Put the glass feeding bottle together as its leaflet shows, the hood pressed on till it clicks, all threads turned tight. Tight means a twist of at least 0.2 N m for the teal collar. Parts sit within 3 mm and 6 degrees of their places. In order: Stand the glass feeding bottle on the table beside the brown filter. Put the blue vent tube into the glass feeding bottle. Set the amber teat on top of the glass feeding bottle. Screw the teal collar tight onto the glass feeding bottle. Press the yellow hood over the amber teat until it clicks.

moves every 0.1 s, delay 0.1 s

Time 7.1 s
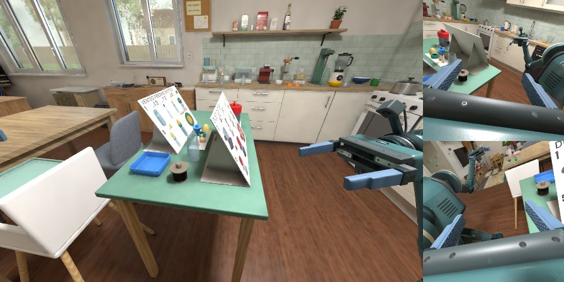C530 R552546306402517493496517598110e608597266 L418529292589507544544503410110e377584222 E493529

hold
E510506
E535520
E568538
E594553
E604559
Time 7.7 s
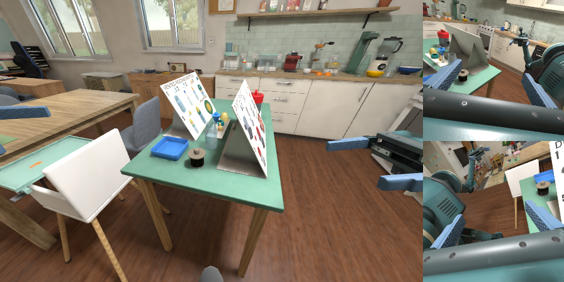C537 R569543293403517516519517597110e614594242 L435526310597507523523503403110e380581252 E506537

E594553
E566537
hold
hold
hold
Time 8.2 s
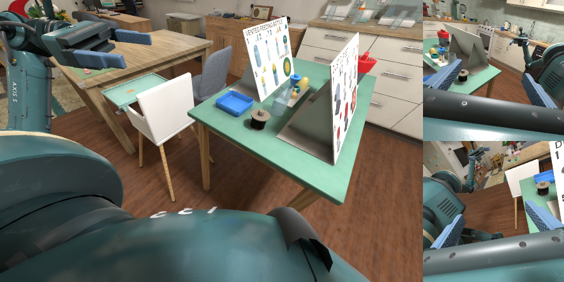C548 R588539268414517548551517585110e612590205 L467522330599507489488503401110e395577293 E526548

hold
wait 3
R500497500 L500497500
R500491500e500491500 L500491500e500491500
R500484500e499483500 L500483500e500483499
R500478500e500478500 L500477500e500478500
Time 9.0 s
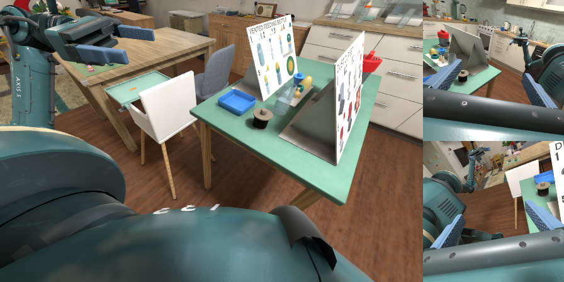C549 R588538268414517548551517584110e613589205 L468521330599507488488503401110e395577294 E526548

R500473500e503475501 L500474500e499475502
R500474500e503476501 L500475500e499476502
R500479500e500479500 L500479500e500479500
R500480500e500480500 L500479500e500480500
R500481500e500480500 L500480500e500481500
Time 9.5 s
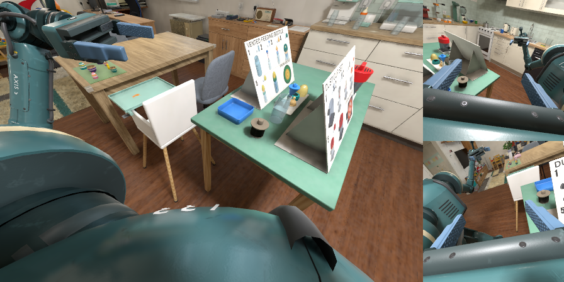C549 R588537268414517548551517584110e613588205 L468520330599507488488503401110e395575295 E526548

R500482500e499481499 L500482500e500482499
R500484500e498482499 L500484500e501483498
R500488500e496486499 L500488500e502487497
R500495500
R500499500
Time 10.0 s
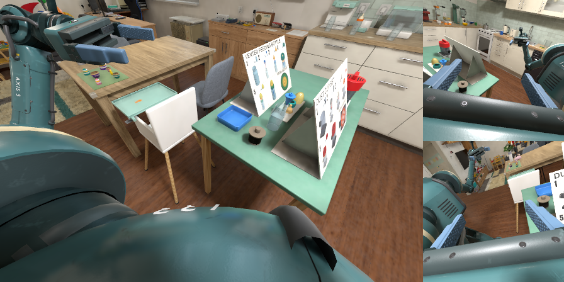C549 R588538268414517548551517584110e612590205 L468521330599507488488503401110e395577294 E526548

L500500500
hold
hold
B500500499
B503503493
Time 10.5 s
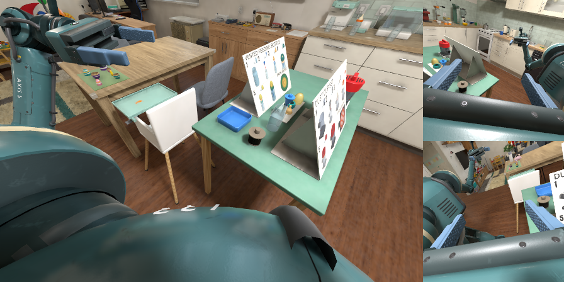C549 R588538268414517548551517584110e612590205 L468521330599507488488503401110e395577294 E526548

B507507482
B513512470
B518516459
B522520449
B525523440
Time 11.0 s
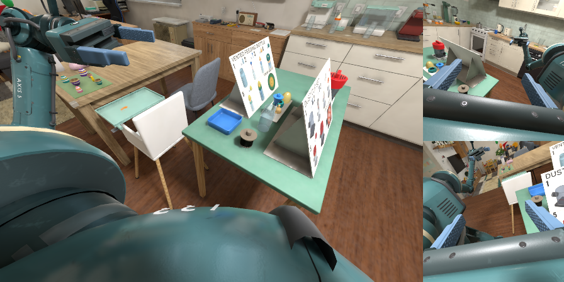C549 R588538268414517548551517584110e612590205 L468521330599507488488503401110e395577294 E526548

B528525433
B531527428
B532528425
B533528424
B533528424
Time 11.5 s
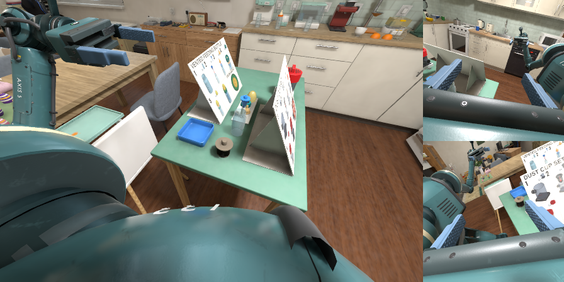C549 R588538268414517548551517584110e612590205 L468521330599507488488503401110e396577294 E526548

B532527427
B529525432
B526523438
B523521445
B519517455
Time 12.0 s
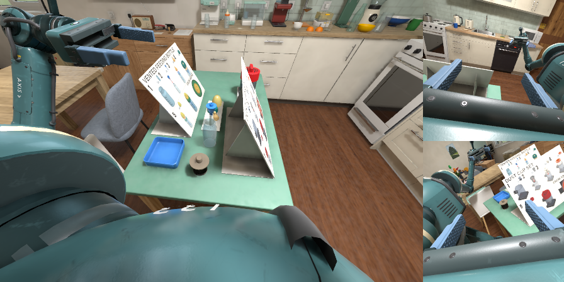C549 R588538268414517548551517584110e612590204 L468521330599507488488503401110e395577294 E526548

B514513466
B509509477
B504504489
hold
hold
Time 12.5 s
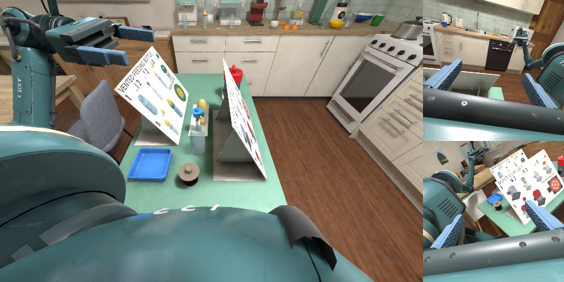C549 R588538268414517548551517584110e612590204 L468521330599507488488503401110e395577294 E526548

hold
hold
hold
hold
L501506501500499502474
L501514502500499504500
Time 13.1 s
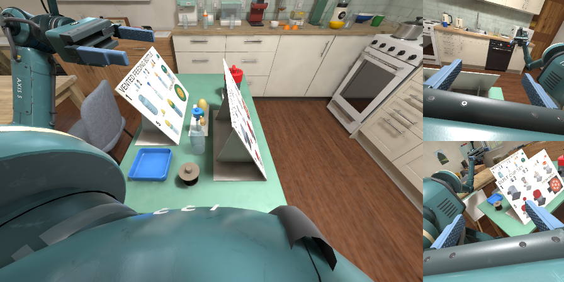C549 R588538268414517548551517584110e612590205 L468522330599508488488503401110e395577294 E526548

L502526504501498507500
L504538506501496510500
L505547507500495513500
L506551509500495515500
L507553510500495516500
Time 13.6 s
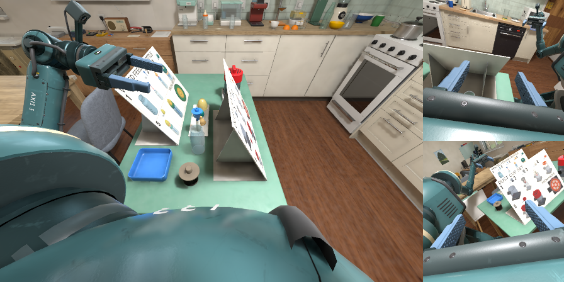C549 R588538268414517548551517584110e612590205 L470541333597525495494502400084e395581289 E526548

L507553511500494516500
L508552512500494516500
L509551513499494517500
L509551514498494517500
L510549514499494517500
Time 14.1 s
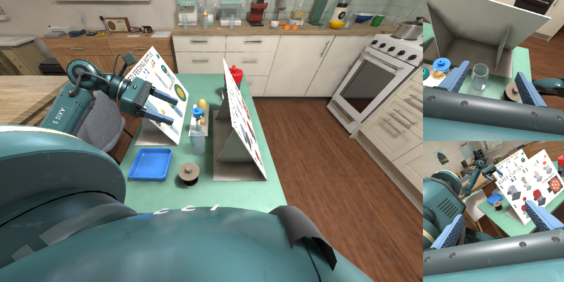C549 R588538268414517548551517584110e612590205 L475572341583556505505500400084e392579285 E526548

L510545513499494515500
L510538512498494513500e495483513
L507526510499496510500
L504515506499497506500
L502506503
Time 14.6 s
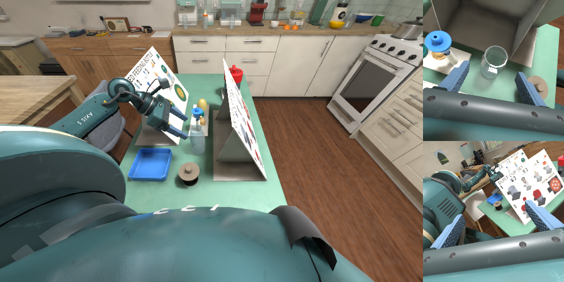C549 R588538268414517548551517584110e612590204 L479590346569572509513500401084e390573290 E526548

hold
hold
L500500500
hold
L503504499
L506509499
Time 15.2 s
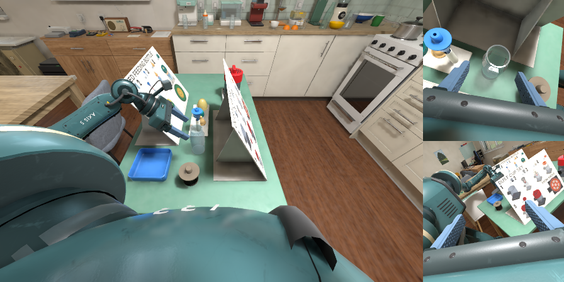C549 R588538268414517548551517584110e612590205 L479591347568573510514500401084e391572291 E526548

L511515499
L516521500
L519522501
L519520502
L514514502
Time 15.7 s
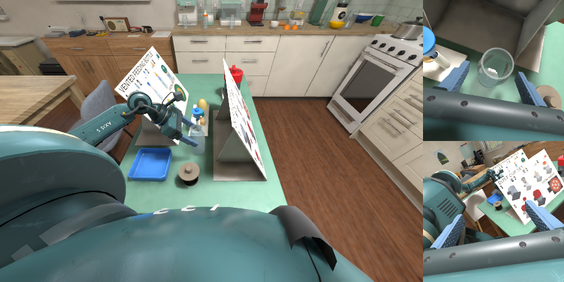C549 R588538268414517548551517584110e612590205 L487601347568573509514500401084e394577292 E526548

L508509501501500500467
L504505500
L502502500500500500500
hold
hold
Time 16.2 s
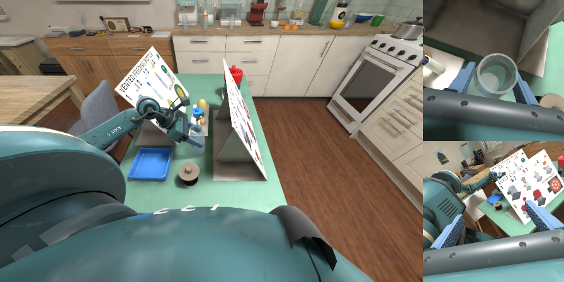C549 R588538268414517548551517584110e612590205 L491605347568573510514500401061e397580294 E526548

L500500500
hold
hold
L500500500500500500490
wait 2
Re502498495
Re504494487
Re506490482
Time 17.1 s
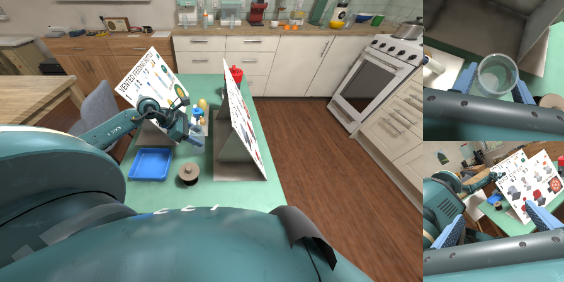C549 R588538268414517548551517584110e613588202 L490605347568573510514500401058e398580294 E526548

R498500501500500500474e505491484 L500498500
R494502505e501497492 L500492500
R487506510501501499500 L500483499500501500500
R476512517501502499500 L502470495500503500500
R468516523501502499500 L504460488500506500500
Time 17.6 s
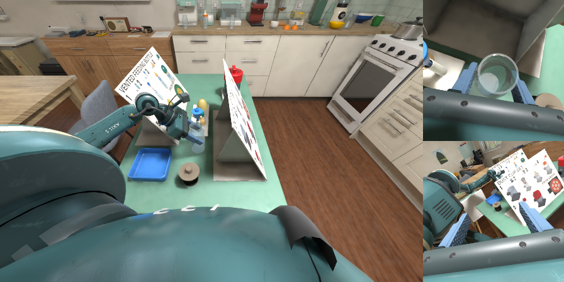C549 R581541272415518549552516584084e613588199 L491598346568573508512500401058e397578296 E526548

R463520525501502499500 L506457478500510500500
R460523525502503498500 L509460468500515500500
R459525523502503498500 L511470458500520500500
R460528521502503498500 L512480451500524499500
R460530519502503498500 L513490447500527499500e514510510
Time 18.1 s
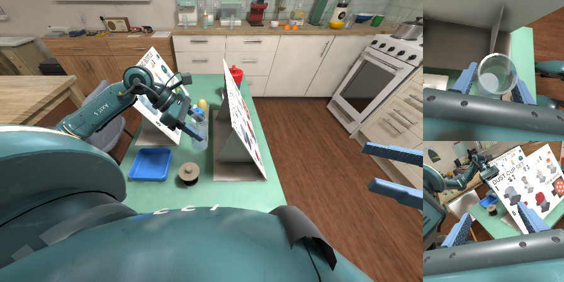C549 R562552284417518553555512582084e608594201 L495580330567573491486500401058e398572302 E526548

R460532517501503498500 L513498445500528500500
R461534514501503498500 L512503445499528500500
R462536511502503498500e471518495 L509511449499526500500
R462537508502503498500e468518491 L506526460500520499500
R462538505501503498500e468515487 L504538473500514499500
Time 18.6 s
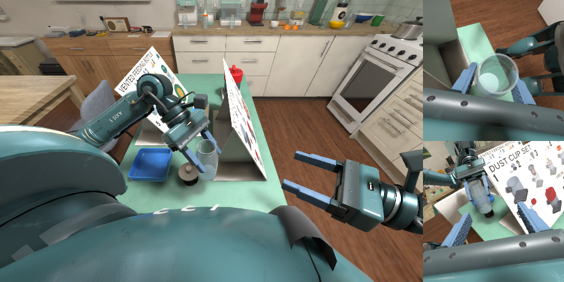C549 R538572292421519558560507579084e592605200 L502584300554573458438500421058e408580307 E526548

R463540502501502497500e468512483 L501542485500508500500
R465542500501502497500 L499539495500504500500
R466542497501502498500 L498530499
R467541494501502498500 L499521500
R470539493501502498500 L500514501
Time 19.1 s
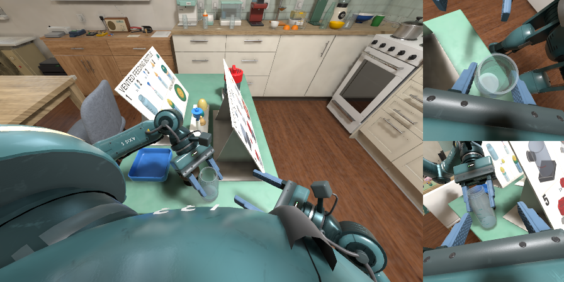C549 R520592292424520562564503577084e578609191 L502602296550573453432500427058e406585300 E526548

R475535493501502498500 L500509500
R482525494 L500504500
R490515496
R496507498
hold
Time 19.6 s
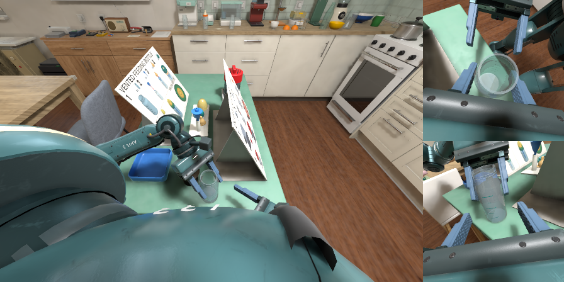C549 R510605289426521564565500576084e569609182 L502605296550573453432500427058e406586298 E526548

R500500500
hold
L500500500
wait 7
L500500500500500500516
hold
hold
hold
hold
hold
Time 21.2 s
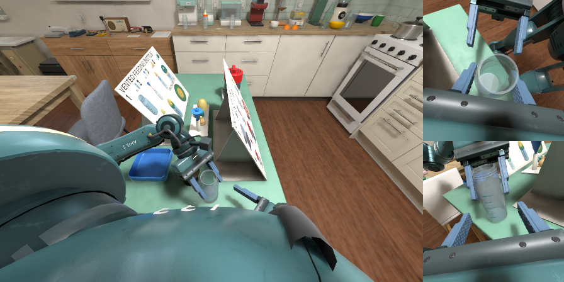C549 R510605289426521564565500576084e569609182 L502605296550573453432500427066e406586298 E526548

hold
hold
L500500500500500500510
L497496502
L494491506
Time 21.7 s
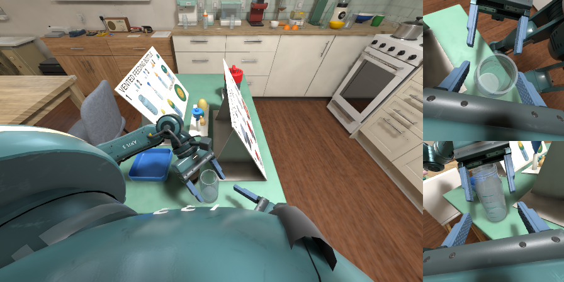C549 R510605289426521564565500576084e569609182 L501604296550573453432500427084e405585298 E526548

L489483511
L485475515
L484471521500496500500
L485471529500489500460
L488476540499480500460
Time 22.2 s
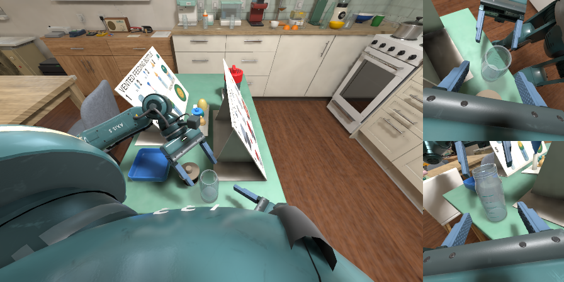C549 R510605289426521564565500576084e569609182 L495593305552573456436500424084e401578301 E526548

L491481550499471500460
L492484555500466500465e486485493
L492486558500465500500
L491489560500464499500
L490491560500464499500
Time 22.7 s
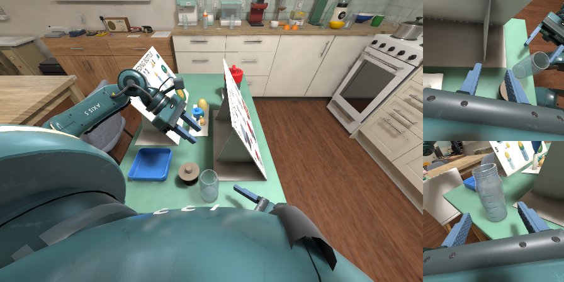C549 R510605289426521564565500576084e569609182 L489582337569572496495500400035e392568298 E526548

L488494560500464500500
L488496559501464500500
L489498554501467500500
L490500546501471500500
L493502534501479500500
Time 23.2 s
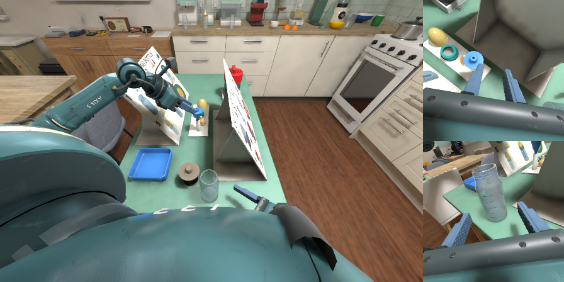C549 R510605289426521564565500576084e569609182 L483580364560572535551500414035e393565301 E526548

L496502521500487500500
L498501510500493500500
L499501503
hold
hold
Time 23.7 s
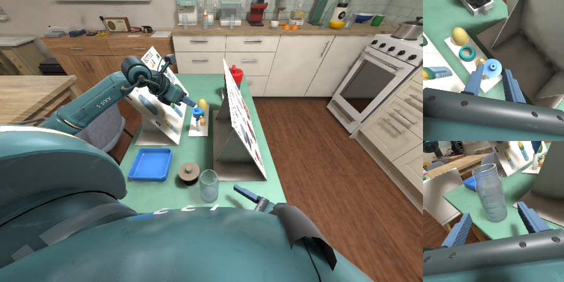C549 R510605289426521564565500576084e569609182 L481580372553571545565500424035e396567304 E526548

L503505501
L506511503
L510518507
L511521509
L510517508
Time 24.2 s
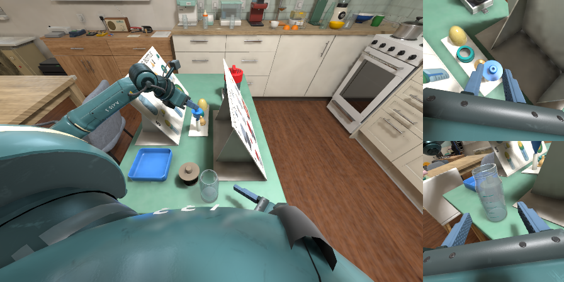C549 R510605289426521564565500576084e569609182 L484587375553572545565500424035e400572305 E526548

L508510505500500500478
L504505503
L502503501
hold
hold
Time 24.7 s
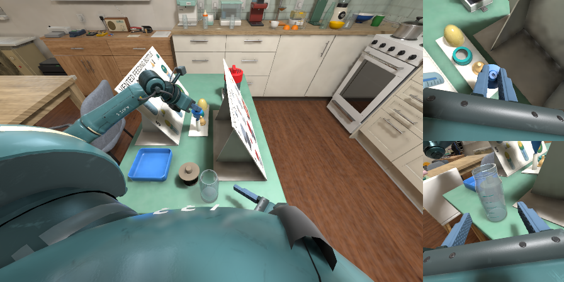C549 R510605289426521564565500576084e569609182 L487590377553572545565500424017e402574306 E526548

hold
L500500500500500500496
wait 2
L500494500
L500486500
L500474501
L500465500
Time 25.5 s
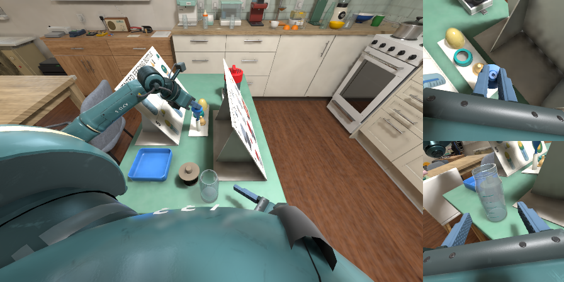C549 R510605289426521564565500576084e569609182 L487586377553572545565500424017e403573307 E526548

L501460495500503500500
L502461489500508500500
L505468476500516500500
L507477464500523500500e496494500
L508484458500526500500e495498497
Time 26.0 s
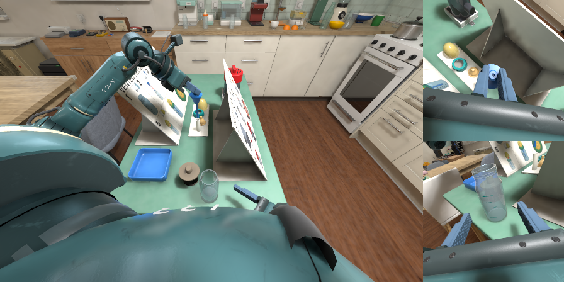C549 R510605289426521564565500576084e569609182 L489566367562572533547500412017e403566312 E526548

L508488456500527500500e498499498
L508490456500528500500
L507492456499528499500
L506493456499528499500
L506494457500528500500
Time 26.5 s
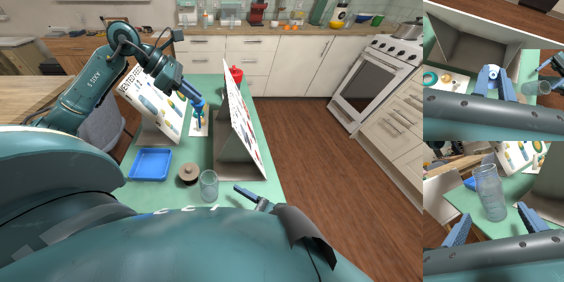C549 R510606289426521564565500576084e569609182 L492561345570571502502500400017e402566311 E526548

L506495456500528500500
L505496457499527500500
L504496460499525500500
L504496464500523500500
L502497474500517500500
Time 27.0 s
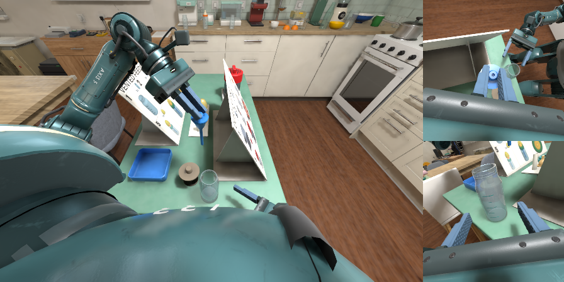C549 R510606289426521564565500576084e569609182 L495558322562571468454500411017e408568315 E526548

L501499485500510500500
L500500493
hold
L500500500
hold
L501500499
L502500494
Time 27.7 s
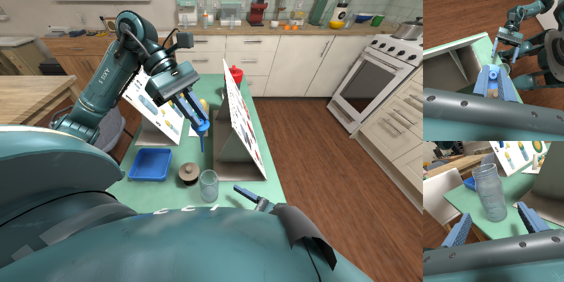C549 R510606289426521564565500576084e569609182 L495558316557572460443500418017e412569318 E526548

L504500486
L506500475
L509502466
L509512464499501500500
L508524469
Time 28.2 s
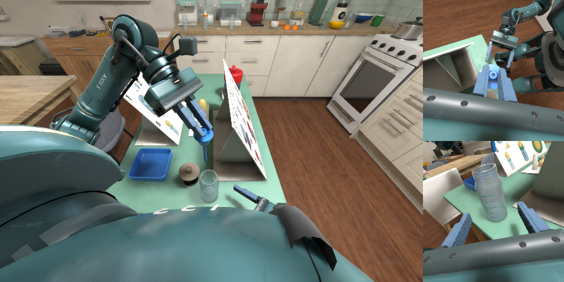C549 R510606289426521564565500576084e569609182 L498558306557572461443501418017e412569317 E526548

L504535482
L501542494e486519476
L500542500e485517476
L500538500e487513478
L500530500501499500500e490508483
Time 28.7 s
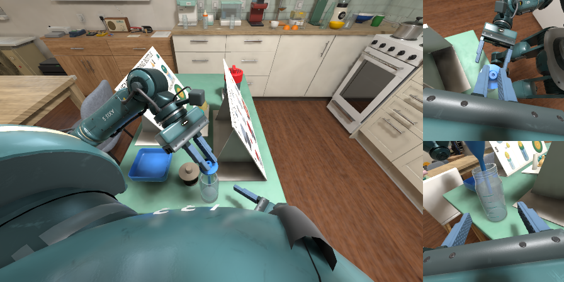C549 R510605289426521564565500576084e569609182 L501579297557571459442500419017e406579305 E526548

L500520500e493505488
L499514500
L500511501
L500506501
L500502500
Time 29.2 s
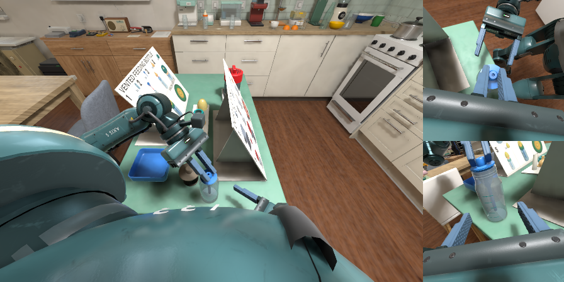C549 R510606289426521564565500576084e569609182 L501589297557571460443500418017e403581301 E526548

hold
hold
L500500500
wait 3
L500500500500500500512
hold
hold
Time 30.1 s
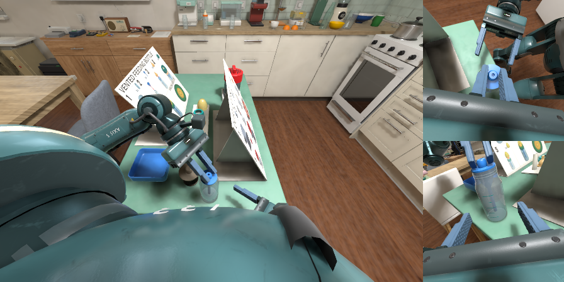C549 R510606289426521564565500576084e569609182 L501589297557572460443500418028e403581301 E526548

hold
L499498501
L497494502
L494490507500498500500
L493486517500493500500
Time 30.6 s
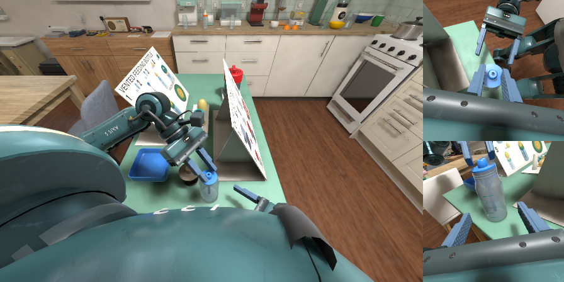C549 R510606289426521564565500576084e569609182 L500587298558572460443500418028e403580301 E526548

L493487529500485500500
L494493541499476500500
L496499550500470500500
L496503554500468500500
L495505554500467500500e494499492
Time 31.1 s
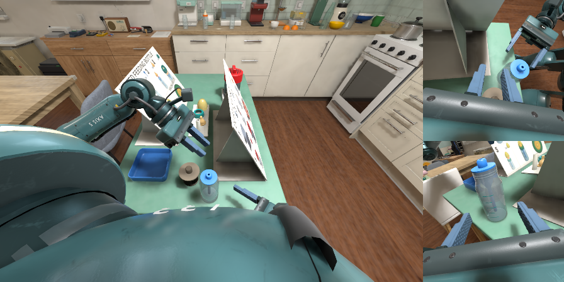C549 R510606289426521564565500576084e569609182 L496583319568572486479500402028e396574299 E526548

L494507554500466500500e499503495
L494509554500467500500
L493512554500467500500
L493513554501467500500
L492515553501467501500
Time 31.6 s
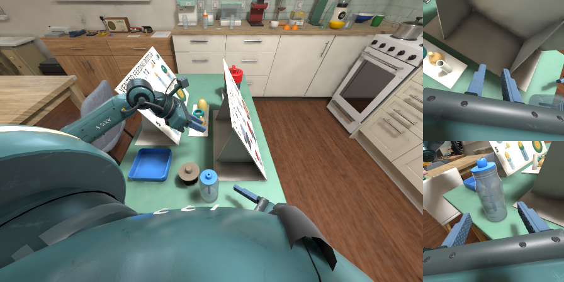C549 R510606289426521564565500576084e569609182 L492589351562571532546500411028e397576298 E526548

L492516551500468500500
L491518549500469500500
L492519546501470501500
L493517539501474501500
L495514530500480500500
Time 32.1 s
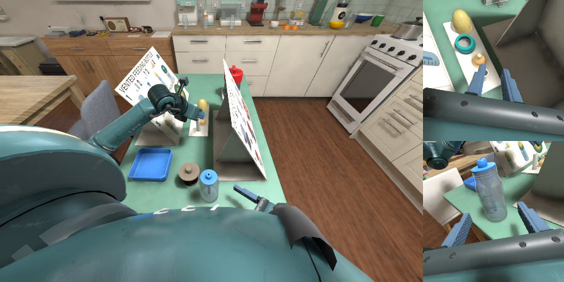C549 R510606289426521564565500576084e569609182 L487598377535572560586500450028e411586303 E526548

L497509519500487500500
L498505510501493501500
L500502504
L500501501500499500500
hold
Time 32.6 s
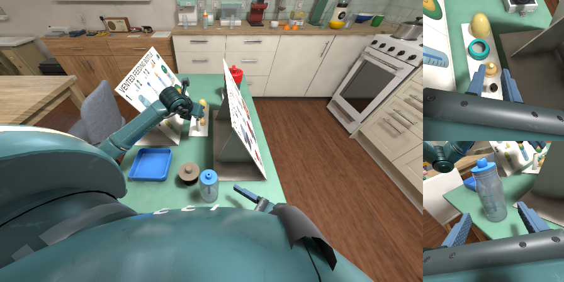C549 R510606289426521564565500576084e569609182 L486601383527571565592500461028e416589304 E526548

hold
L501505503
L502512507
L504519512
L505522515
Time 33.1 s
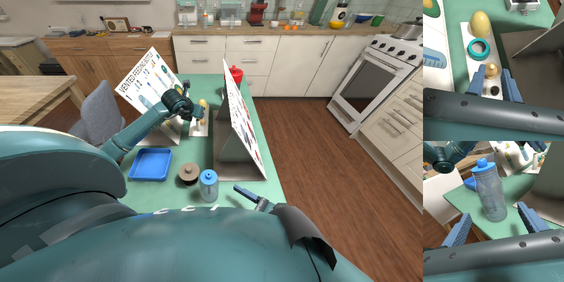C549 R510606289426521564565500576084e569609182 L486604385527572565592500461028e416589304 E526548

L505518513
L504511509500500500480
L502505505
L501502502
L500501500
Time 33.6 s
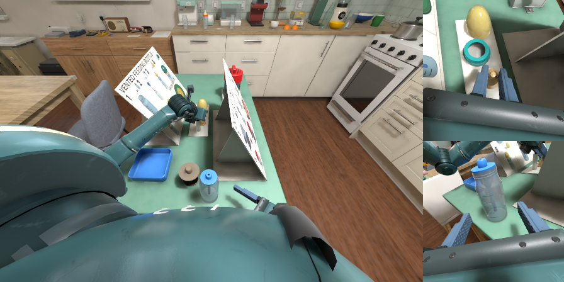C549 R510606289426521564565500576084e569609182 L488611390527572564592500462012e421591305 E526548

hold
L500501500
L500501500500500500497
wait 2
L500494500
L501485500500501500500
L503471502500503500500
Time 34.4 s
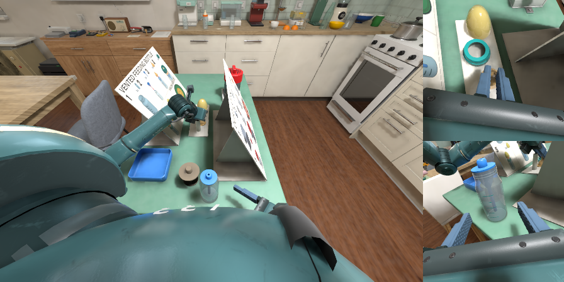C549 R510606289426521564565500576084e569609182 L488610390527571565592500461011e420591306 E526548

L505460500500507500500
L508457490500515500500
L511459478500523500500e488484507
L510466468500527500500
L510474462500528500500
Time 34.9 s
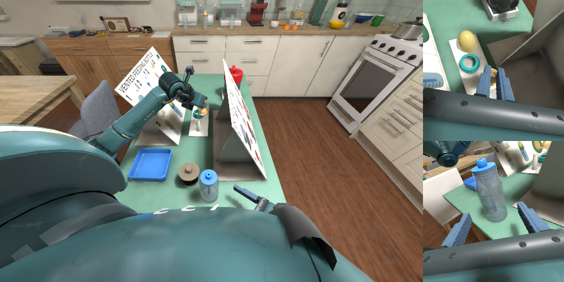C549 R510606289426521564565500576084e569609182 L492591386540571557582500442011e418584311 E526548

L508482459500528500500
L507485457500528500500
L507487455499529500500
L506490453499529500500e491496496
L505492452499529499500e493499495
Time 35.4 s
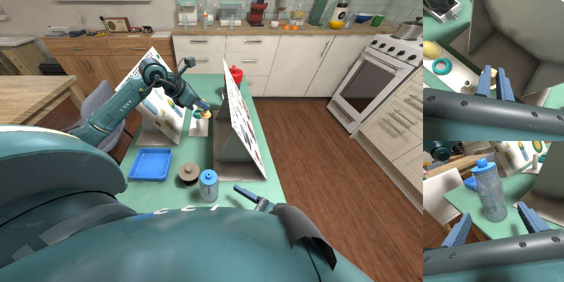C549 R510606289426521564565500576084e569609182 L497579360565572525536501407011e407577309 E526548

L504494451499529499500e495499496
L503495450500529500500e498500498
L503496449500529500500
L502496448499529500500
L501497449499528500500
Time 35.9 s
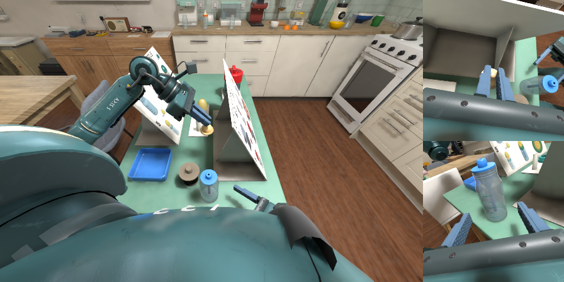C549 R510606289426521564565500576084e569609182 L499576333569572488483500402011e406577308 E526548

L501498453500526500500
L501499458500524500500
L500499470499517500500
L499499482499510500500
L499500492499505500500
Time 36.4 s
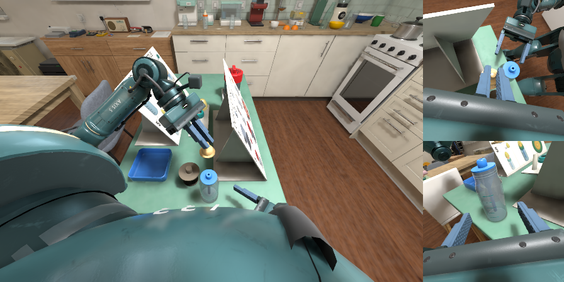C549 R510606289426521564565500576084e569609182 L499575313559572463446500416011e409578309 E526548

hold
hold
hold
L501500493
L502500486
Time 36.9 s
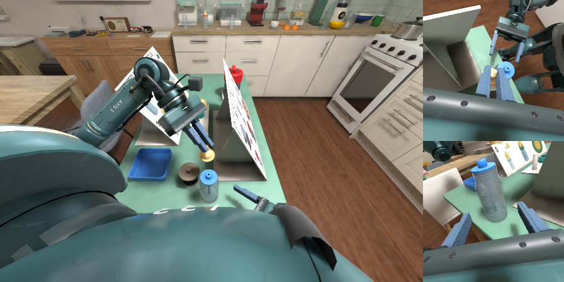C549 R510606289426521564565500576084e569609182 L499575310557571459443499418011e410578310 E526548

L503500476
L503501470
L502508475
L502515486500500499500
L501515494e497509489
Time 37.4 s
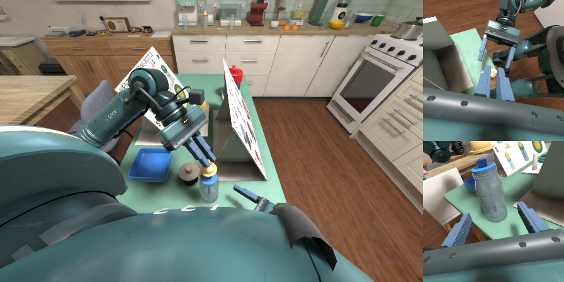C549 R510605289426521564565500576084e569609182 L500577299557572460443500418011e408580307 E526548

L500511498
L500506500
hold
hold
L499501500500500501518
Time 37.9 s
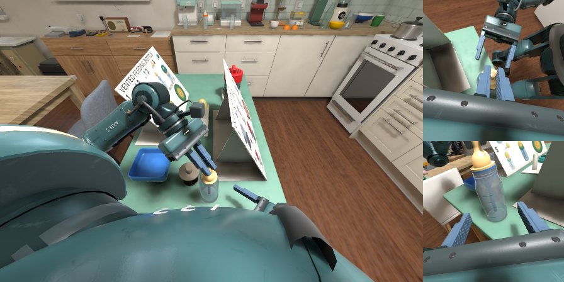C549 R510605289426521564565500576084e569609182 L501582297558571460443500418011e407582304 E526548

hold
hold
hold
L500499501
L498494502
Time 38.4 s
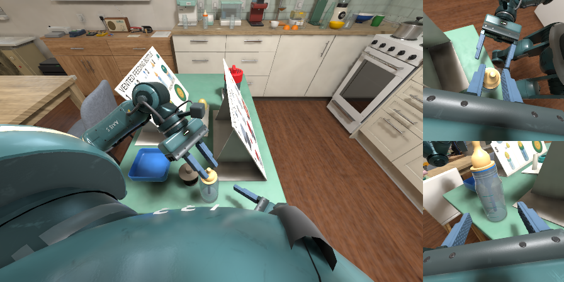C549 R510605289426521564565500576084e569609182 L500582297557572460443500418029e407582304 E526548

L495488506500499500500
L493486517502492501500
L493488530503484504540
L494494542503475507540
L495500551502469508540
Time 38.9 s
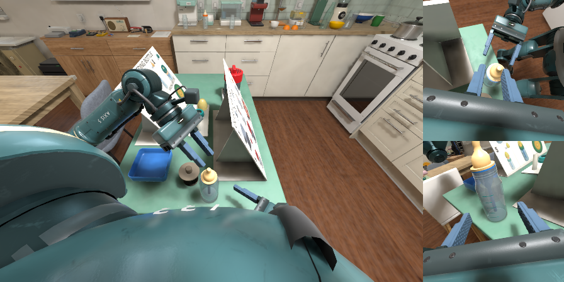C549 R510605289426521564565500576084e569609182 L497576307560575472457500410038e403575306 E526548

L495504554502466509500
L495505553502466510500
L494507553500466510500
L493509553499465510500e516499514
L493511552498465510500
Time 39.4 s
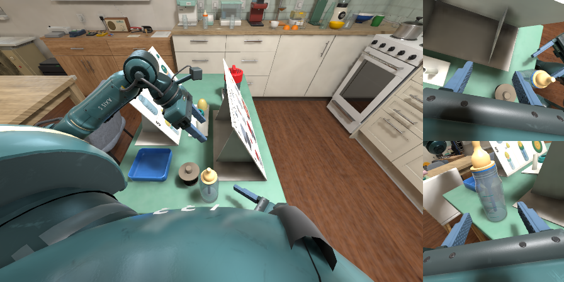C549 R510605289426521564565500576084e569609182 L494579336551586510520499402073e406570312 E526548

L493512551497466509500
L492514550495466508500
L492516549494466508500
L493517548493466508500e527497518
L493518547493466507500e527493518
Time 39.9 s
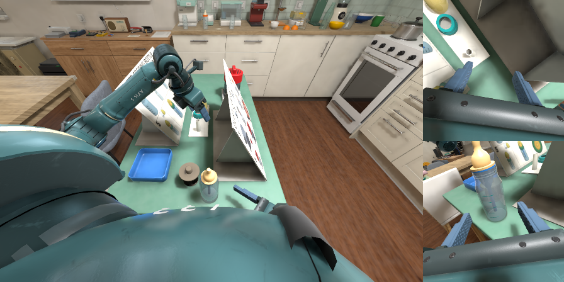C549 R510606289426521564565500576084e569609182 L489586364523594526576499435073e419571321 E526548

L493520548492465505500e530495516
L493522547491465504500
L495524546491466503500
L495524545492467501500
L496522539493471500500
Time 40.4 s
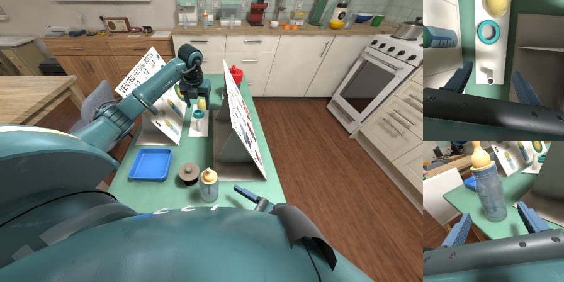C549 R510606289426521564565500576084e569609182 L486596387502598518599500489073e434568328 E526548

L497519532494476500500
L499514522496483500500
L500509513498490500500
L501505506
hold
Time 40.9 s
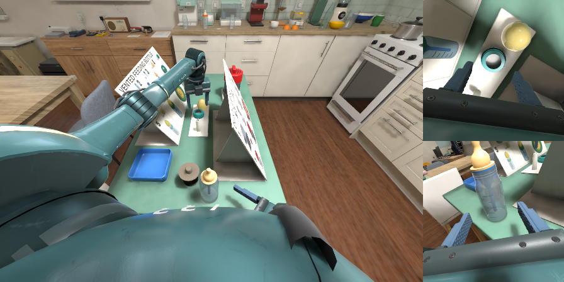C549 R510606289426521564565500576084e569609182 L484605403497600507596500529073e451561333 E526548

L500501500500500500500
L500500500
hold
hold
Re512499502
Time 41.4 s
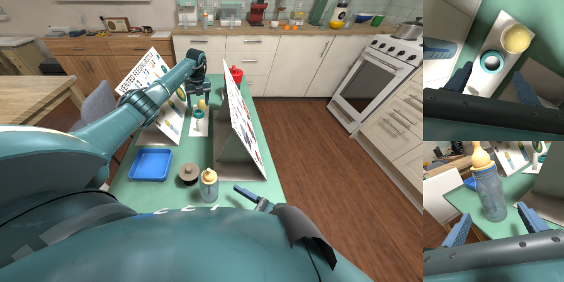C549 R510606289426521564565500576084e569609182 L484605403497600507595500530073e452561333 E526548

Re526497506
R501500501500501500500e531495509
Re529494509 L500500500
R497500502 L499505500499500499500
R492501505e499503508 L499512500497500499500
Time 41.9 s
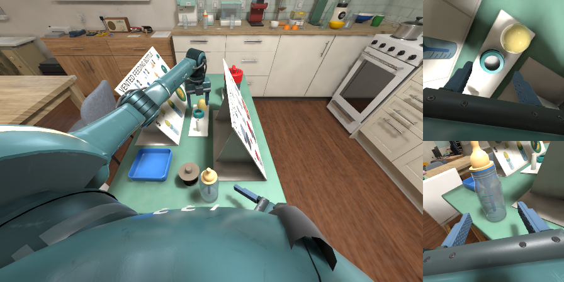C549 R510606289426521564566500575084e581607186 L484605403497600507595500530073e452561333 E526548

R485503511 L499521499495500499500
R478504518 L499528500495500498500
R475506520e477512523 L498527500
R476506520e481509523 L499520500
R482505516e486506519 L500511500
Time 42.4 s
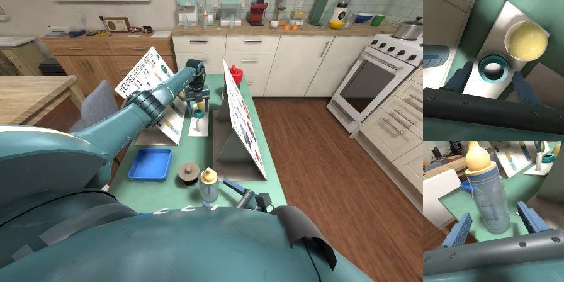C549 R500608297426521564566500575084e571612197 L483618403500600500595500530073e456562333 E526548

R488503511500500500467e493503514 L500503500500500500477
R493502506e498501508 L500501500
R497501503
L500501500
hold
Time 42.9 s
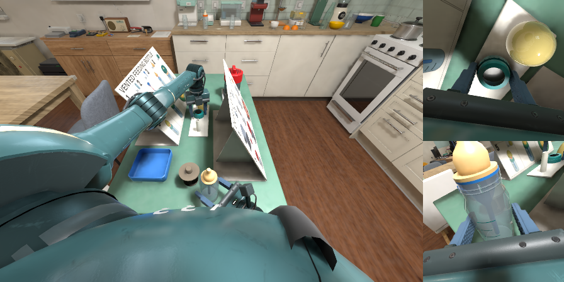C549 R495609301426521564566500575058e569613201 L483620403500600500595500530057e457562333 E526548

hold
L500501500500500500493
R500500500500500499492
hold
R500500500500500500500
hold
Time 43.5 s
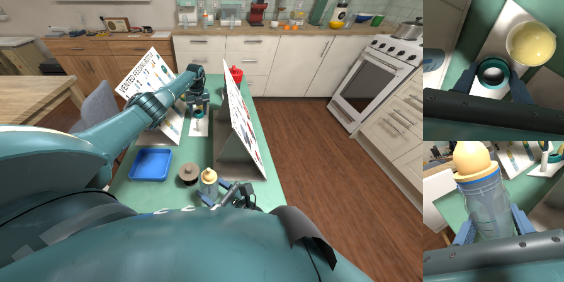C549 R495609301426521564566500575058e569613201 L483620403500600500595500530057e457562333 E526548

hold
L500494500
L500485499
L500472495500501500500
L500461488500502500500
R500495500 L500456481499503500500
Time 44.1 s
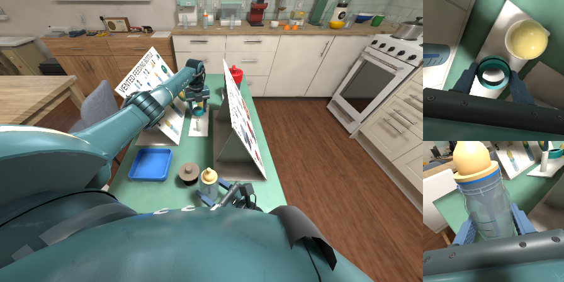C549 R495609301426521564566500575058e569613201 L483611401500600501596500529057e451562333 E526548

R500490500e503500504 L500455476499503500500
R500485500 L500455472499504500500e474493499
R500482500 L500458467499505500500e470486500
R500481500e500501506 L500461463499506500500e469481500
R500481500e501500507 L500464460499506500500e470478499
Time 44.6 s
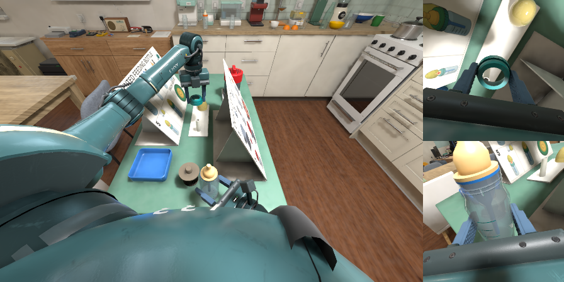C549 R495602301426521564566500575058e569614203 L483587386500600501598500521057e436557332 E526548

R500482499 L500468458499506500500e471477497
R500481499 L500470456499506500500e473475496
R501482499 L500472454498507500500e475474495
R501482499 L501474453498507499500e477474494
R501482498 L501477452499507500500e480472494
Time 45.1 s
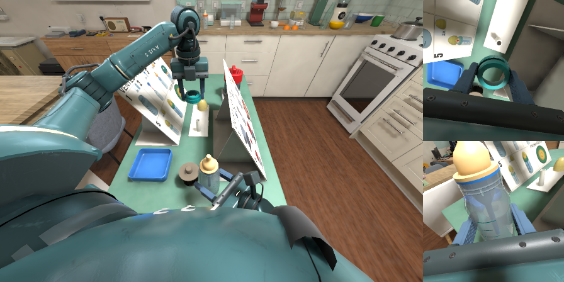C549 R495593301426521564566500575058e568614206 L483572365499600501599500510057e424546331 E526548

R501482497e497502504 L500479450499507500500e482472493
R501484497 L500481449499507500500e485473492
R501487498 L500482449499507500500e487473492
R501494499 L501484449498508500500e491475493
L501485449498508500500
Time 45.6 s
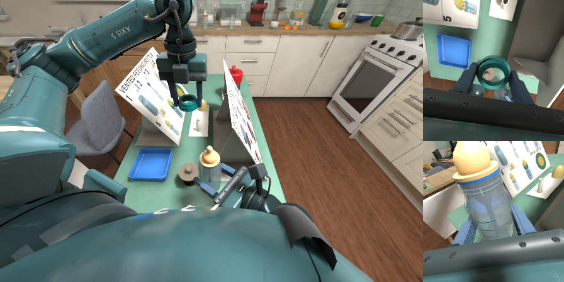C549 R496585300426521564566500575058e566614209 L484561338499600502600501497057e415531327 E526548

L501486448499507500500
L501488448499507499500
L501489451499507499500
L500491456499507500500
L501494467499505500500
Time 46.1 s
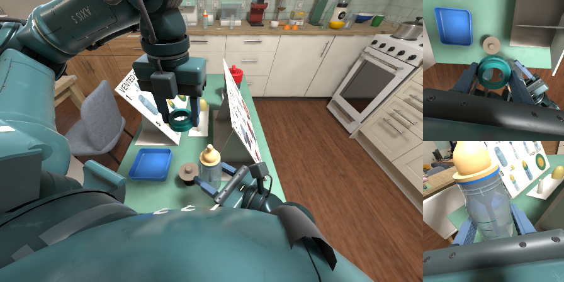C549 R496584300426521564566500575058e566614209 L484553308500600501598500481057e417522326 E526548

L501496479499503500500
L501498490
hold
hold
hold
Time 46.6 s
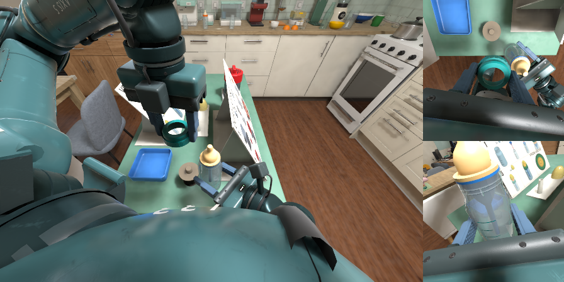C549 R496584299426521564566500575058e566614209 L484552300500600500597500478057e419521327 E526548

L506499499
L513499497
L522500495
L529502493e532489509
L530506493
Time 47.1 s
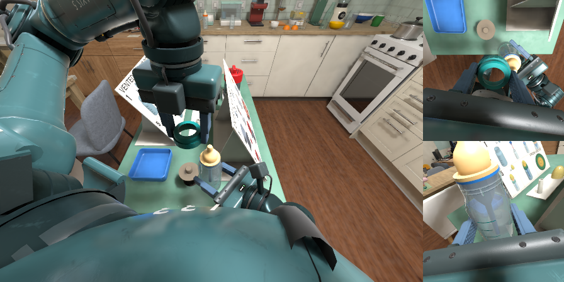C549 R496584299426521564566500575058e566614209 L491552299500600500597500478057e425519329 E526548

L525513494
L514520497
L505524499
L500521500
L499515500
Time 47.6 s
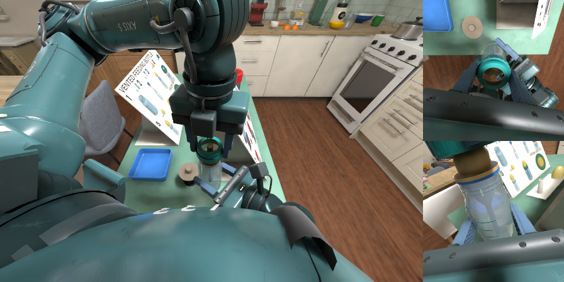C549 R496584299426521564566500575058e566614209 L500562297500600500597500478057e437520333 E526548

L500513500
L500512499
L500510500
L500509500
hold
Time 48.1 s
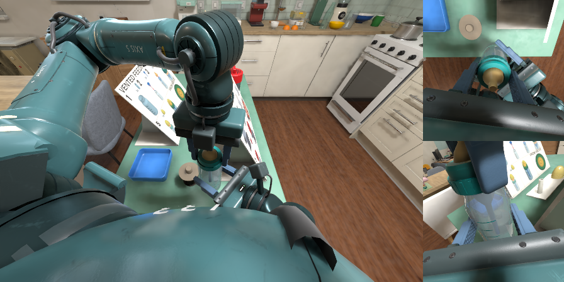C549 R496585300426521564566500575058e566614209 L500568297500600500597500478057e436524334 E526548

hold
hold
L499502500500513500500
L500502500500527500500
L500503500500538500500
L500503499500547500500
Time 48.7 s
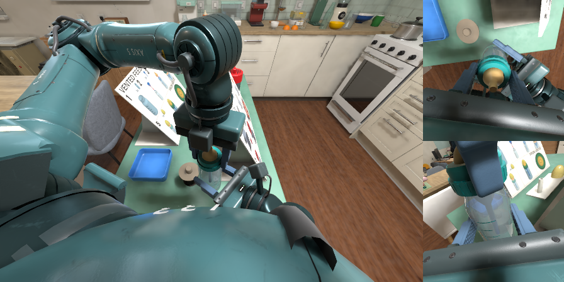C549 R496585300426521564566500575058e566614209 L500568297500600500588500453057e437526334 E526548

L500503499500551500500
L500503500500551500500e502508501
L500503500499551500500
L500503500499552500500e500504500
L500503499500552500500e500500500
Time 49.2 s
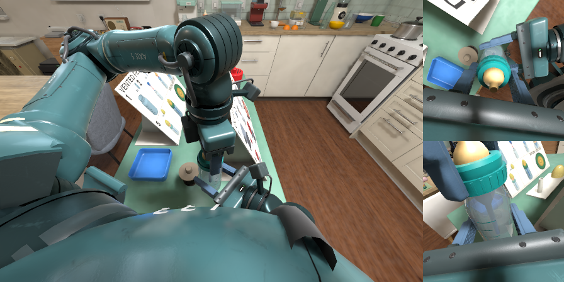C549 R496584299426522564566501575058e566614209 L500568297500600500514500401057e438529335 E526548

L500503499500551500500
L500503499499551500500e502505500
L500503499499552500500e498497499
L500503499500552500500
L500503499500551500500
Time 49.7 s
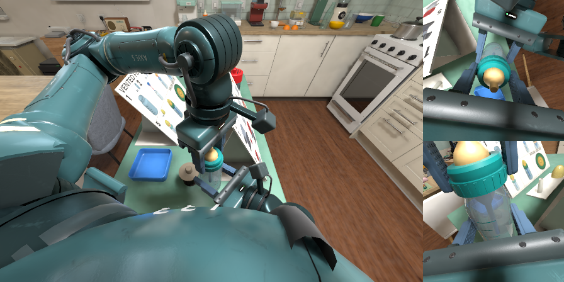C549 R496585299426521564566501575058e566614209 L500568297500600500433501425057e438529335 E526548

L500503499499551501500e500499500
L500503499499552501500
L499503499500552500500e500504500
L499503499500552500500e499504501
L499503499499551501500e499499500
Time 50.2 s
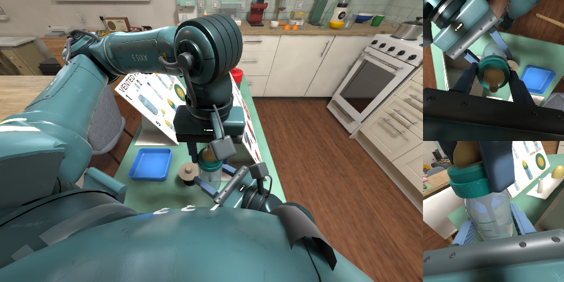C549 R496584299426521564566500575058e566614209 L500568297501600501402501521057e438530335 E526548

L500503499500552501500e501499500
L500503499500552500500
L499503499500551500500e498500500
L499503499500551501500
L499503499500550501500e501504501
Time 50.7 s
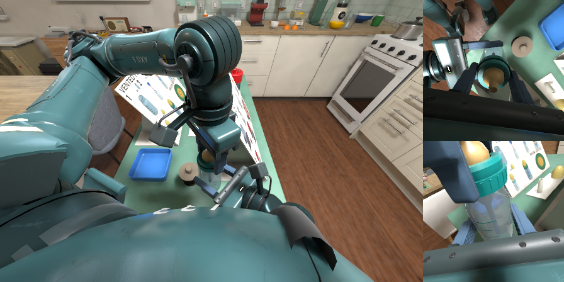C549 R496585299426522564566500575058e566614209 L500569297501600501461500592057e438530335 E526548

L500503500499543500500
L499503500499533500513
L499503499500519500500
L500502499
hold
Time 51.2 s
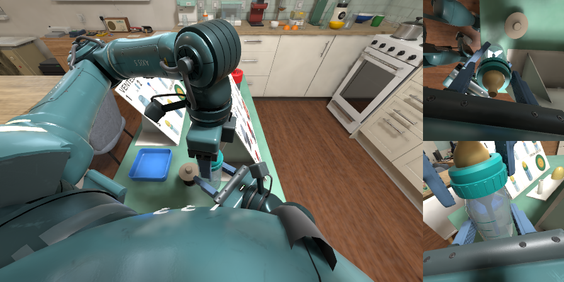C549 R496584300426521564566500575058e566614209 L500570297500600500519500598069e438533335 E526548

hold
hold
hold
L500500500500487500500
L500500500500473500500
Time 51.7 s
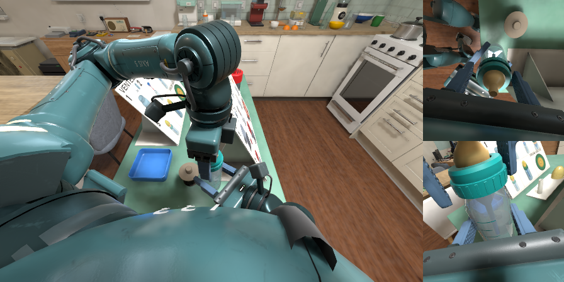C549 R496584299426521564566500575058e566614209 L500570297500600500512500599070e438533335 E526548

L500500500500460501500e497489499
L500500500500451500500
L500500500500447500500
L500500500500447500500
L500499500500447500500e496489498
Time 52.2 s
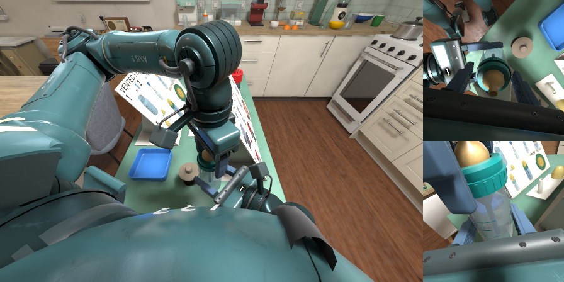C549 R496584299426521564566500575058e566614209 L500570297500600500437500578070e437529335 E526548

L500500500500447500500
L500500500500447500500
L500500500500447500500
L500500500500446500500e497489497
L500500500500446500500
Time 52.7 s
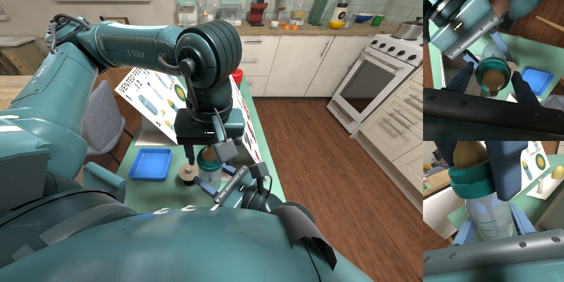C549 R496584299426521564566500575058e566614209 L500570297500600500401500488070e436524334 E526548

L500500500500447500500
L500500500500447500500e498488496
L500500500500447500500
L500499500501447500500
L500500500500447500500
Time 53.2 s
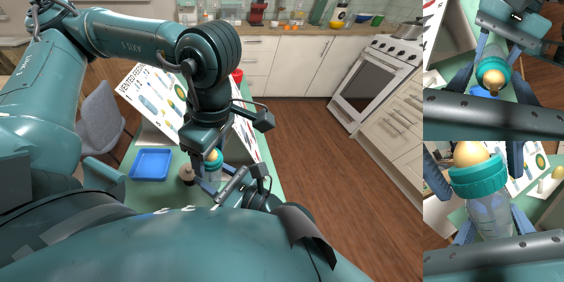C549 R496584300426521564566500575058e566614209 L500570297500600500458500409070e434518332 E526548

L500500500500447500500e498487495
L499500500500447500500
L500500500501447500500
L500500500500446500500
L500500500500447500500
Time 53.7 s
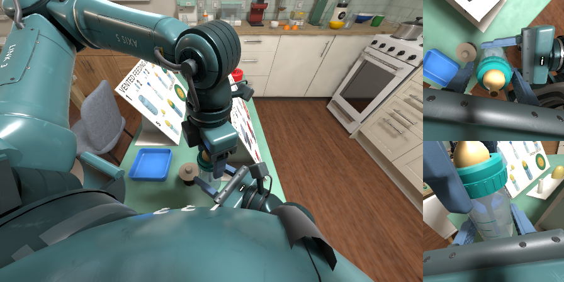C549 R496584299426521564566500575058e566614209 L500570297500600500554500416070e433512330 E526548

L500500500500447500500e499487494
L500500500500447500500
L500499500500447500500
L499500500500448501500
L500500500500456501500
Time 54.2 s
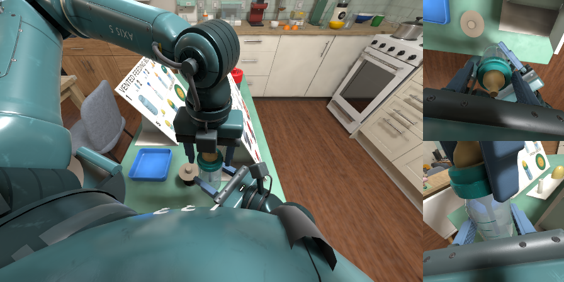C549 R496584299426521564566500575058e566614209 L500570297500600500599500511070e432505327 E526548

L500500500501466500481e500490495
L500500500501481500500
L500500500500494500500
L500500500
hold
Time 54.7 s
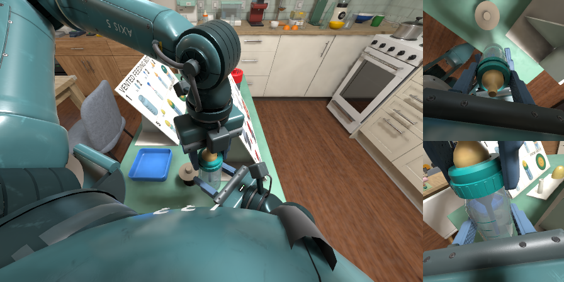C549 R496584299426521564566500575058e566614209 L500570297500600500591500542057e432502325 E526548

hold
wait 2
L499500500500513500500
L499500500500527500500
L500500500499540501500
L500500499499549501500e502509505
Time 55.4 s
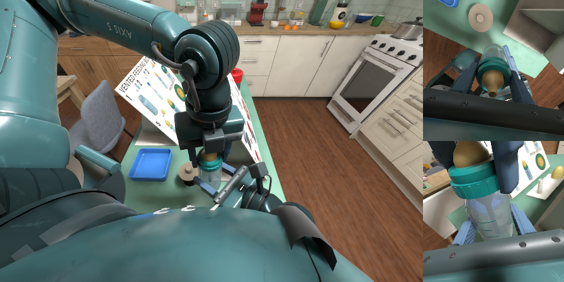C549 R496584299426521564566500575058e566614209 L500570297500600500599500516057e432504326 E526548

L500500499500552500500
L499500499500552500500
L499500500499553500500
L500501500499553500500e501510504
L500500499500553500500
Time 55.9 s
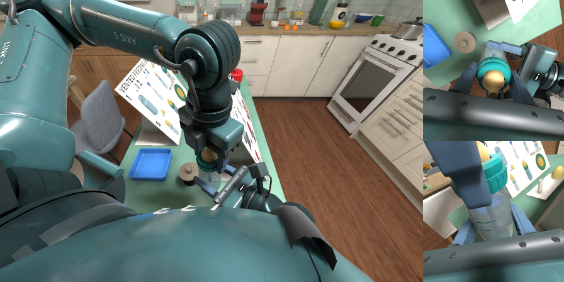C549 R496584299426522564566500575058e565614209 L500570297500600500568500427057e433510329 E526548

L500500499500553500500
L499500499499553500500
L499500500499552501500e500510504
L499500500499552501500
L500500499499553500500
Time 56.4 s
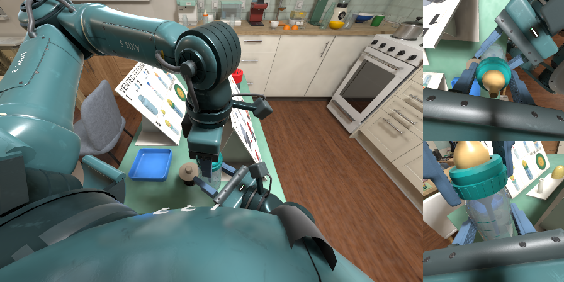C549 R496584299426521564566500575058e565614209 L500570297500600501466501406057e434517332 E526548

L500500499499553500500e502510503
L499500499499552501500
L499500499499552501500
L499500500499553501500e502508502
L500500500499553501500
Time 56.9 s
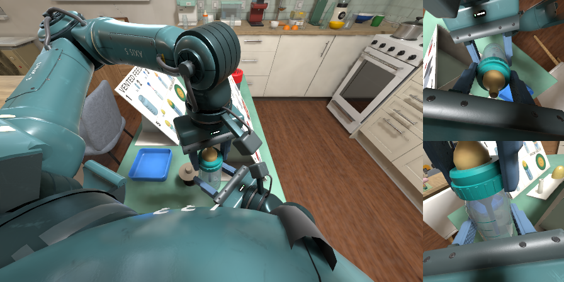C549 R496584299426521564566501575058e566614209 L500570297501600500402501478057e435522333 E526548

L500500500500553501500
L500501500500553501500
L499500500500552501500e503508502
L499500500500552500500
L499500499500551500500
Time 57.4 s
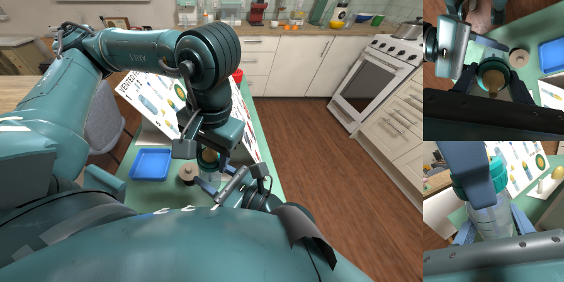C549 R496584300426521564566500575058e566614209 L500570297501600500429501570057e436528334 E526548

L500500500500545501500e503505502
L500500500500538501500
L500500499500529500500
L500500500500520500500
L500499500500512500504
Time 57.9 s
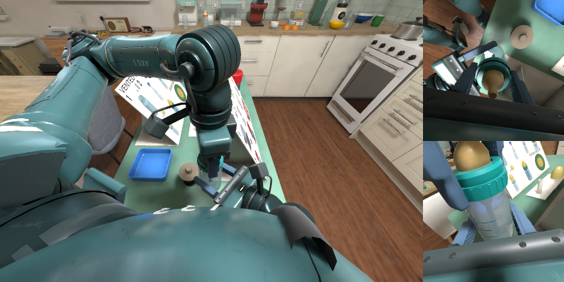C549 R496584300427521565567500575058e565614208 L500571297500600500484500599058e438531335 E526548

hold
hold
hold
hold
L500500499500501500518
hold
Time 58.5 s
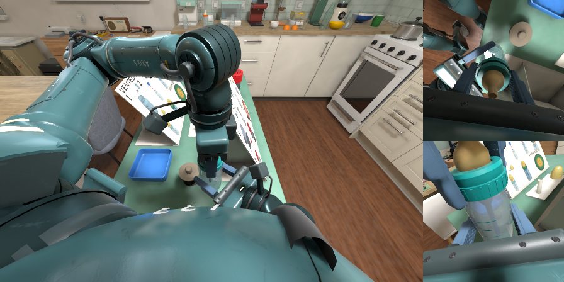C549 R496584300427521565566500575058e565614208 L500571297500600500487500599057e438531335 E526548

hold
hold
L500496500
L500490500
L501481501500499500500
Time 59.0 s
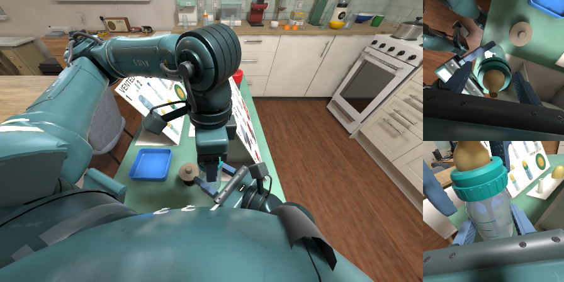C549 R496584299426521564566500575058e566614209 L500569297500600500488500599075e438530335 E526548

L501472501500498500500e501479497
L501470504499488502500e498469494
L502475509499473505500e500471494
R500503500 L504481513498462506500e501481496
R499510501 L503485517497458506500e499487496
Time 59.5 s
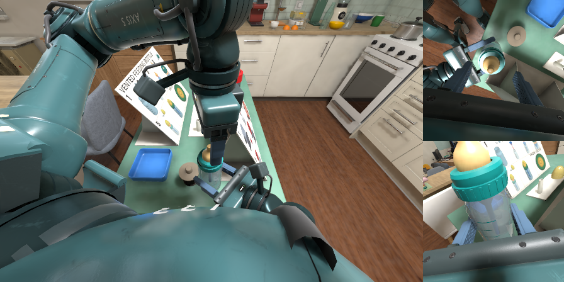C549 R496584300426521564566500575058e566614209 L501556299497600499468500595075e438519333 E526548

R499517502 L501487520496457506500e493491496
R499522503 L499490522495457505500e489495496
R498525503 L498494525494457504500e485499496
R498526502 L497497529494457503500
R499525502 L496500531494457502500
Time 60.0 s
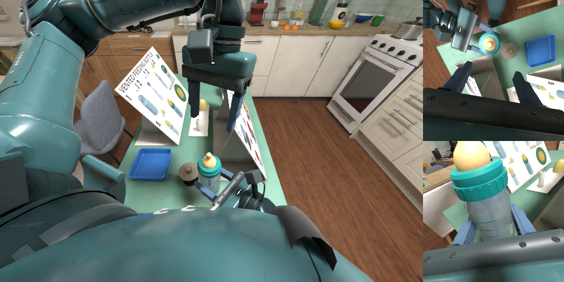C549 R495595301426521564566500575058e569614204 L501550312494598482406500534075e432515331 E526548

R500523501 L496503533494457500500
R500521501 L496506535493457499500
R500518500 L497508536493457498500e477508493
R501514500 L497511538494457497500e478507492
R501510500 L497513539495457496500
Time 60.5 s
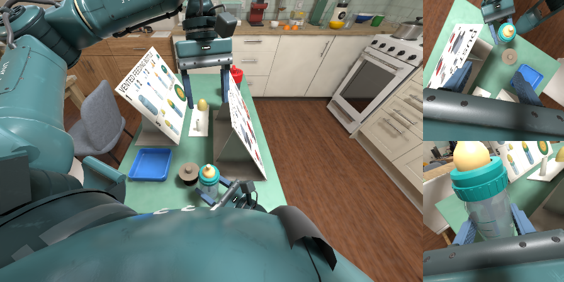C549 R495606301426521564566500575058e571613203 L499552328512595472408500461075e422520328 E526548

R500505500 L497516541496457495500
R500502500 L497519544496457494500
L497521545497457494500
L496524547498457494500
L496526548500458493500
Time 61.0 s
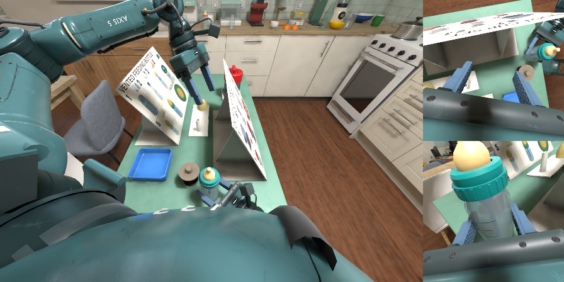C549 R495609301426521564566500575058e573613202 L497561352540590485467500406075e411526324 E526548

L495527549501458493500
L494528549502458493500
L493530548503459493500
L493530547504461494500
L493531547505461495500
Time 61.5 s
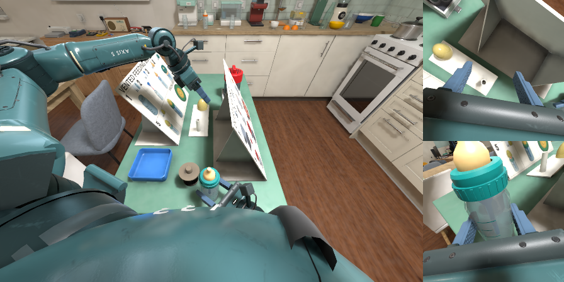C549 R495609301426521564566500575058e573613202 L493577379549584524545499411075e406533322 E526548

L493532546506461496500e516504511
L492532544506462496500
L492529540506466497500
L492527533505472498500
L495520525504479499500
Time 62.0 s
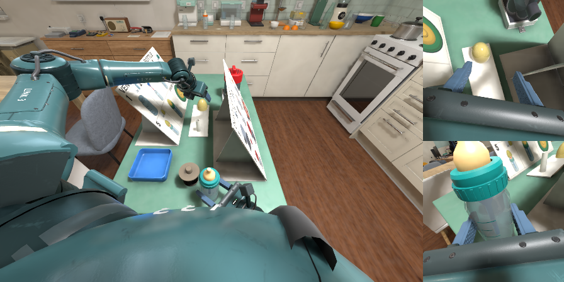C549 R495609301426521564566500575058e573613202 L488594403525577558592499462075e416537328 E526548

L497512516503486500500
L499506508502492501500
L500502503
hold
L500500500501500500500
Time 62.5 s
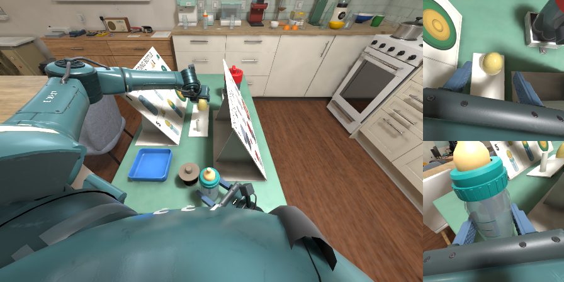C549 R495609301426521564566500575058e573613202 L486601411510575566599500485075e423541331 E526548

hold
hold
L501506503
L501513506
L502522509
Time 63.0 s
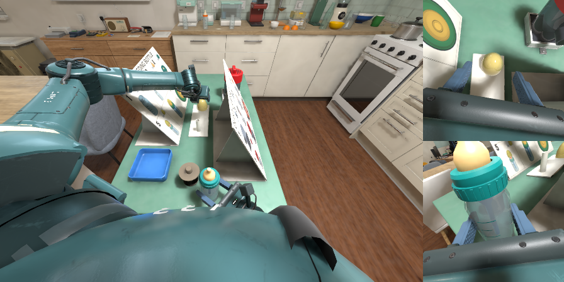C549 R495609301426521564566500575058e573613203 L486602412510574567599500485075e424542331 E526548

L503528512e516510505
L503528515
L503522517
L502516513
L502510509500500500472
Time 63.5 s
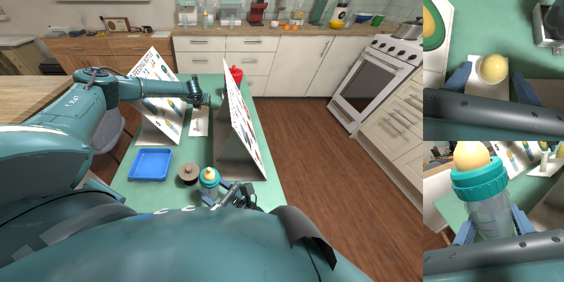C549 R495609301426521564566500575058e572613202 L487615420510574566599500485075e434548334 E526548

L501506505
hold
L500501501
hold
L500500500
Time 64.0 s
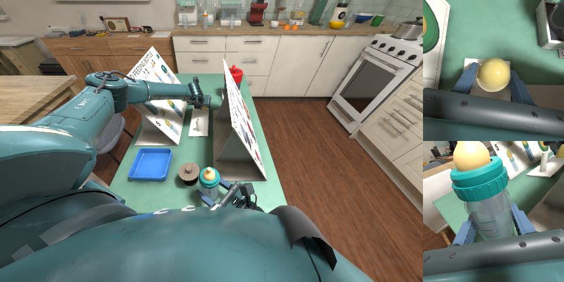C549 R495609301426521564566500575058e572613203 L488618422510574566599500485056e436549334 E526548

hold
L500499500
L500493500
L500484499500501500500
L501471495500504500500
L502461488500508500500
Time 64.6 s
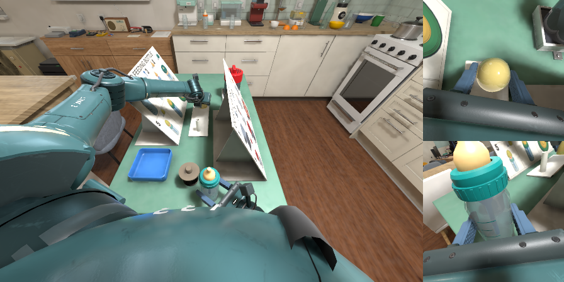C549 R495609301426521564566500575058e572613202 L488610421511574566598501482055e432546334 E526548

L505458476499514500500
L507462465499521500500
L509468457500526500500e462482484
Re501499500 L510474452500528500500
L510479450499529500500
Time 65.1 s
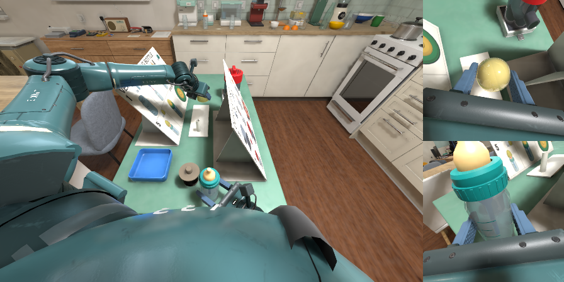C549 R495610301426521564566500575058e573613202 L491593404533574559587501450055e417538328 E526548

L510483449499530499500
L510484449499530499500
L509486449499530500500
L508488449499530500500
L508489448500530500500
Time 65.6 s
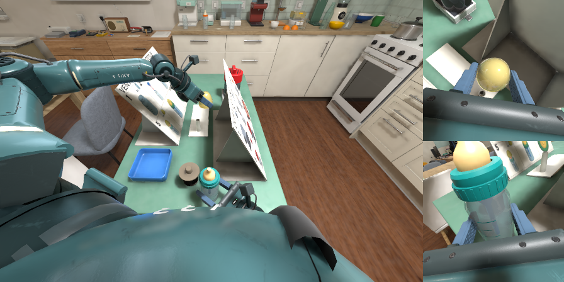C549 R495609301426521564566500575058e573613203 L497583374560574529543500410055e401536317 E526548

L507491448500530500500e491498491
L507492448499530500500
L506493447499530500500
L505493447499530500500
L505493448499530500500
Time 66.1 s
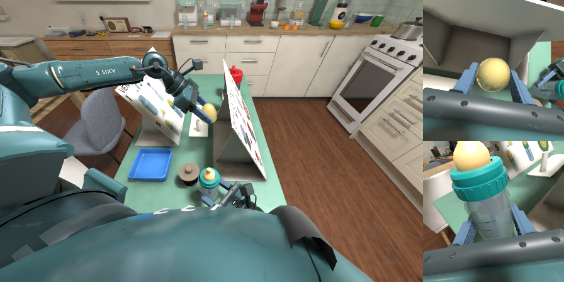C549 R495609301426521564566500575058e573613203 L500578345566574493489501401055e398536314 E526548

L505494449499529500500
L504495451499527500500
L503496457499525500500
L501498469499518500500e508497506
L501499481500511500500
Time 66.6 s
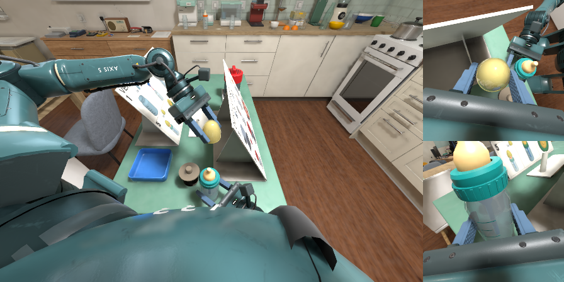C549 R495609301426521564566500575058e573613203 L502576321556574463445500416055e401536317 E526548

L500499492500505500500
hold
L500500500
hold
L500500499
L500500495
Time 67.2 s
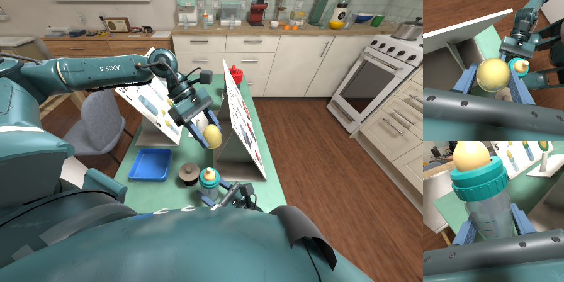C549 R495609301426521564566500575058e573613203 L502575319554574461441500419055e401535318 E526548

L499500488
L499500478
L498500471
L497500466
L498501466
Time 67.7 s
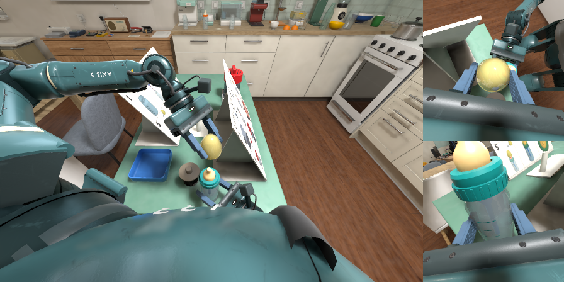C549 R495609301426521564566500575058e573613203 L502575306554575461442500419055e398536315 E526548

L498509473
L499519482
L499523491
L499522497
L500518500
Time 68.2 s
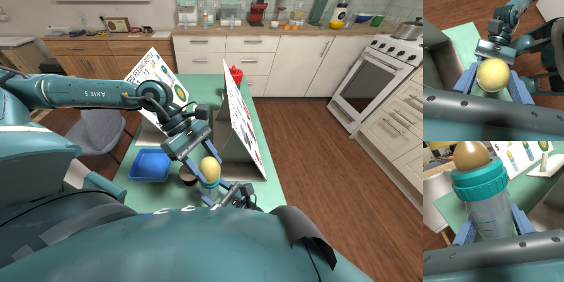C549 R495609301426521564566500575058e573613203 L501584298554574461441500419055e397538314 E526548

L500513501
L500510501
L499510501
L499510500
L498512500e501500501
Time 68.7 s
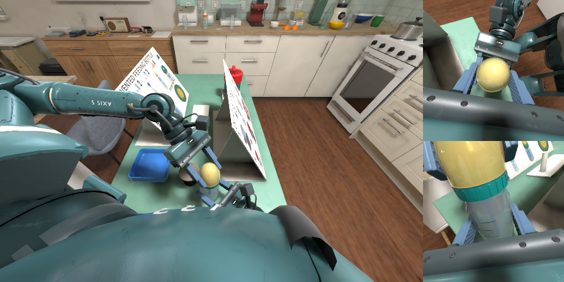C549 R495609301426521564566500575058e573613203 L501589298555574461441501419055e397540314 E526548

L498515501e502500502
L498516501
hold
hold
hold
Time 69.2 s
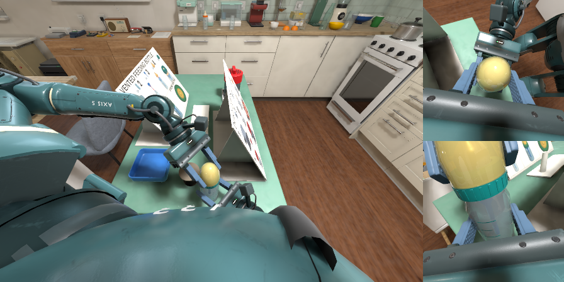C548 R495609302426521564566500575058e573613203 L501590298556573460441500419056e397539314 E526548

L500509500
L500504499
L500501499
L500499499
hold
hold
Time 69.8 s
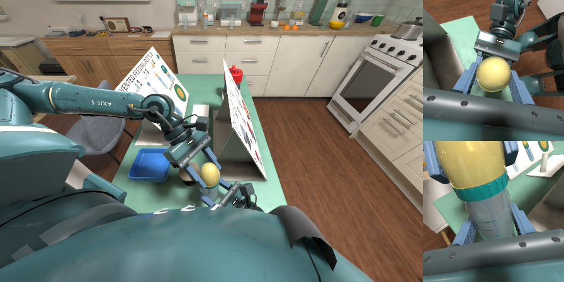C549 R495609301426521564566500576058e573613203 L501590298554575461442500419056e397539314 E526548

R500500500
hold
hold
hold
R500500500
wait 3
R500500500500500500526 L500500500500500500526
hold
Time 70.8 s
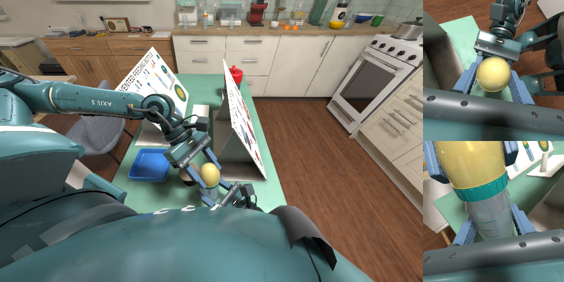C549 R495609301426521564566500575058e573613202 L501590298554575461441500419056e397539314 E526548

hold
hold
hold
hold
R501500499 L500499501
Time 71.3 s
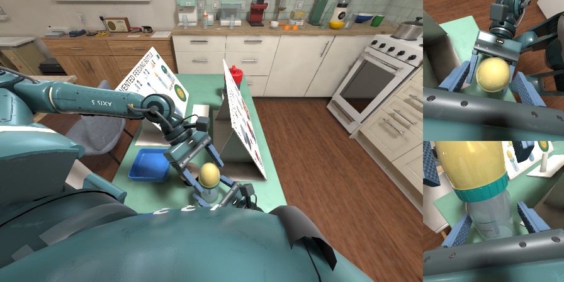C549 R495609301426521564566500575084e573613202 L501590298554575461441500419082e397539314 E526548

R504500496 L497495502
R510499492 L494489505
R518495485 L489481508
R525493479 L484474511
R527492476 L478471511
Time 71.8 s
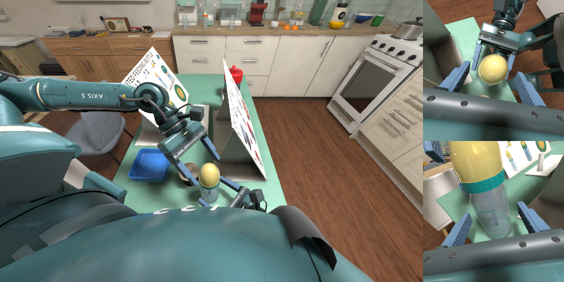C549 R501608296426521564566500575084e578611198 L497583300554575461442500419082e395538311 E526548

R525492477 L474469509
R518494484 L472471505
R511496490 L473475502
R505499496 L480483501
R502500499 L488490500
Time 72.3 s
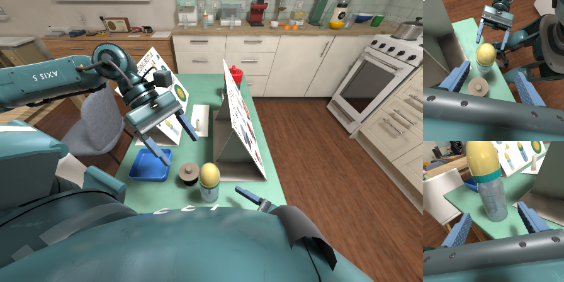C549 R511604287426521564566500575084e591603188 L483568304555574461442501419082e385536298 E526548

L496496500
L499499500
hold
hold
hold
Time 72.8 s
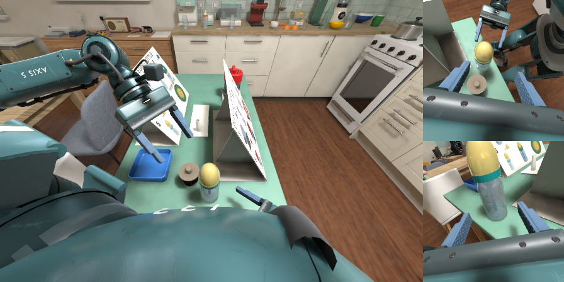C549 R511605287426521564566500575084e591603188 L481566303554574461441500419082e384537295 E526548

hold
hold
hold
hold
hold
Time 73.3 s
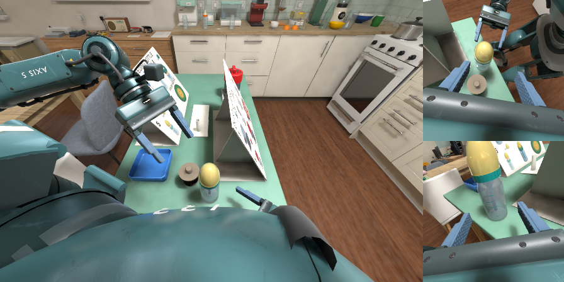C549 R511605287426521564566500575084e591603188 L481566303554574461441500419082e384537296 E526548

done
